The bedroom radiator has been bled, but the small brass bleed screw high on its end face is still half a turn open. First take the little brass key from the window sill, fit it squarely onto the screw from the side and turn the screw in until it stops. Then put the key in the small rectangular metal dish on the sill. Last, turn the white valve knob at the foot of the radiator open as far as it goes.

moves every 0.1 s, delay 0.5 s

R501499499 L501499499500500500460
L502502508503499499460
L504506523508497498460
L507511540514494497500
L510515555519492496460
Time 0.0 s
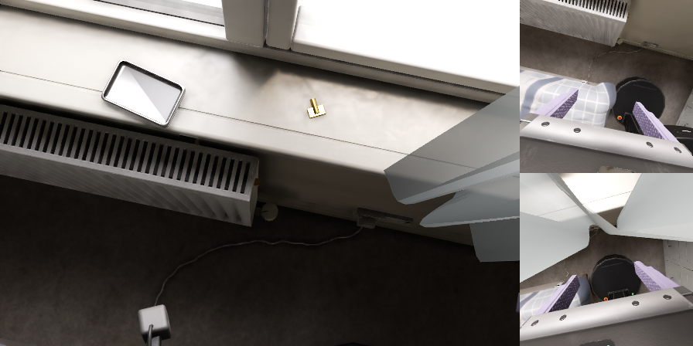C581 R595666241500600500598500481110e629593163 L484674221500600500598500481110e514588144

L514516560519492497460
L520514560516492498460
L529512554511493500500
L539510547505494502500
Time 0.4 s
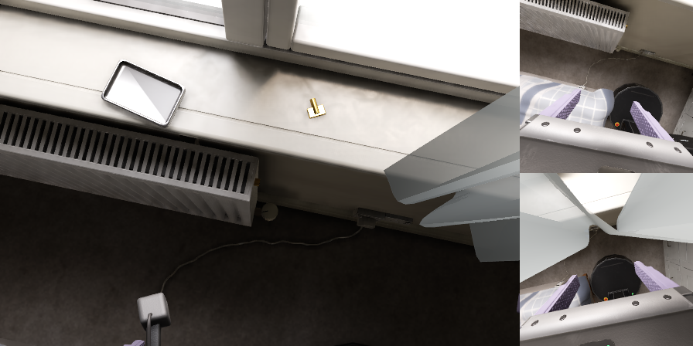C581 R595666241500600500598500481110e628593163 L485677228502600508599499484096e513588146

L547507539499494504500
L552505532494495505500
L551504532492495505500
L546506538494493504500
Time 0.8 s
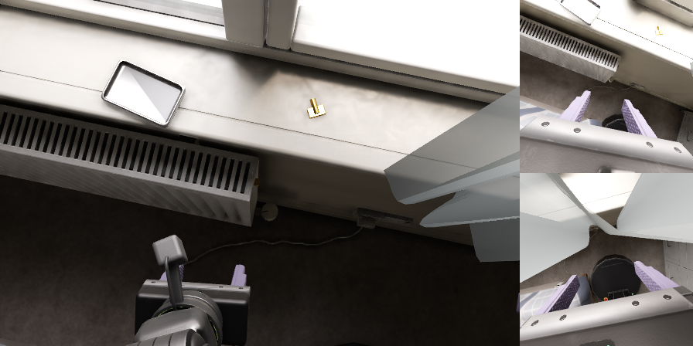C581 R595666241500600500598500481110e628593163 L491684254503595531600498496060e507589154

L536509546499491501500
L524512553504489499500
R500499498 L514511551506489498500
L507509543507491497500
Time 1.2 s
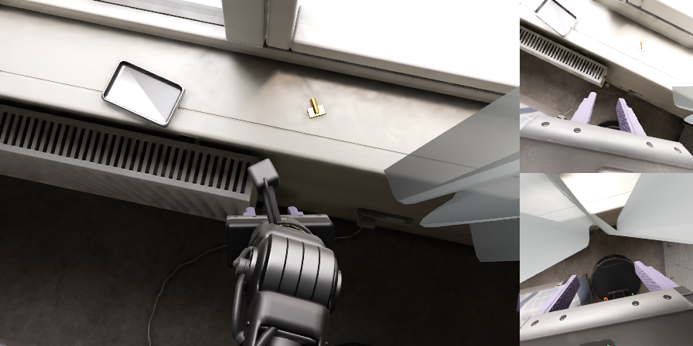C581 R595666241500600500598500481110e629593163 L512687271495596526600504504042e500594171

L503506532507493497500e504517519
L501504523505495498500
L500502513504497499500
L500500505
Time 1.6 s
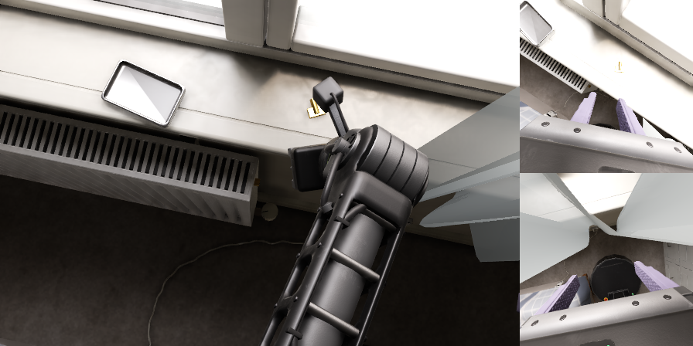C581 R595666241500600500598500481110e629592163 L526692293490597524598505519042e501607197

hold
hold
hold
hold
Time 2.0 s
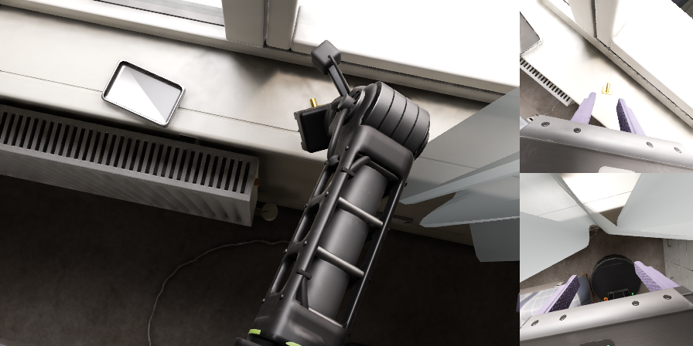C581 R595666241500600500598500481110e629592163 L527695306491595530596500529042e504615207

hold
L501498498
L501497497
L501498498
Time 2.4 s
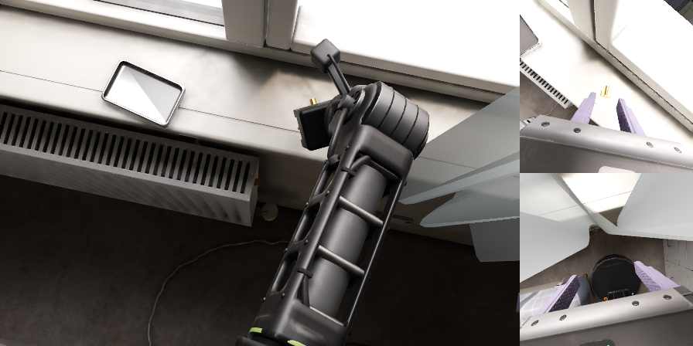C581 R595666241500600500598500481110e629593163 L527695307491595531596500529042e505615207

hold
hold
L500506501
L499514503
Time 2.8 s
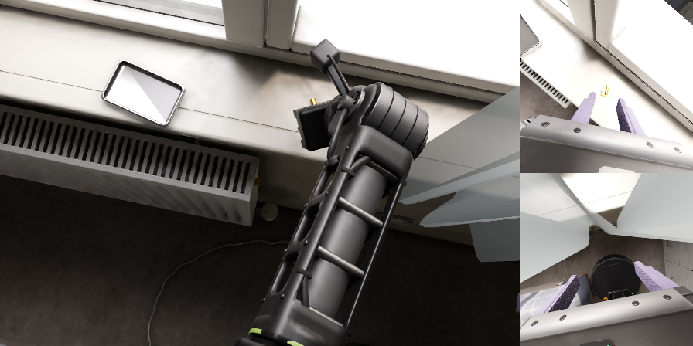C581 R595666241500600500598500481110e628593163 L527695307491595531596500529042e504615207

L498519505500499500500
L498519505
L499516504
L499512503
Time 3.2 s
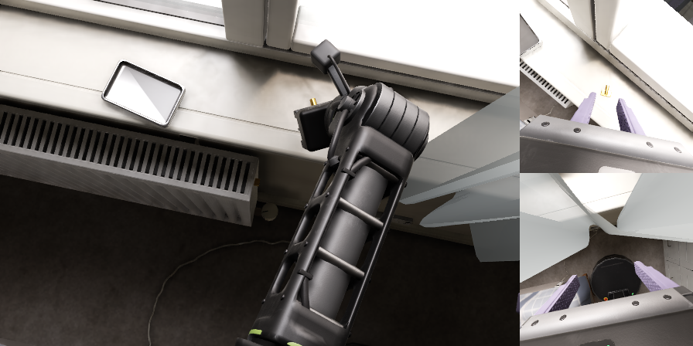C581 R595666241500600500598500481110e628593163 L527695307491595531596500529042e504615207

L500507502
L500504501
hold
hold
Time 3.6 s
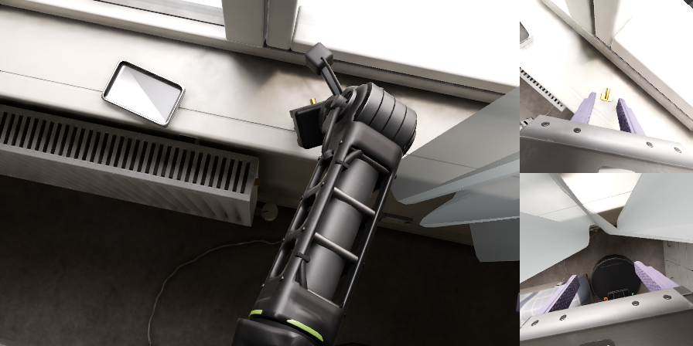C581 R595666241500600500598500481110e629593163 L526704309491595530595500530042e505619210

L500499499500500500460
L500499499500500500460
L501499499500500500460
L501499498500500500460
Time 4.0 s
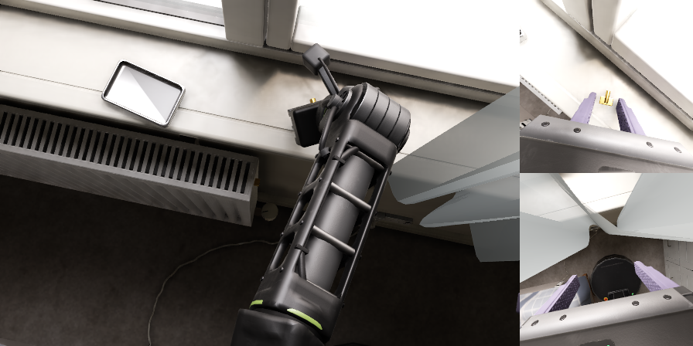C581 R595666241500600500598500481110e629592163 L526707310491595531596500530042e505621212

hold
hold
hold
hold
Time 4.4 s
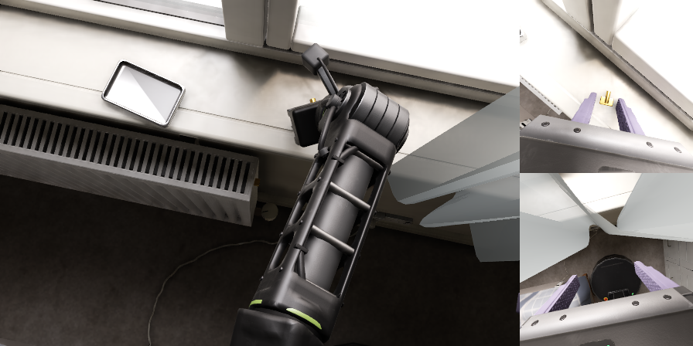C581 R595666241500600500598500481110e629593163 L526708310491595531595500530041e505621212

hold
hold
L500485499
L500472496502499498500
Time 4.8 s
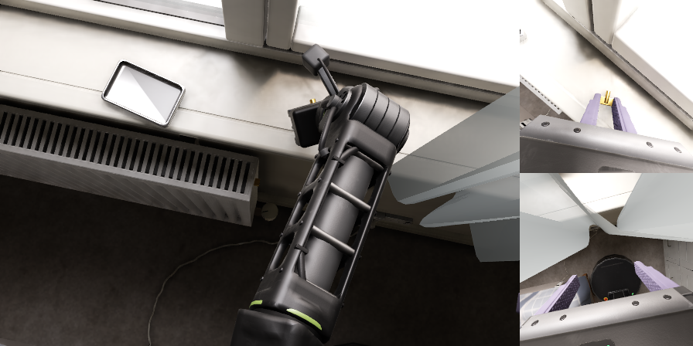C581 R595666241500600500598500481110e629593163 L526708310491595531595500530025e505621212

L498470482507495489500
L495476466512490479500
L492488459514486474500
L492502459514485473500
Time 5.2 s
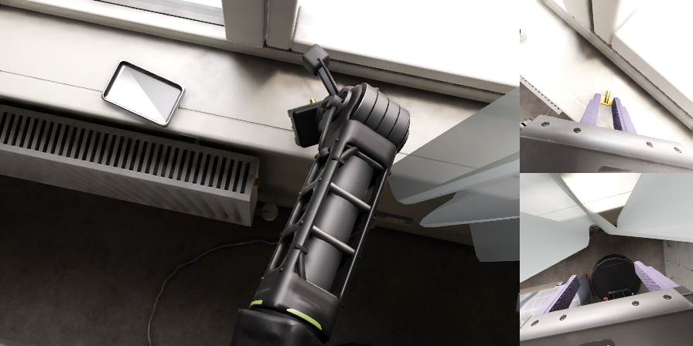C581 R595666241500600500598500481110e629593163 L526708310491595531596500530025e505621212

L491512467511485475500
L489517474508485479500
L488520478507484481500
L486525478507483481500
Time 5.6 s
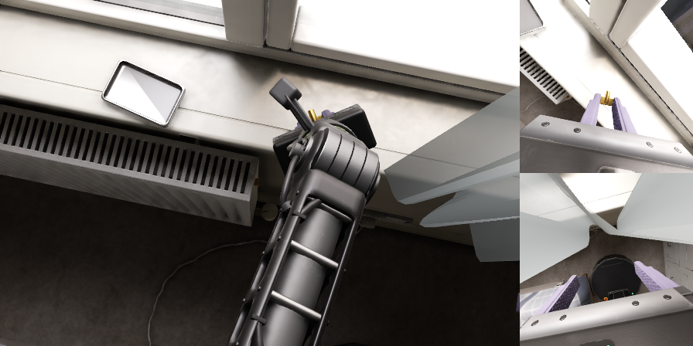C581 R594665241500600500598500481110e629592163 L524696301506590543589476538025e498609198

L484529477506482480500
L482533480508480479500
L482539482511478478500
R501500499 L485541489515478481500
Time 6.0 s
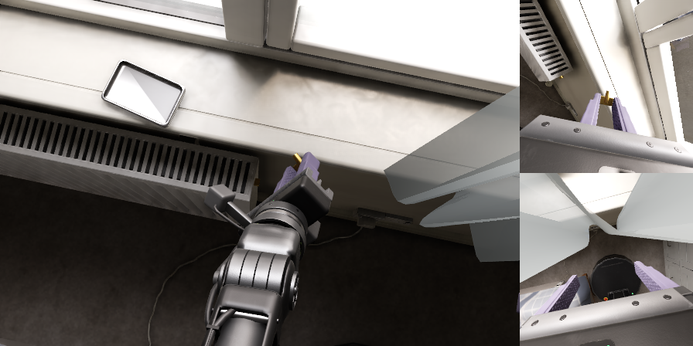C581 R595666241500600500598500481110e628593163 L520702287523576560564441550025e491601179

L490541498518480487500
L496541504519482492500
L502539512521484498500
L506537517522485502500
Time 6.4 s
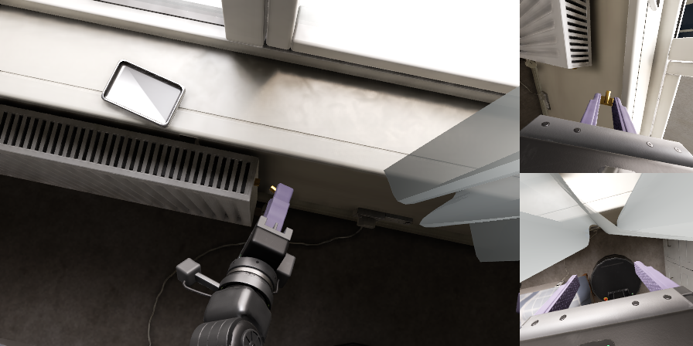C581 R594666241500600500598500481110e628593163 L513716278525561575526421555025e474612172

L508534517520487504500
L508528515517489504500
L508521511513492503500e526552510
L506515507509495503500e521540500
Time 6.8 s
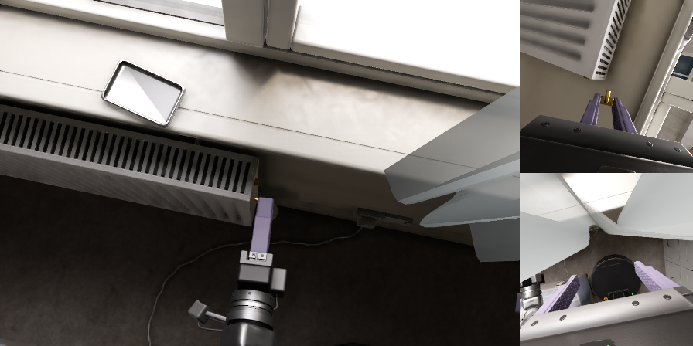C581 R594666241500600500598500481110e629593163 L509735278509534594497406535025e453653170

L503508503e513523496
L501502501501499501500
L501499500500500500500
hold
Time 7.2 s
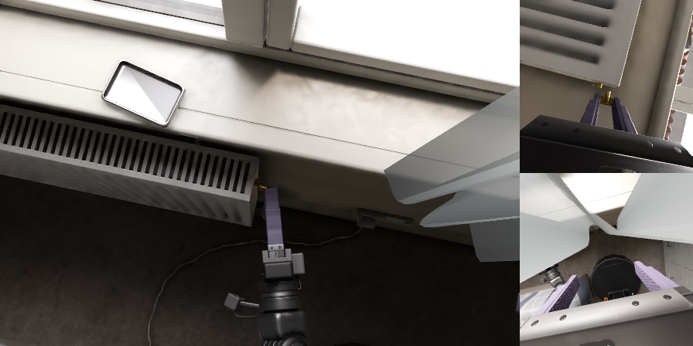C581 R595666241500600500598500481110e629593163 L511747285491509599498400508025e461693177

hold
L500501499501502502500
L499503499501504504500
L498503499501504504500
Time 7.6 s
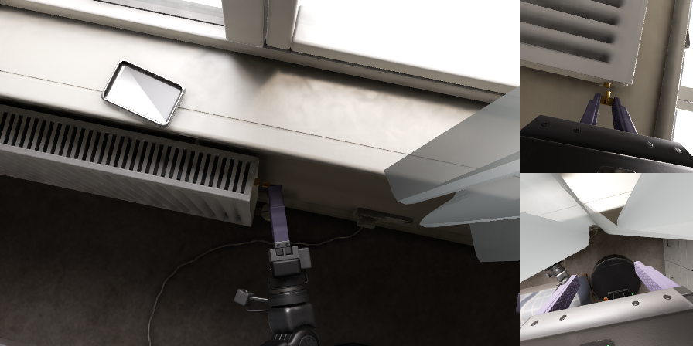C581 R594666241500600500598500481110e629592163 L513752288486500599500400500025e467704176

L498501500500503503500
L498499500
L498498500
L498500499
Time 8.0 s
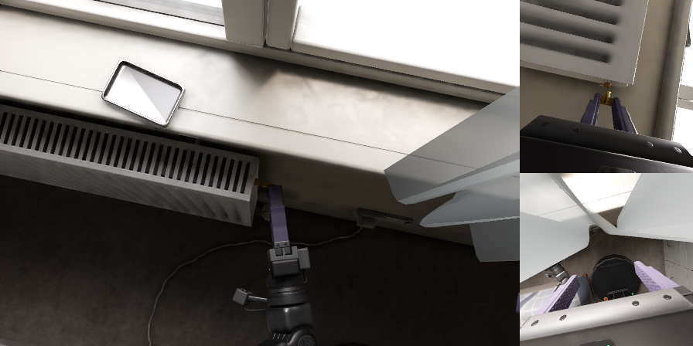C581 R595666241500600500598500481110e629592163 L512752288488499599502400499025e467704176

L498501498501500500500
L499500499
L499500501
L500498501
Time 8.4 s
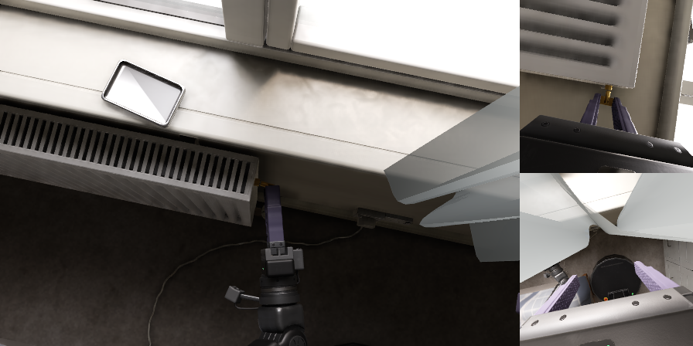C581 R594666241500600500598500481110e628592163 L511753288492499600505400499025e466702177

L500496500
L500496498
L500496497
L500498497
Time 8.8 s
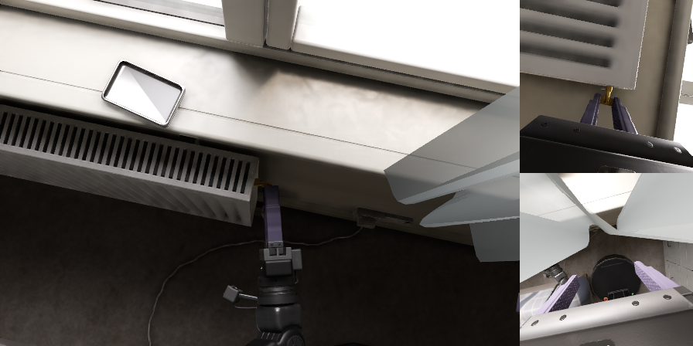C581 R595666241500600500598500481110e629592163 L511753288492498600506400498025e466702177

L500499497
L500500499
L501500500
L501498500
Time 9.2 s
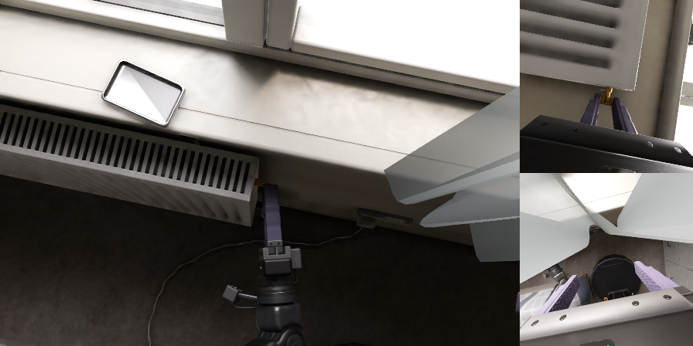C581 R594666241500600500598500481110e628592163 L510753288492499600505400499025e466702177

L501497500
L500497500499498498500
L499497500499496496500
L499498499500497497500
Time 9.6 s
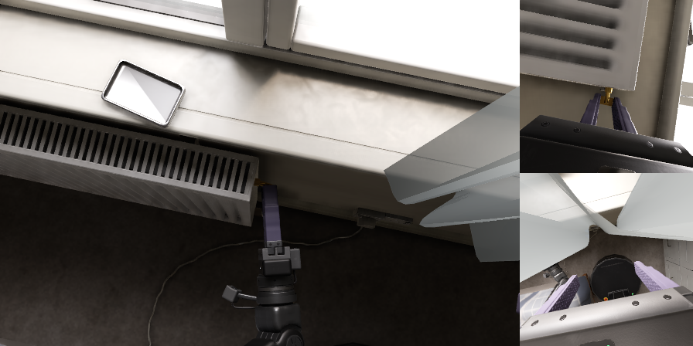C581 R595666241500600500598500481110e629592163 L510753288492498600505400498025e466702177

hold
hold
L498498499499498500500
L496497500496497500500
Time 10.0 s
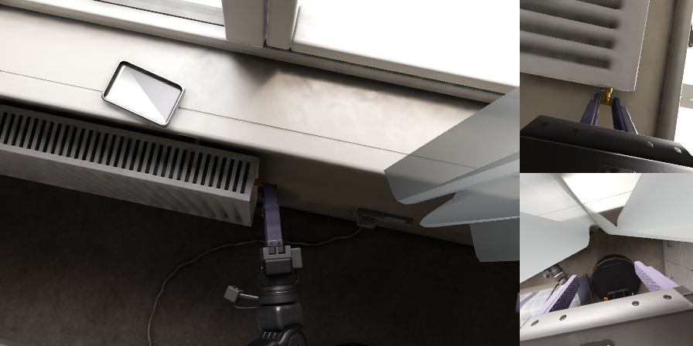C581 R594666241500600500598500481110e629592163 L510753288490500599503400500025e466702177

L496497500490498501500
L498497500484499503500
L498497500478500505500
L498498500474500506500
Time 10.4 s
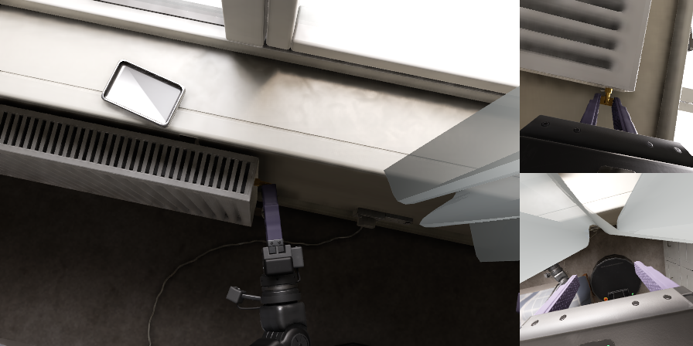C581 R595666241500600500598500481110e629592163 L510753288488500599501400501025e466703176

L498498500473500506500
L498498500472500507500
L498498500471500507500e509449533
L498499500471500507500
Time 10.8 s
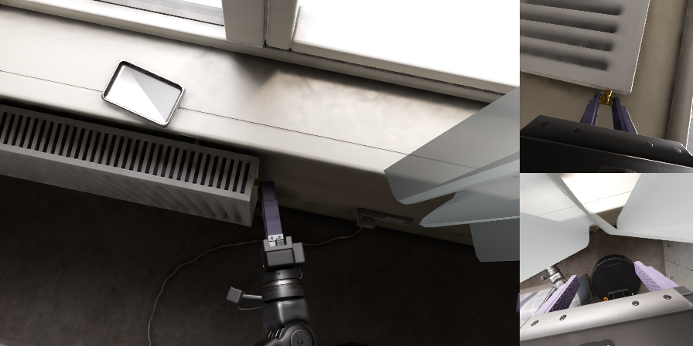C581 R595666241500600500598500481110e629592163 L509753289485521597503402521025e463697177

Re500500500 L498499500472500507500e521463531
L498498500473500507500
L499498499478500505500
L499498499486500504512
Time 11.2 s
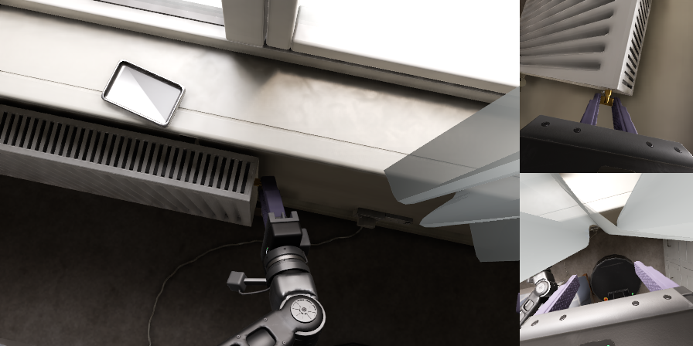C581 R595666241500600500598500481110e628592163 L509753289482560578511422562025e461675188

L499498499493500502500
hold
hold
hold
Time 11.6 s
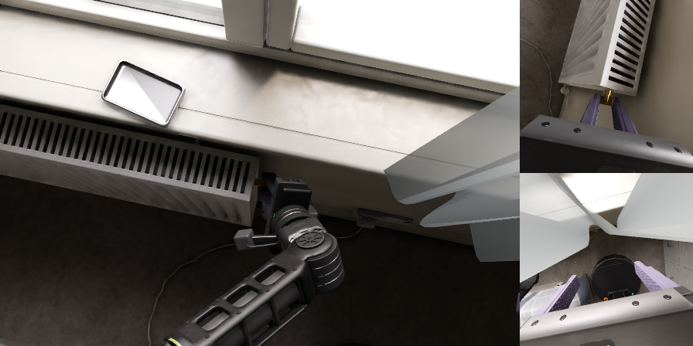C581 R595666241500600500598500481110e628592163 L509752289476585546516457589025e470658202

hold
L501499499502500500500
L501499499511500499500e490504490
L500499499522500498500
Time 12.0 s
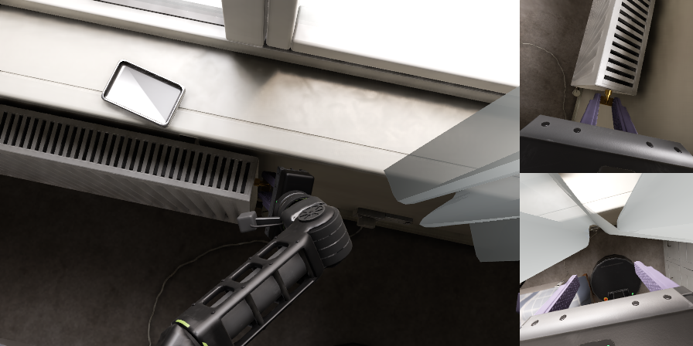C581 R595666241500600500598500481110e629592163 L509752289474589538517466592028e474657206

L501499498529499496500
L502498497533500494500
L502498498535500494500
L502498498535499494500
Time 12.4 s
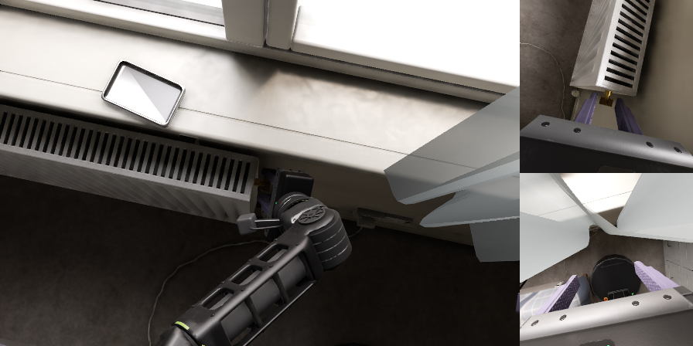C581 R595666241500600500598500481110e629592163 L509752289474588541517463591037e474656206

L502499498535499494500e495564469
L501499498536499494500
L501500497533500495500e512560476
L502501497526500496500e515552476
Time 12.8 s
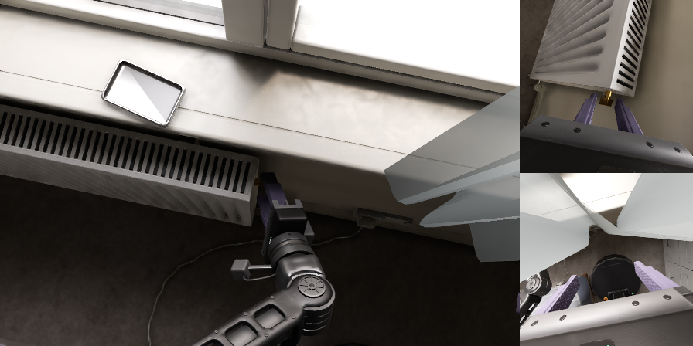C581 R595666241500600500598500481110e628593163 L508752288479563574512426566037e465663196

L501500498517500498463e513537481
L500500498508500500500
hold
hold
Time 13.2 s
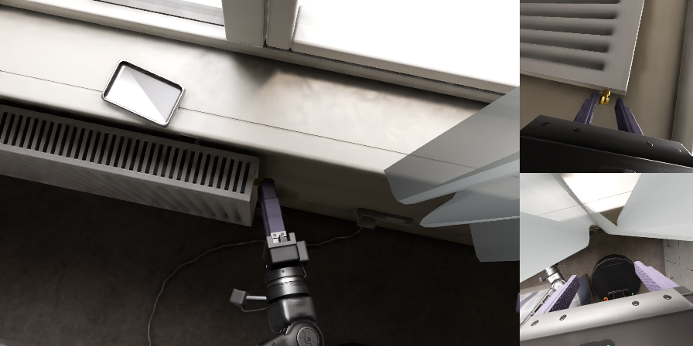C581 R594666241500600500598500481110e628592163 L509752288482520596503402521037e462689184

hold
hold
L501496500501500500500
hold
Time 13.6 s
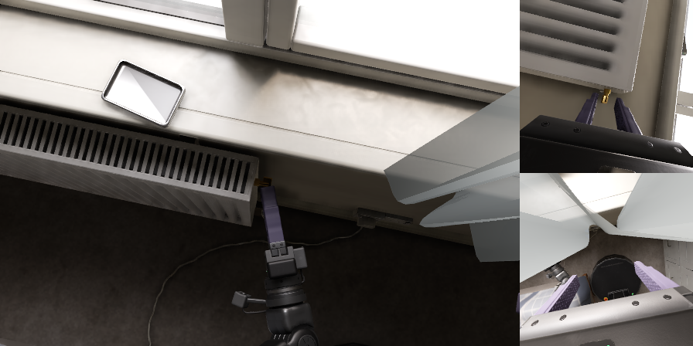C581 R595666241500600500598500481110e628593163 L509752287482500598500400500030e467705176

L501497501496500501500
L501496501488500503500
L500496502481500505500
L500496503475500506500
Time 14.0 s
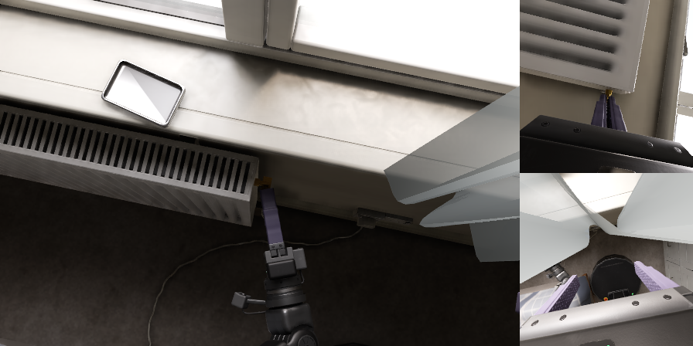C581 R594666241500600500598500481110e628593163 L509753287482500598500400500003e467705176

L500496503471501506500
L501497503469501507500
L501497503470501507500
L501498503470501507500e510456533
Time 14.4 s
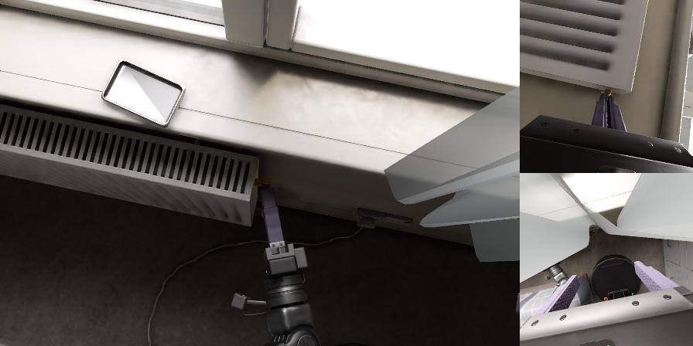C581 R595666241500600500598500481110e628593163 L509753287482513597502401514003e465701176

L501499503470501507500
L501500503469501506500
Re500500499 L502500502473501505500e527470533
L502500502480501504500e525475526
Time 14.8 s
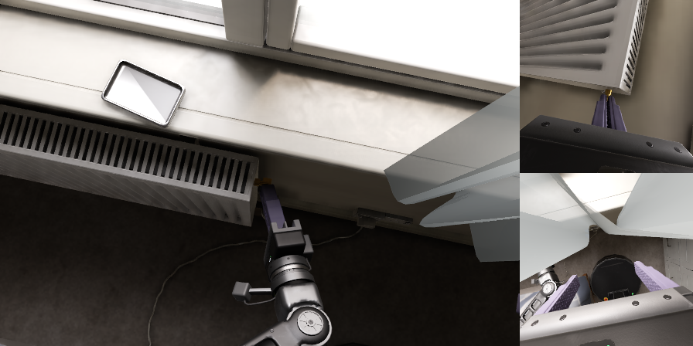C581 R595666241500600500598500481110e628593163 L509752287479553582510418556003e461682185

L502500501488501502534
hold
hold
hold
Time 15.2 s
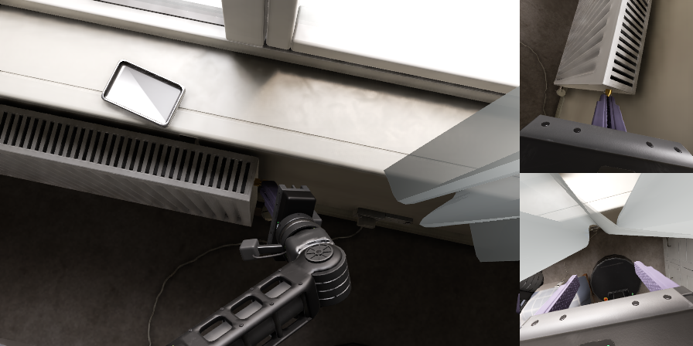C581 R595666241500600500598500481110e628592163 L509751288473583549516453587003e468664200

hold
hold
hold
L500499499
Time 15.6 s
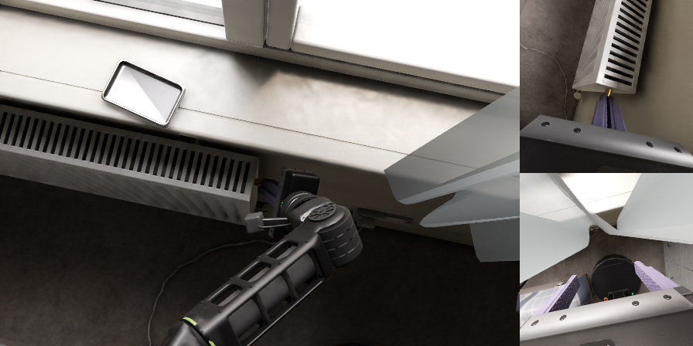C581 R595666241500600500598500481110e628593163 L509751288471588536518468593003e475658208

L500500500506500499500
L499500499518500495500
L499500499527501492500e476502474
L499501499531503491500e476510472
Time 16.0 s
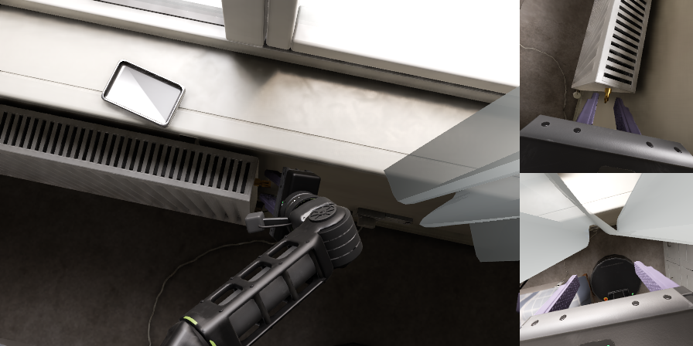C581 R595666241500600500598500481110e628593163 L510751288471588537518467593036e475658208

Re501501501 L501501500532503491500
L501501500532503491500
L500500501532503492500
L499498501533503493500
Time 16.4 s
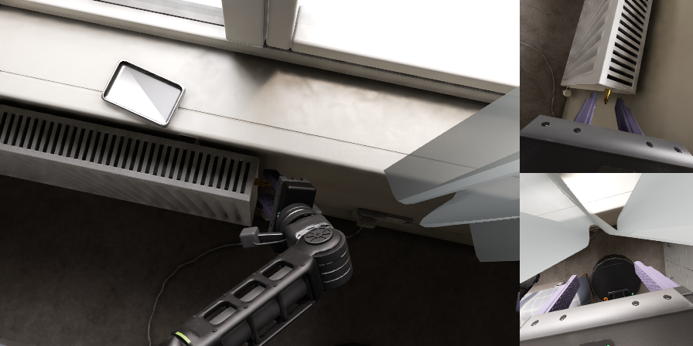C581 R594666241500600500598500481110e628593163 L509752288475582552516450585037e471658204

L499498501534504493500e503560467
L499499501535504493500
L499500501536504493500e524555490
L499499500538504494500
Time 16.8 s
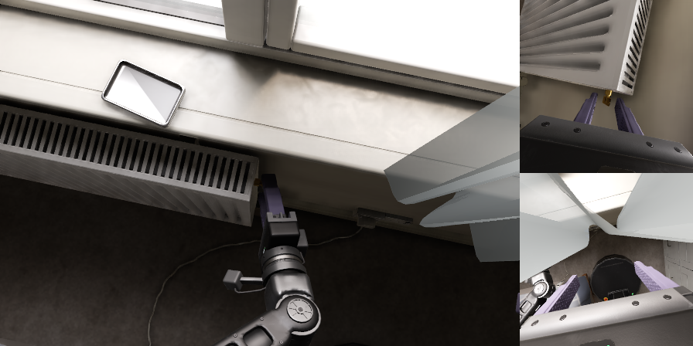C581 R595666241500600500598500481110e629593163 L509753288486556582511419558037e461670190

L502498499535504495500e541550507
L503498498527504496500e541543507
L502498497517502498500
L502499498507501499500
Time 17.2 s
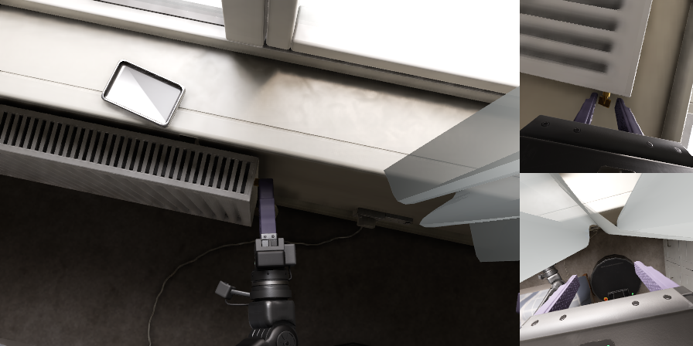C581 R595666241500600500598500481110e629593163 L509752290495511599502401511037e462695176

hold
hold
hold
hold
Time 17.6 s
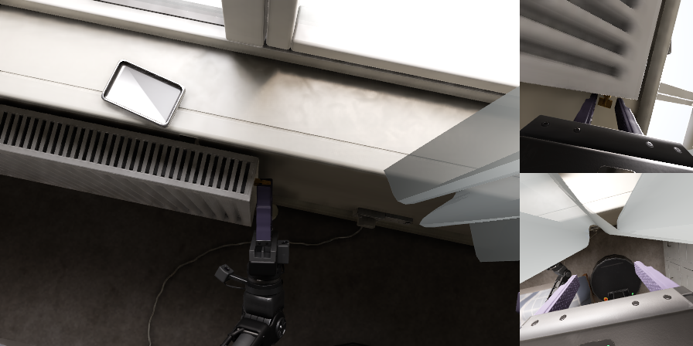C581 R595666241500600500598500481110e629593163 L509752290499462593493408462037e478716178

L500498499503500500500
L500498499506500499500e513510502
L501499500506500499500e516513499
L500499499505500499463e515512497
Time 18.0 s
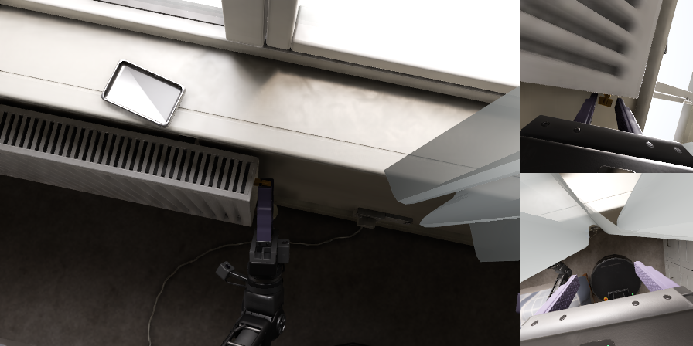C581 R594666241500600500598500481110e629592163 L509752290500457590491410457037e481718180

hold
hold
hold
hold
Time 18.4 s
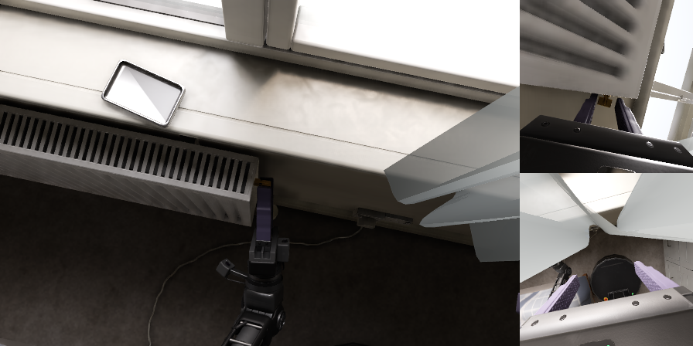C581 R595666241500600500598500481110e629593163 L509752290499452588491413452037e484720180

hold
hold
L500498499494499502500
L500498500487499503500
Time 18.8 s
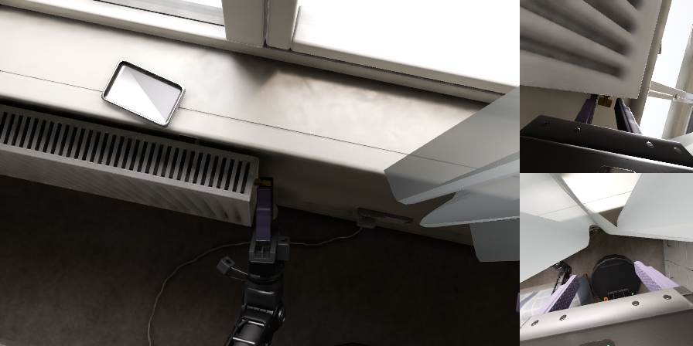C581 R595666241500600500598500481110e629592163 L509752290499449586490414449031e488723179

L500498500483500503500
L500498500480501504500
L500498499479501505500e466470487
L500498499479500505500
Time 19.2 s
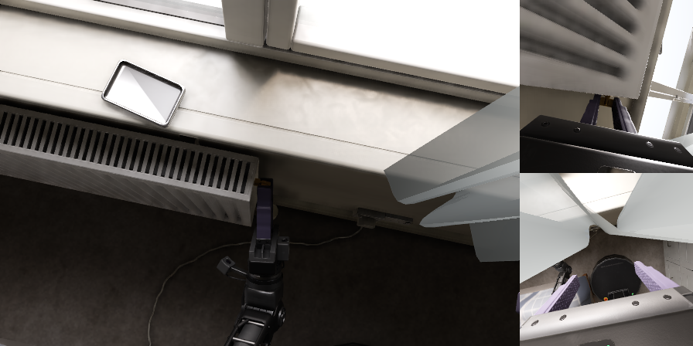C581 R595666241500600500598500481110e629592163 L509752290499451587490414451025e488723179

L500498499479500505500
L500498499480501504500
L500498499486501503500
L501498499492501502500
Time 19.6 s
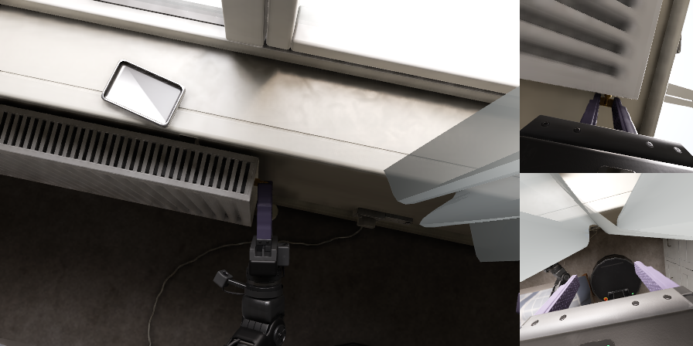C581 R595666241500600500598500481110e629592163 L509753290500478598495403478025e474715170

L501497499496500501500
L501497499498500501500
hold
hold
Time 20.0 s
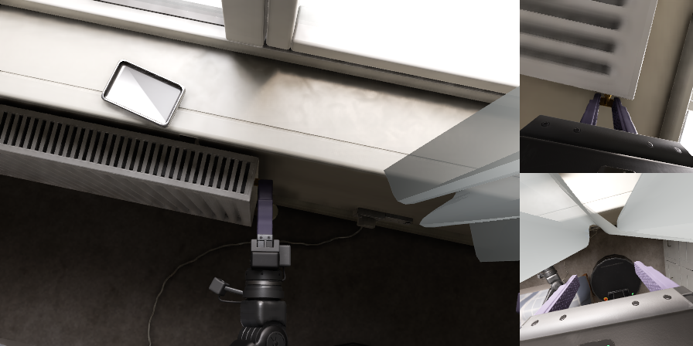C581 R595666241500600500598500481110e629593163 L509753290501510599502401510025e463703167

L500497499503500500500
L501497498506500499500
L505497498505500499500
L510496496
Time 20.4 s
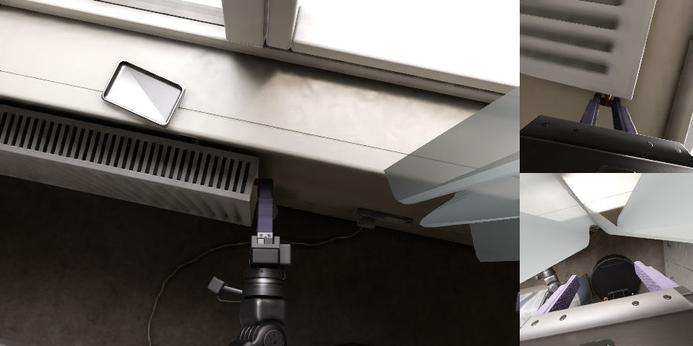C581 R594666241500600500598500481110e629593163 L509753290501515599503401515025e461699167

L515489489500502502500
L516479483497506505500e489483491
L505466481490513510500e476455480
L493455485484521515500e470423479
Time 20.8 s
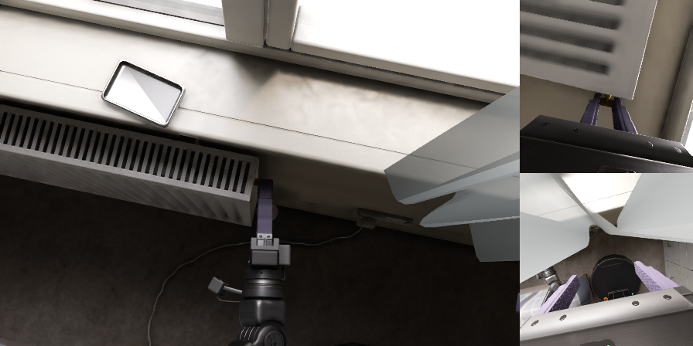C581 R594666241500600500598500481110e629593163 L509753290501510599502401510025e462701167

L487452489481524519500e476397490
L483454493482522520500e493390502
L477455500484520522500e512389511
L470457507485519524500
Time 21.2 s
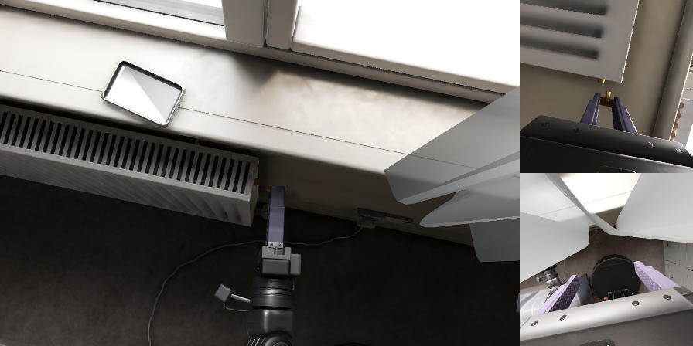C581 R595666241500600500598500481110e629593163 L514747285507514599507401514025e460699165

L464459515487518526500
L460461521488516527500
L458464526489515528500e544453534
L457466529489516527500e534475536
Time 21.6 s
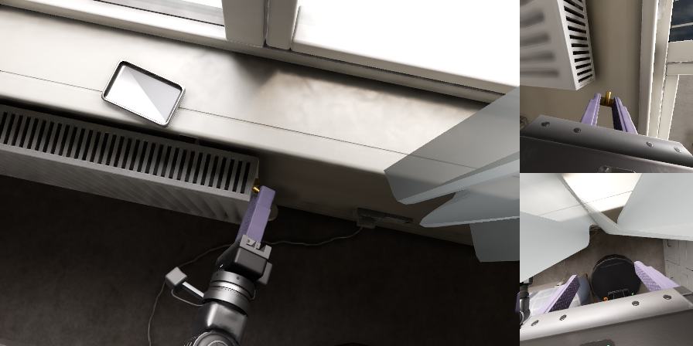C581 R594666241500600500598500481110e629593164 L506727281529544585542414531025e451658160

L458471532488516525500e521499540
L459478534488516524500
L464485532488515521500
L471489527490512517500
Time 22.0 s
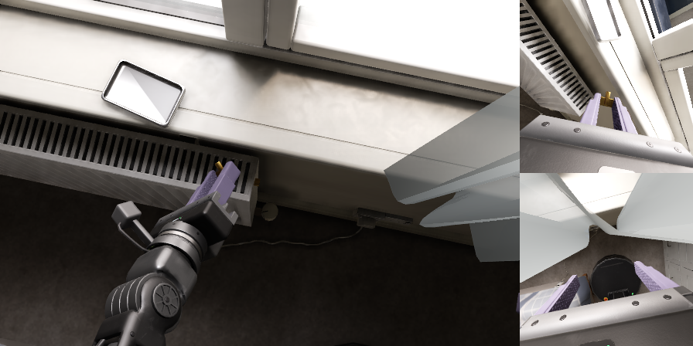C581 R595666241500600500598500481110e629593163 L493712287528568568575440529025e467620170

L479493521492509513500
L485495515494507510500
L492498508497504506500
L497500502
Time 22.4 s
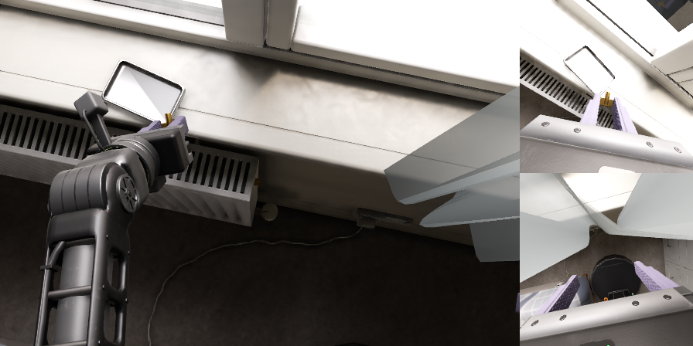C581 R594666241500600500598500481110e629592163 L472698304512588546598481511025e477618188

L499500499500500501500
L501500499
hold
hold
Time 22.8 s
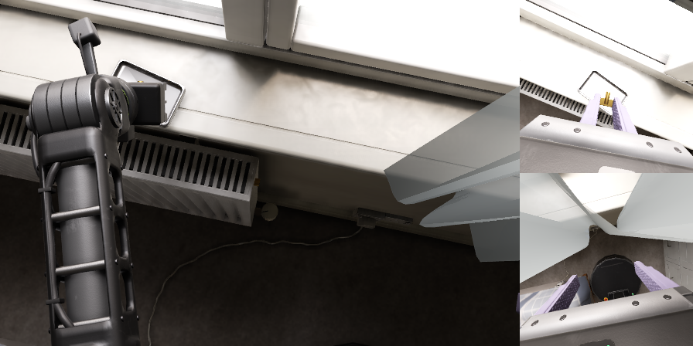C581 R595666241500600500598500481110e629592163 L463695312501594535600499499025e483630205

hold
L501506501
L501512503
L501516505
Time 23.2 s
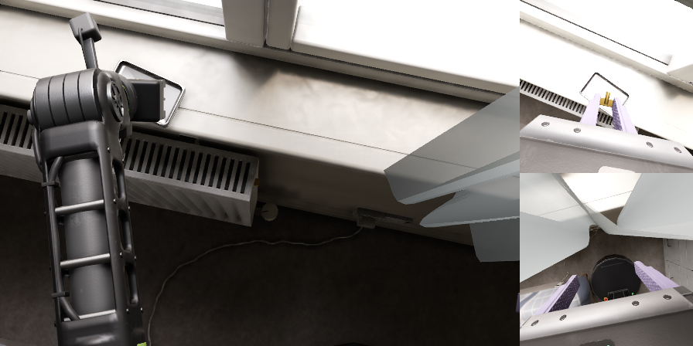C581 R594666241500600500598500481110e629592163 L463695313500594534600500499025e484632207

L500516505
L500514502
L501509500
L501506499
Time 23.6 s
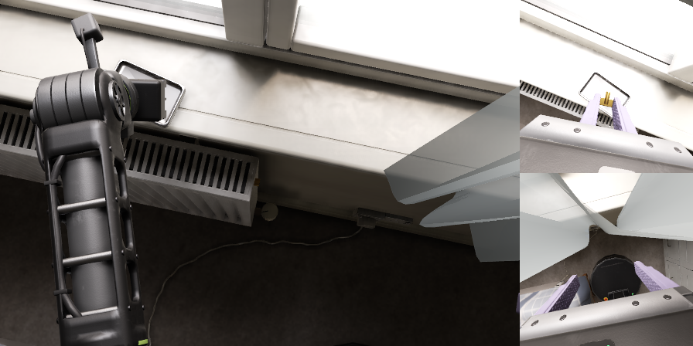C581 R595666241500600500598500481110e629592163 L463698313500594534600500499025e484633208

L501503499500500500510
L501501499500500500508
L501499499
hold
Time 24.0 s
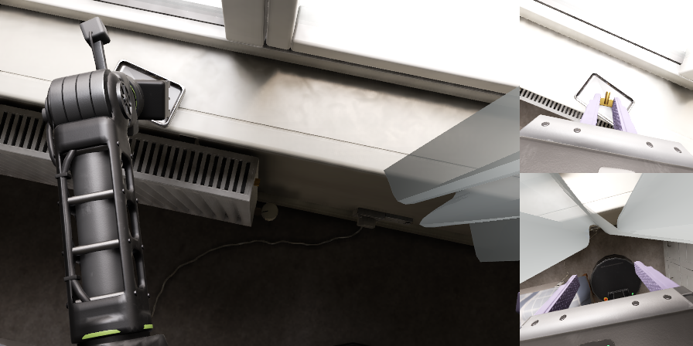C581 R594666241500600500598500481110e629592163 L463704315500594534600500499025e485637210

hold
hold
hold
hold
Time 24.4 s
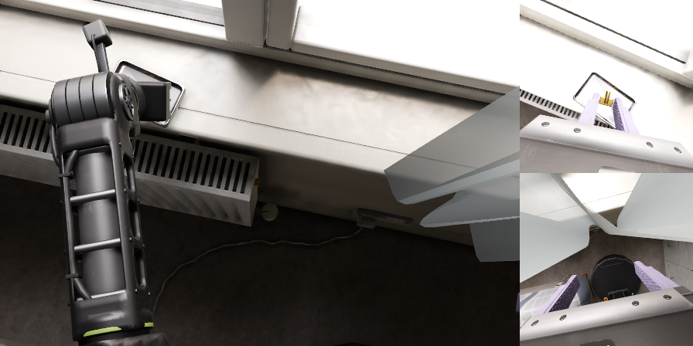C581 R595666241500600500598500481110e629592163 L463706316500594534600500499033e484638210

L501484496
L501473492501501500500
L504480483503506500500
L506495473506510501500
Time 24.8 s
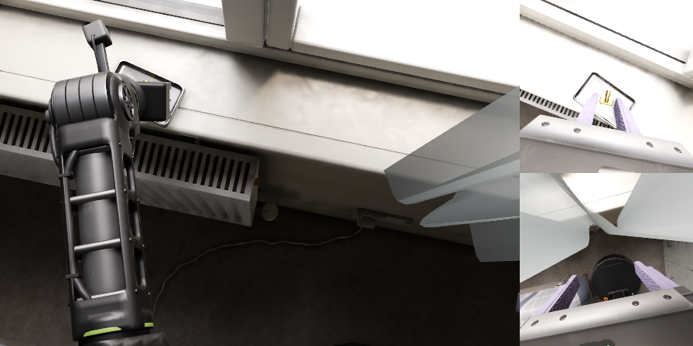C581 R595666241500600500598500481110e629592163 L463706315500594534600500499033e484638210

L507501468507512501517e479471457
L512509463508514500500
L518520458510515500500
L527526458511512499500
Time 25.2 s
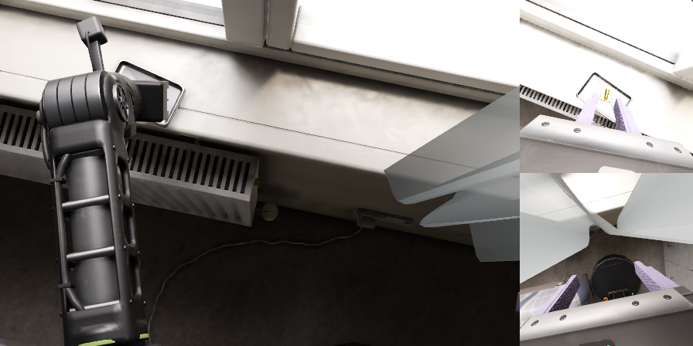C581 R595666241500600500598500481110e629592163 L463700313501593536600500497033e484634208

L537528463510507497500
L544529471509502495500
L549528477508497493500
L552527482507493493500
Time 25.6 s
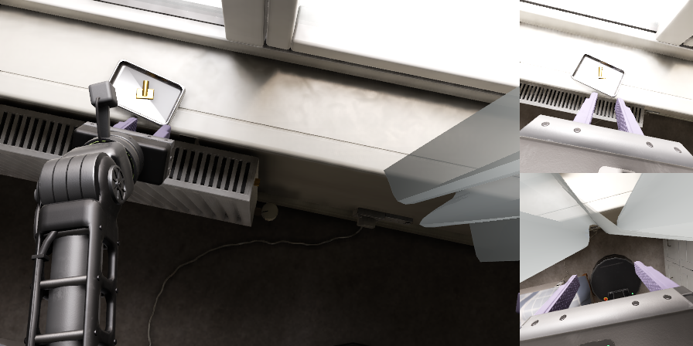C581 R594666241500600500598500481110e629593163 L466702301506590544598503481037e476621190

L553527485507491493500
L551528489507489493500e521497530
L544532491506486494500
L536538493504483496500
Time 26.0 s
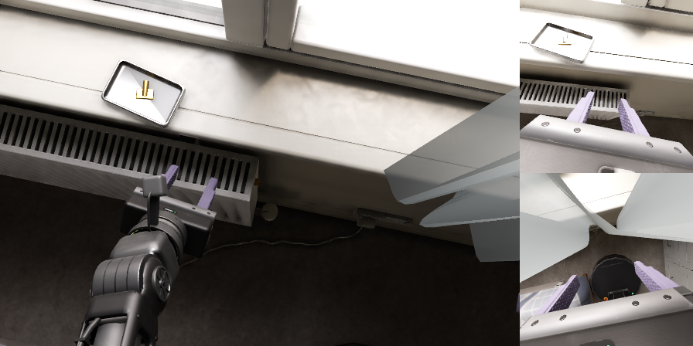C581 R595666241500600500598500481110e629593163 L483716284515580558596503471050e474613175

L531544496503480498500
L525549498502476500500
L518553500500474502500
L513556501499473503500e529564550
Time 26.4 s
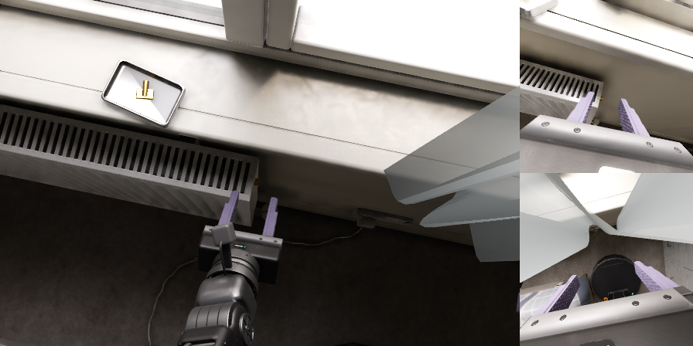C581 R595666241500600500598500481110e629593163 L506729279513572568599494487050e482610183

L510558502499472503500e533569542
L507552502499474503500e533563530
L506542501499479503500e528551518
L505532500499484502500
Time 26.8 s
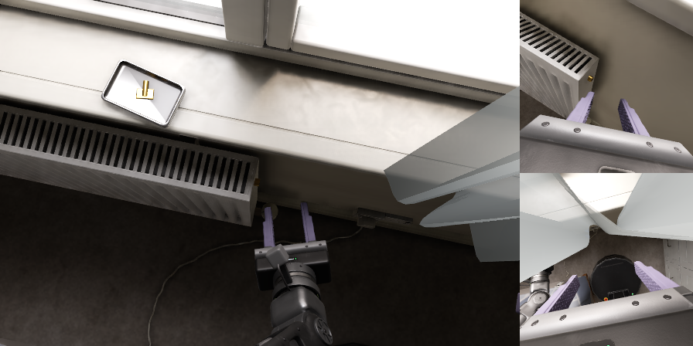C581 R594666241500600500598500481110e629593163 L518750277492569572598492519050e489624206

L504522501499489501500
L502512501500493500500e516512504
L501504500e510502502
L501500500e503501501
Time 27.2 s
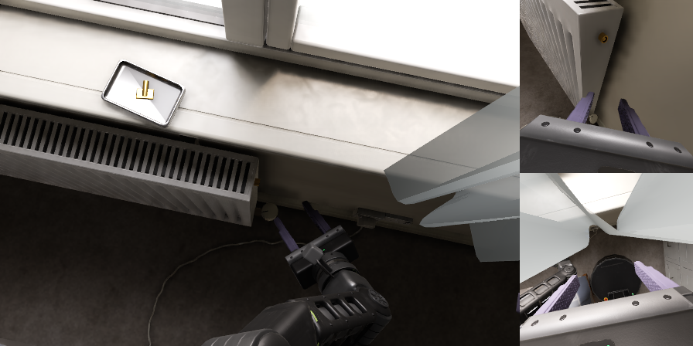C581 R595666241500600500598500481110e629592163 L521774278462569561584498555050e503652224

Le500501500
hold
R500499499 L500499500500500500500
R500503499 L500503499
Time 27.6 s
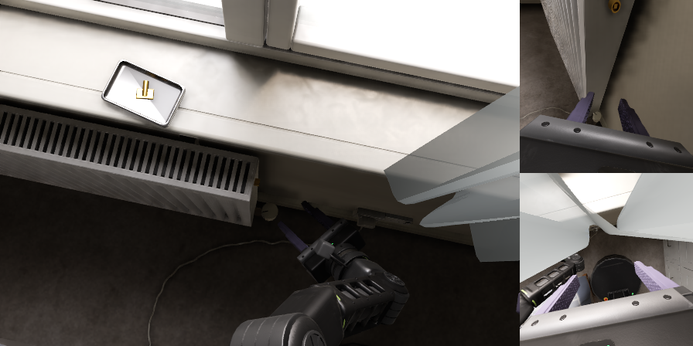C581 R595666241500600500598500481110e629593163 L523783278452569554574500567050e511664227

R501508499e500505501 L500507499e499509500
R501512499e500512500 L500511499e498513500
R501515499e500517500 L500515499e499517500
R500518499e500519500 L501517500e500519500
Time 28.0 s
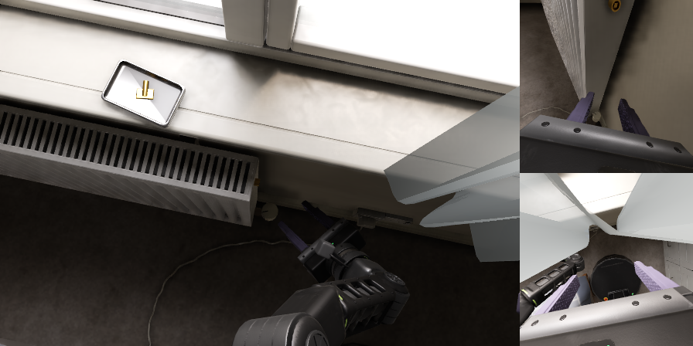C581 R595666241500600500598500481110e629593163 L523783278452569554574500567050e512664227

R500521499e500520500 L501521500e501522500
R500524498e500520501 L500524499e502524500
R501522499e500520501 L500522499e501523500
R501519499e500520500 L500519500e500520500
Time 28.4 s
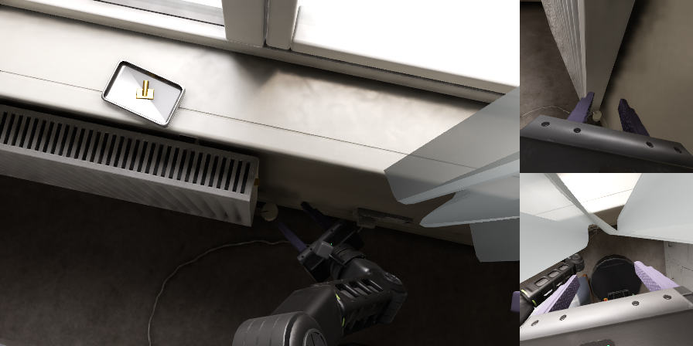C581 R595670241500600500598500481110e629596163 L523787278452569554574500567050e512668227

R500519499e499520500 L500518500e500519500
R500519499e500520500 L500518499e500520500
R500518499e500520501 L500517499e500519500
R501519499e500520500 L500519499e500520500
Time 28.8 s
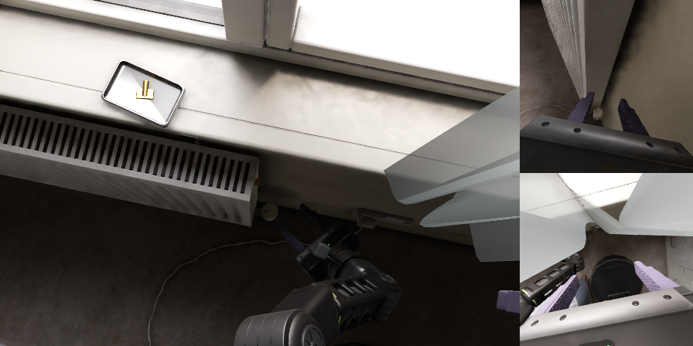C581 R595680241500600500598500481110e629604163 L523798278452569554574500567050e512678227

R500519498e500520500 L500518500e500520500
R500519498e500520500 L500519500e500520500
R501519499e500520501 L501519499e500520500
R501518499e500520501 L501518499e500520500
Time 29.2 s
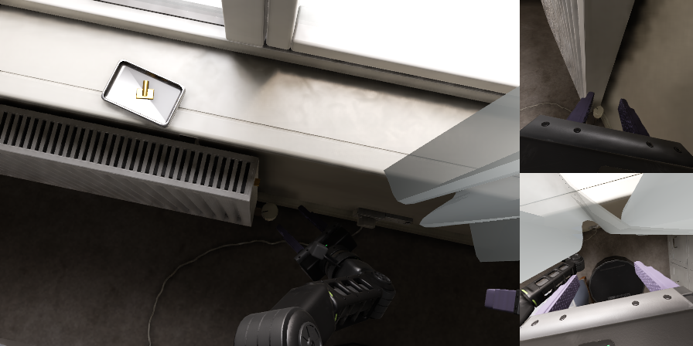C581 R595689241500600500598500481110e629613163 L523806278452569554574500567050e512687227

R500518499e500520501 L500517499e500519500
R500519499e499520501 L500519500e501520500
R500519499e499520501 L500519500e501520500
R500518499e500520500 L500518499e500520500
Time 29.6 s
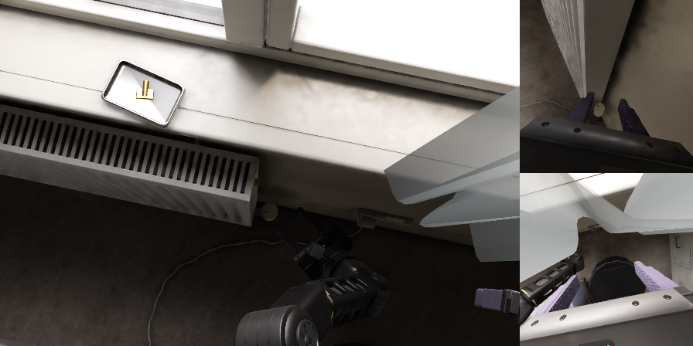C581 R595698241500600500598500481110e629622163 L523815278452569554574500567050e512695227

R501519499e500520501 L500519499e500520500
R501519499e500520501 L500519500e500520500
R500519499e500520501 L500519500e500520500
R500518499e499520500 L500517499e500519500
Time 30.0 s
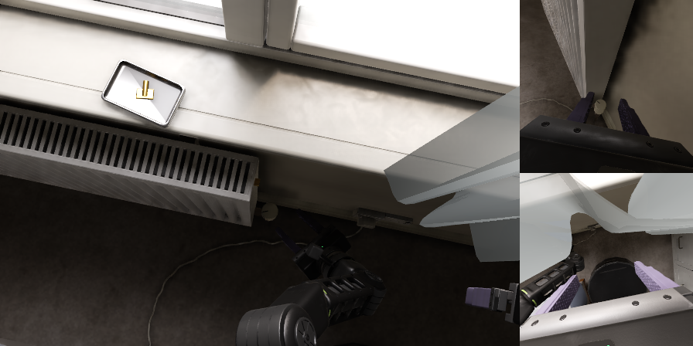C581 R595707241500600500598500481110e629631163 L523824278452569554574500567050e512704227

R500518499e499520500 L500518499e500519500
R500520499e500520501 L501519500e500521500
R501520499e500520501 L500519500e500521500
R501519499e500520501 L500518500e500520500
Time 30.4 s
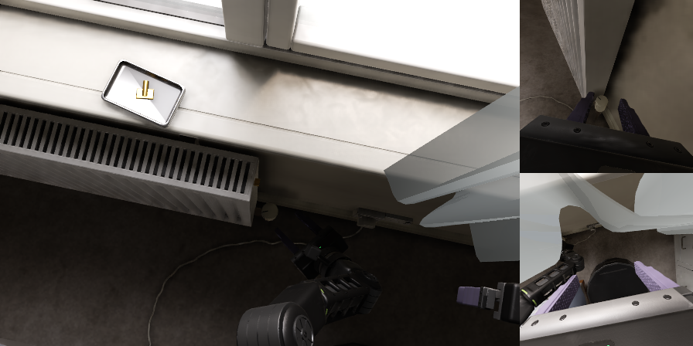C581 R595715241500600500598500481110e629640163 L523833278452569554574500567050e512713227

R500518499e500520501 L500518499e500519500
R500518499e500520501 L500518499e500519500
R500519499e500520500 L500519500e500520500
R501518499e499520500 L500518500e500519500
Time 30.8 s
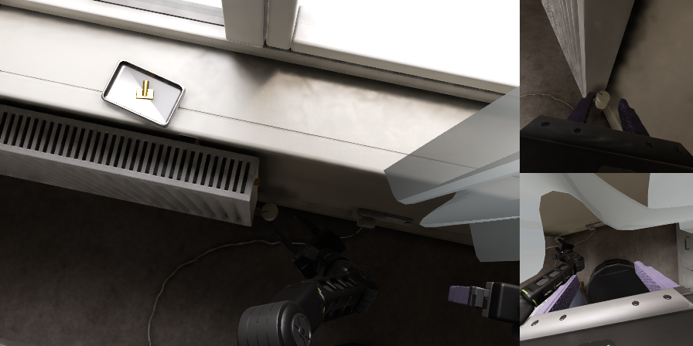C581 R595724241500600500598500481110e629648163 L523841278452569554574500567050e512722227

R500515499e499520500 L500515500e499517500
R500511500e500518500 L501510500e499513500
R501507500e500511501 L500507499e499509500
R501503499e500504501
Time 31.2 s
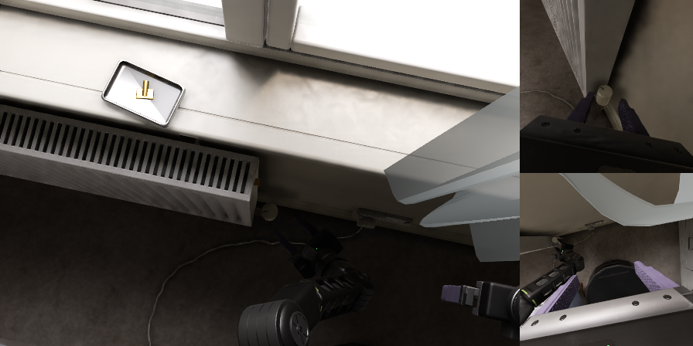C581 R595733241500600500598500481110e629657163 L523850278452569554574500567050e512730227

hold
R500500499 L501500500
hold
hold
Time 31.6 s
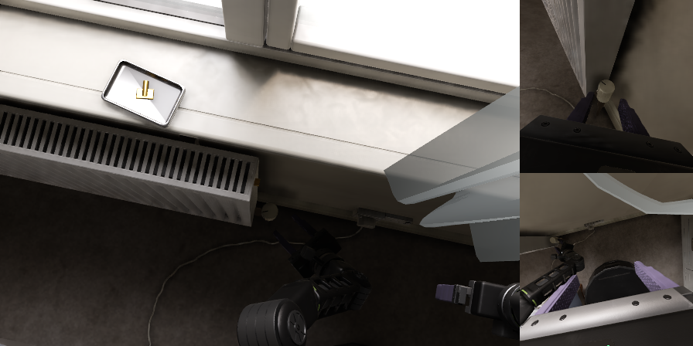C581 R595739241500600500598500481110e628666163 L523856278452569554574500567050e512738227

L497504504500492500500
L493509509500484500500e519512503
L492511512500479500500e527514503
L491511513500477500500e529521502
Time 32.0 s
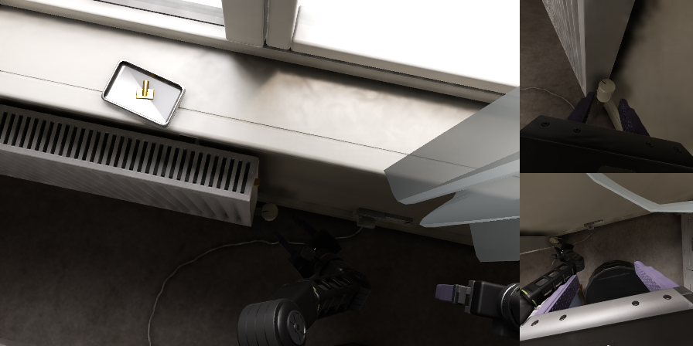C581 R595740241500600500598500481110e629667163 L523857278452569554574500567050e512739227

L490513512500478500500e523528499
L489514511500481500500
L489511508500486500500
L491508505500491500500
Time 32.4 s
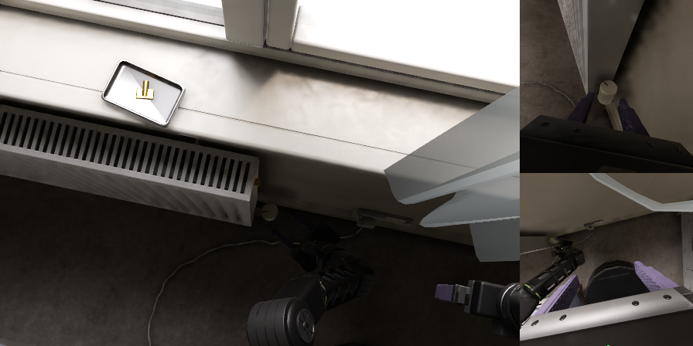C581 R595740241500600500598500481110e629667163 L521860281444569545563500578050e515741228

L494506503500494500500
L495504501501497500480
L497501500501499500500
hold
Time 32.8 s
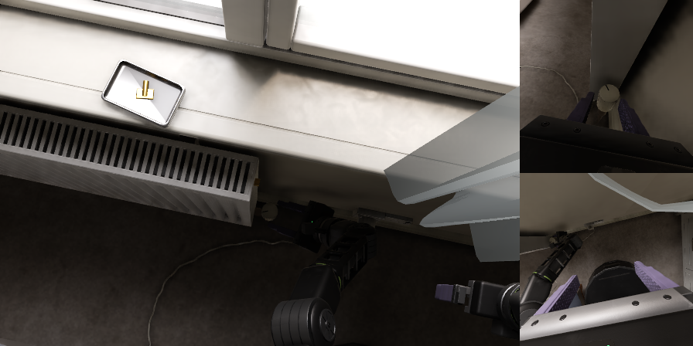C581 R595740241500600500598500481110e629667163 L517865286433569527538500593050e526753227

hold
hold
hold
L499499497500500500500
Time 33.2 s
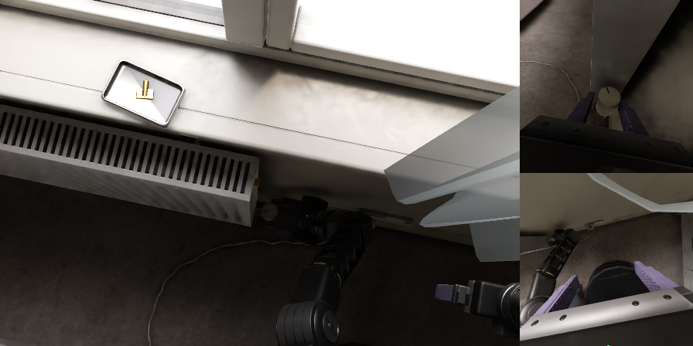C581 R595740241500600500598500481110e629667163 L514868287431569520528500596050e528760226

L500499498500507500500
L500499498500515500500
L499499498500522500500
L499499498500527500500
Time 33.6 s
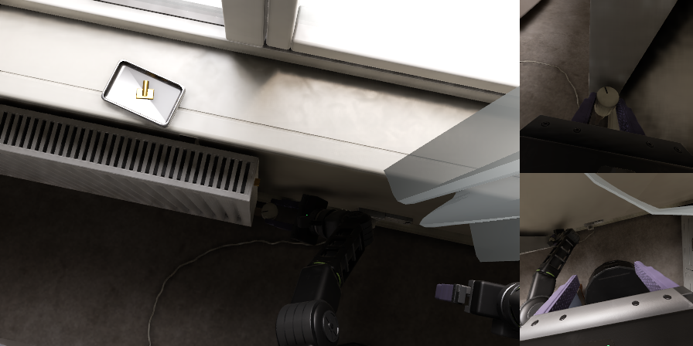C581 R595740241500600500598500481110e629667163 L514868288431570520528500596041e528760226

L499498499500528500500
L500498499500529500500
L500498499500529500500
L500498499500529500500
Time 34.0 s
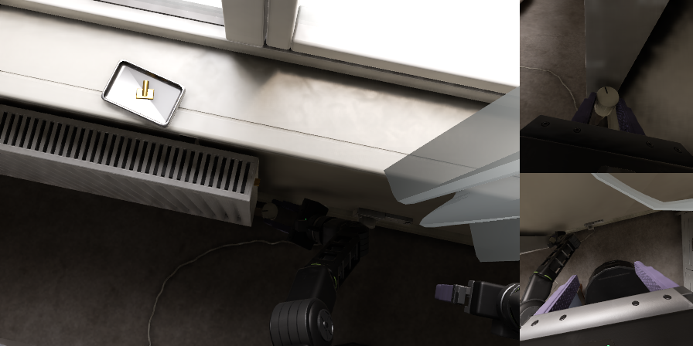C581 R595740241500600500598500481110e629667163 L514868288435569532544500590041e525756227

L500498499500529500500e476491496
L500498500500529500500
L501498500500529500500
L501498500500528500500
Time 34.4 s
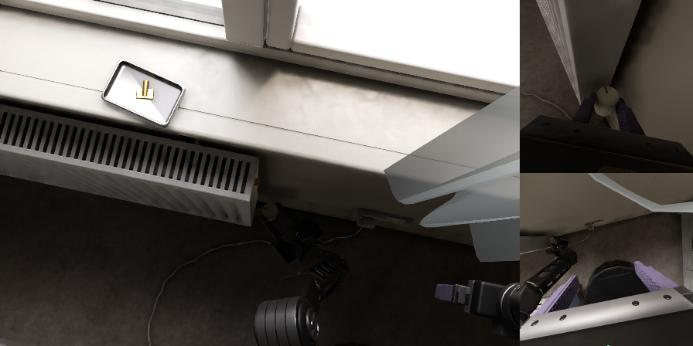C581 R595740241500600500598500481110e629667163 L514868288456569557579500562041e518745228

L501498500500522500500
L501498500500515500510
L502498500500508500508
L502498500
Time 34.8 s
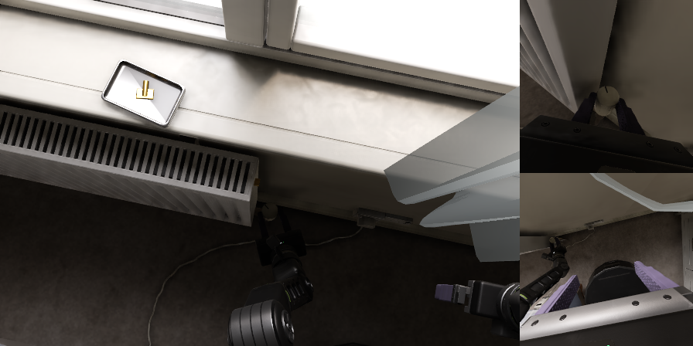C581 R595740241500600500598500481110e629667163 L513869287481569570597500526041e507740226

hold
L499499499499497500500
L500499500500487500500
L500499500500475500500
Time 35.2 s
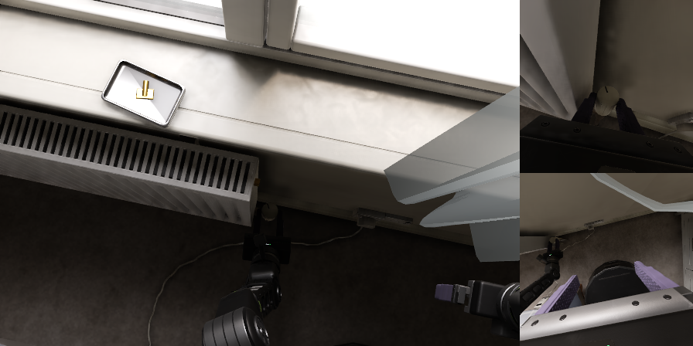C581 R595740241500600500598500481110e629667163 L513869287507569572600500490041e497739223

L500500499500465501500e534506511
L499499500500458501500
L499500498499456501500
L500499498499456501500
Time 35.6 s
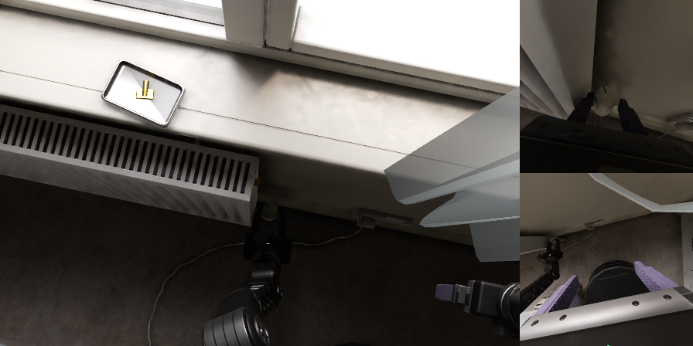C581 R595740241500600500598500481110e629667163 L513868288505569572600500494049e497739223

L500499498500455500500e529528501
L501500498500457500500
L501500497499465500500
L500499497499475500481
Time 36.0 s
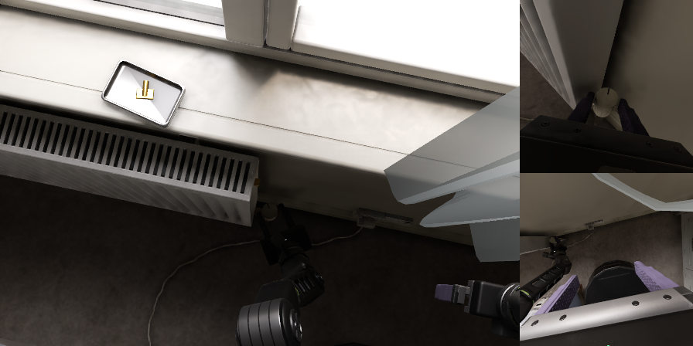C581 R595740241500600500598500481110e628667163 L513868288467569564589499546049e511741227

L499499498500487500500
hold
hold
hold
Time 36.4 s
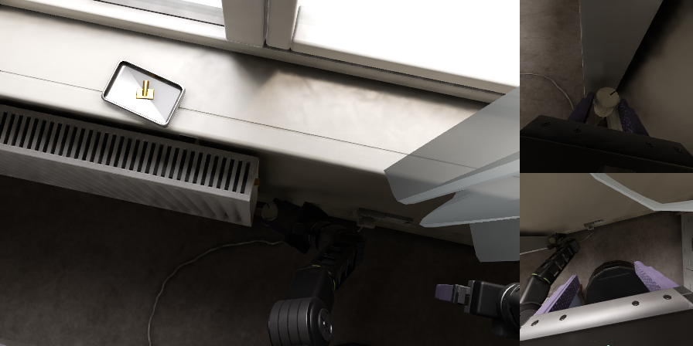C581 R595740241500600500598500481110e629667163 L514868288435569532543500590049e524752228

hold
hold
hold
L500499498500507500500
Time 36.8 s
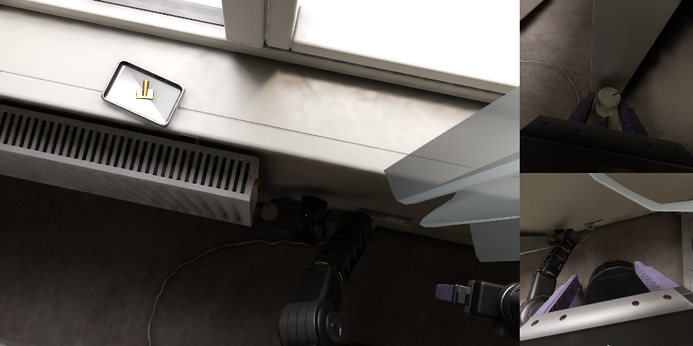C581 R595740241500600500598500481110e629667163 L514868288431570520528500596044e529759226

L500499498500515501500
L500499498500522500500
L499499498500527500500
L499499498500529500500
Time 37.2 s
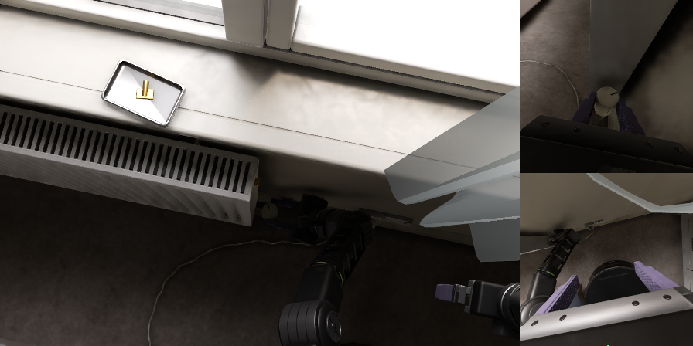C581 R595740241500600500598500481110e629667163 L514868288431570520528500596041e529759226

L500499499500529500500e481480500
L500498499500529500500
L500498499500529500500
L500498499499529500500
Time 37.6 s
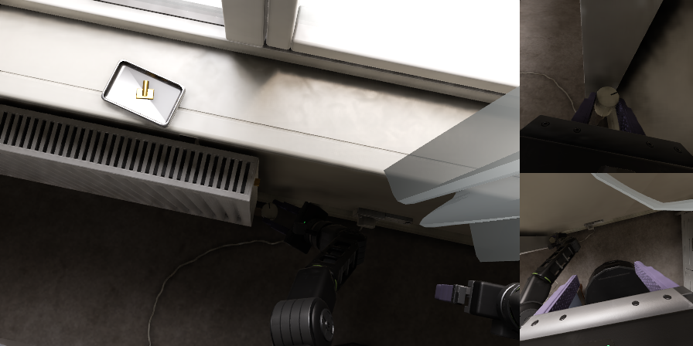C581 R595740241500600500598500481110e629667163 L514868288439569538553500585041e525752228

L500498500499529500500
L501498500500529500500
L501498500500528500500
L501498500500522500500
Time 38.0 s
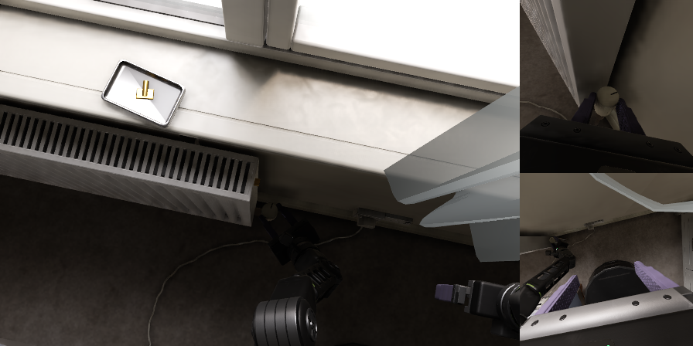C581 R595740241500600500598500481110e629666163 L514868288462569562585500552041e517743228

L502498500500515500510
L502498500500508500507
hold
hold
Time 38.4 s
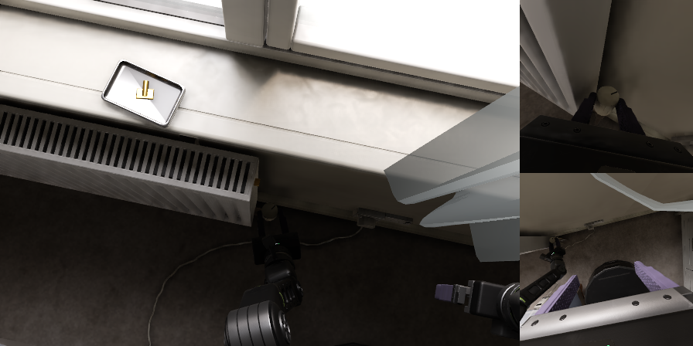C581 R595740241500600500598500481110e629666163 L513869287493569572600500509041e506739226

L499499499500497500500
L500499500500487500500
L501500500500475500500
L500499500500465501500e536505511
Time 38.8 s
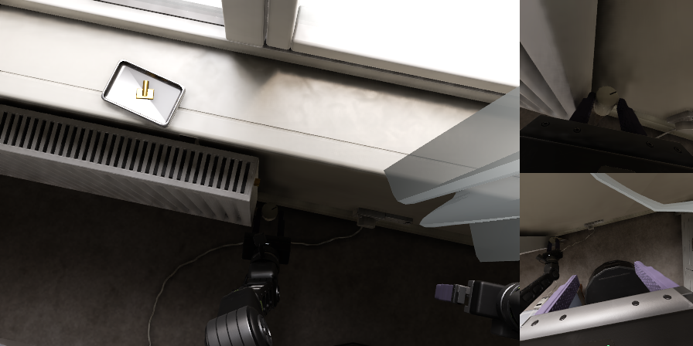C581 R595740241500600500598500481110e629666163 L514868288508569572599500489049e498739223

L499499499500458501500
R501499499 L499499498500456501500e538514507
L500499499500456501500
L500500498499456500500
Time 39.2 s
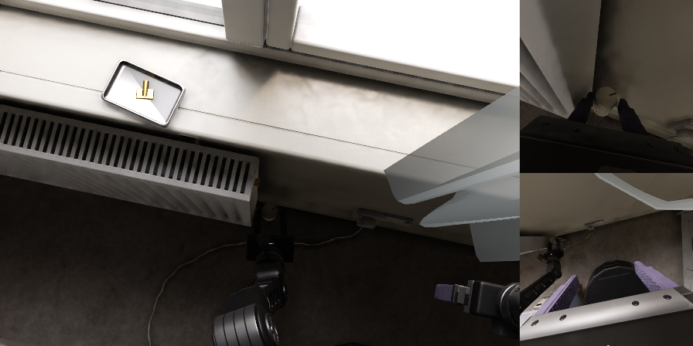C581 R594740241500600500598500481110e629666163 L514868288498569572600499503048e501738224

L501499498499457500500
L501499497499465500500
L500500497499475500481
L499500498500487500500
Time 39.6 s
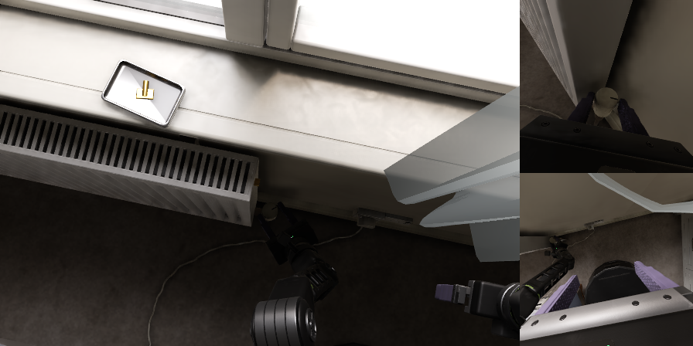C581 R595740241500600500598500481110e628667163 L513868288457569558580499560048e517742228

L500499499
hold
hold
hold
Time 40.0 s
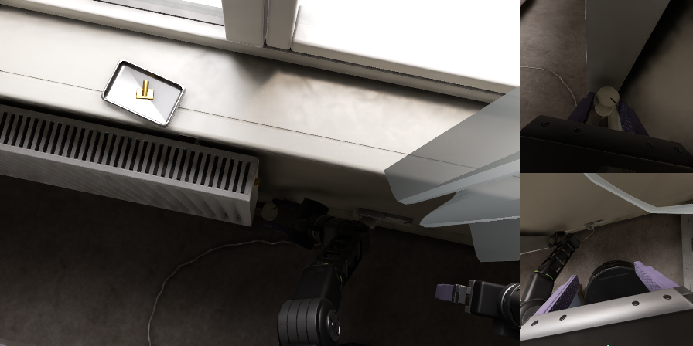C581 R595740241500600500598500481110e629667163 L514868288432570525534500594048e528754227

L499498498500501501500
L499498498500507501500
L499498498500515501500
L499498499501523501500
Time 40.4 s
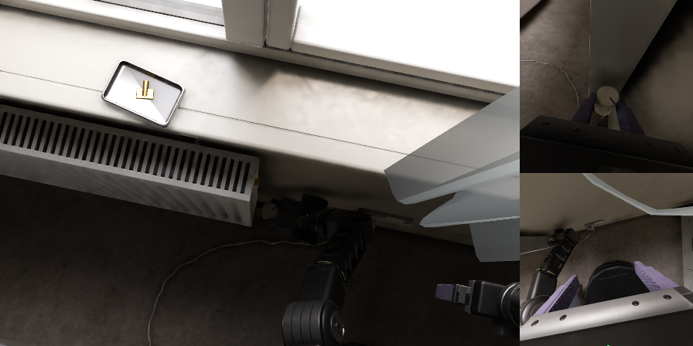C581 R595740241500600500598500481110e629667163 L514869288431570520528500596041e530758226

L499498499500528500500e481473503
L499498499500529500500
L499498499500530500500
L499498500500530500500
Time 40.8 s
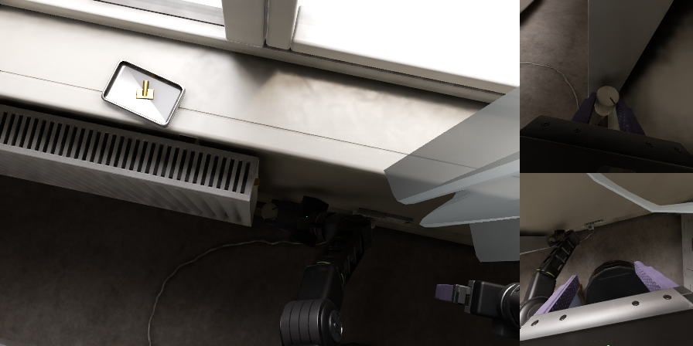C581 R595740241500600500598500481110e629667163 L514869288433570526536500593041e529757227

R500499499 L499498500500530500500
L500497500500530500500
L500497500500529500500e473492495
L501497500500526500500
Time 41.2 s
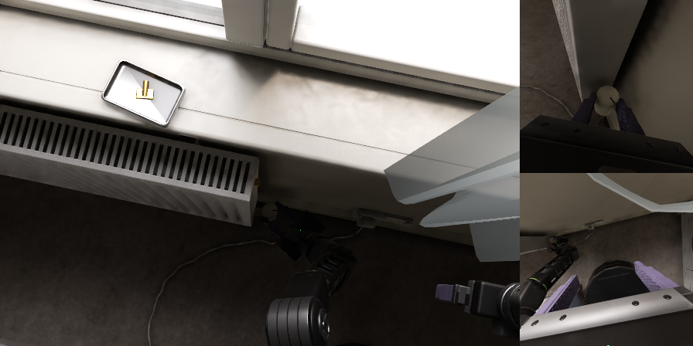C581 R595740241500600500598500481110e629667163 L514869288450569552572500570041e522746228

L501497501500522500500
L501497500500520500500
L502497499500518500500
L502497499501513500500
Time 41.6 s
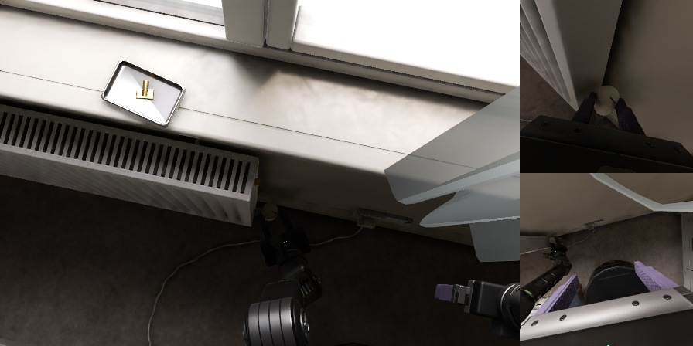C581 R595740241500600500598500481110e629667163 L513869287478569569595500530041e514740228

L502497500501507500500
L502497500501505500500
L502497500501505500500
L502498500501505500500
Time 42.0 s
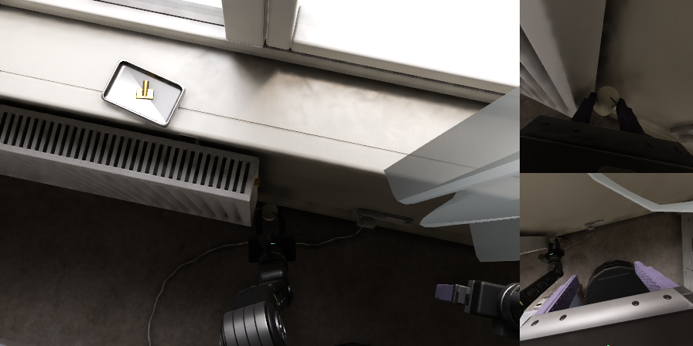C581 R595740241500600500598500481110e629667163 L513869287499570572600500501042e504738225

L502498500500505500500
hold
hold
L502498500501502500510
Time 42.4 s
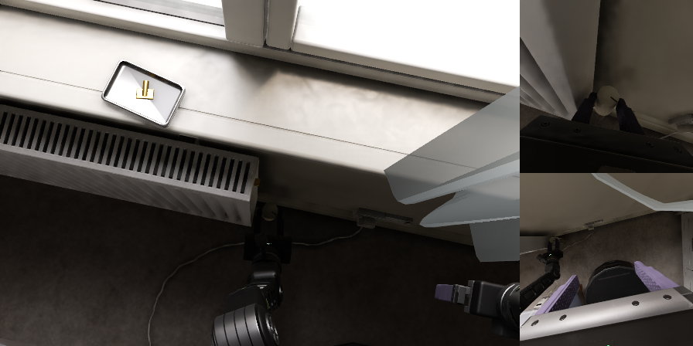C581 R595740241500600500598500481110e629667163 L513869287505570572600500492041e501738224

L502498500501502500508
hold
hold
L499498497
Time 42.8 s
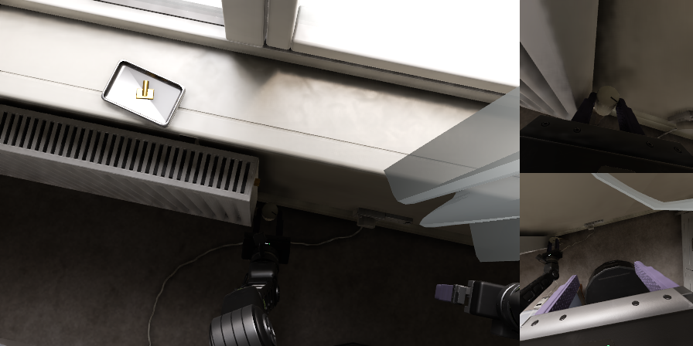C581 R595740241500600500598500481110e629667163 L513869287507570571599500490041e500738224

L499494492
L499488487
L499480482500497500500
L500475479500495500500
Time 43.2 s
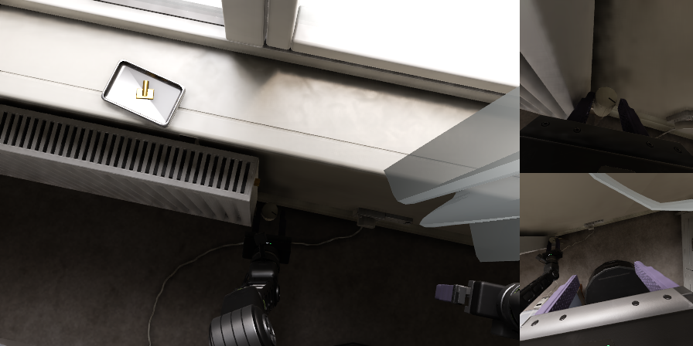C581 R595740241500600500598500481110e629667163 L514868288508569571599500488049e500738224

L502473478500493500500
L503473479500492500500
L502477483500493500500
L502482486500494500500
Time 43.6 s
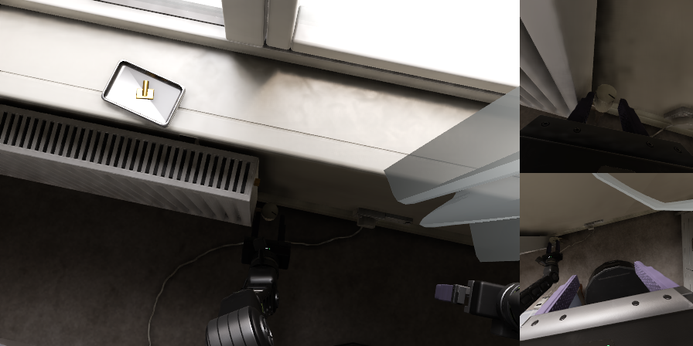C581 R595740241500600500598500481110e629667163 L513865284508569572599500489049e499735223

L502487490500496500500
L502490493500497500500
hold
L500498499
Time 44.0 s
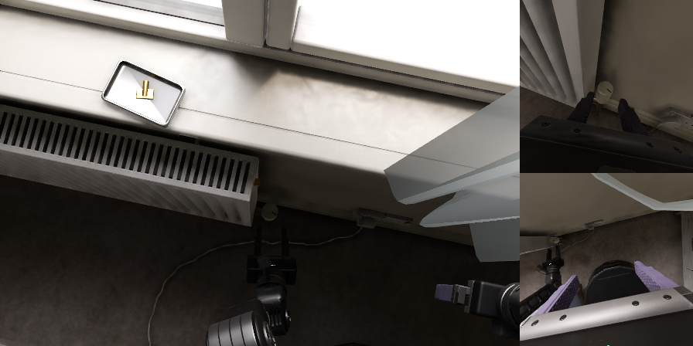C581 R595740241500600500598500481110e628667163 L514853274500570572600500499049e500724222

hold
hold
hold
hold
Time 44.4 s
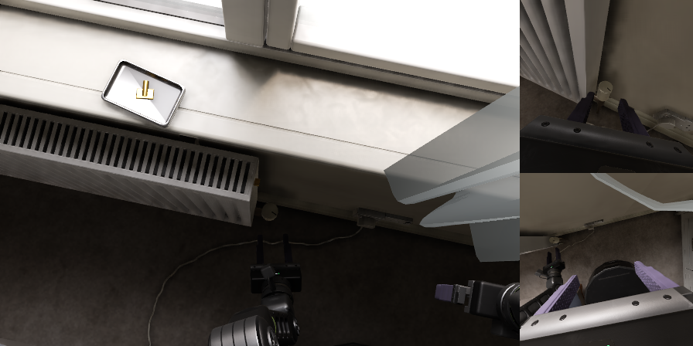C581 R595740241500600500598500481110e628667163 L515848270496570572600500505049e501718221

L501499500
hold
hold
L500499500
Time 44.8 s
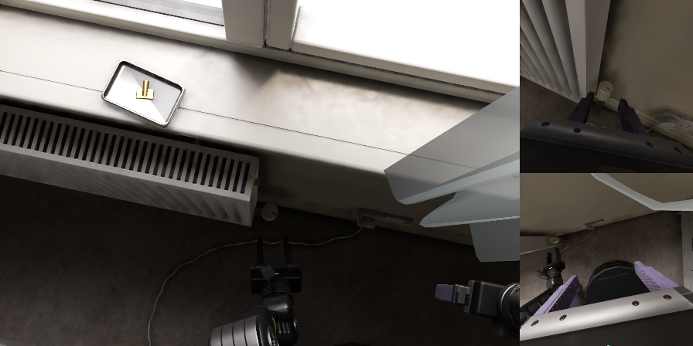C581 R595740241500600500598500481110e629667163 L514848270496570571600500505049e501717221

hold
hold
hold
hold
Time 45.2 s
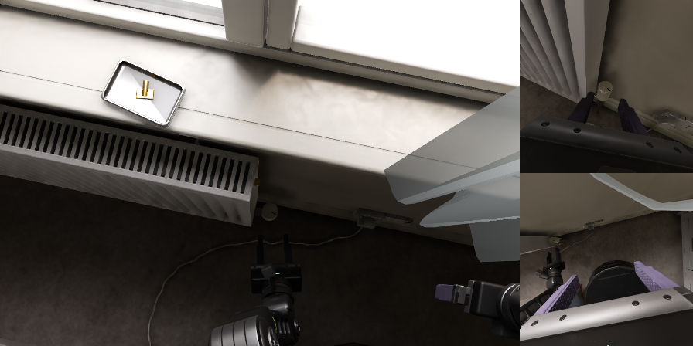C581 R595740241500600500598500481110e629667163 L515848270496570571600500505049e501717221

hold
hold
hold
hold
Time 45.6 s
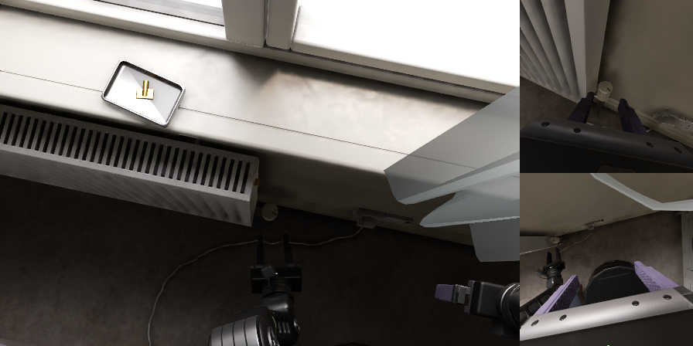C581 R595740241500600500598500481110e629667163 L515848270496570571600500505049e501717221

hold
hold
hold
hold
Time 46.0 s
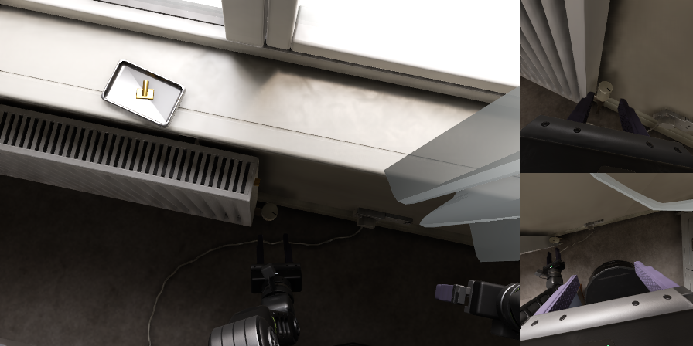C581 R595740241500600500598500481110e629667163 L515848270496570571600500505049e501717221

hold
hold
hold
hold
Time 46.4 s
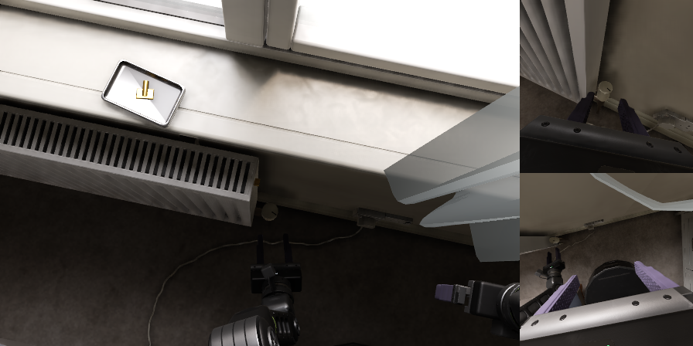C581 R595740241500600500598500481110e629667163 L515848270496570571600500505049e501717221

hold
hold
hold
hold
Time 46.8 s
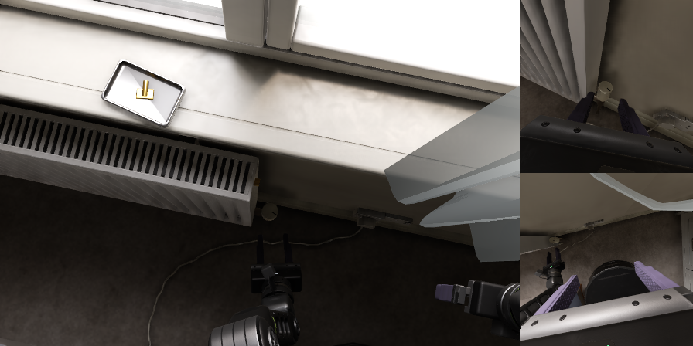C581 R595740241500600500598500481110e629667163 L515848270496570571600500505049e501717221

done
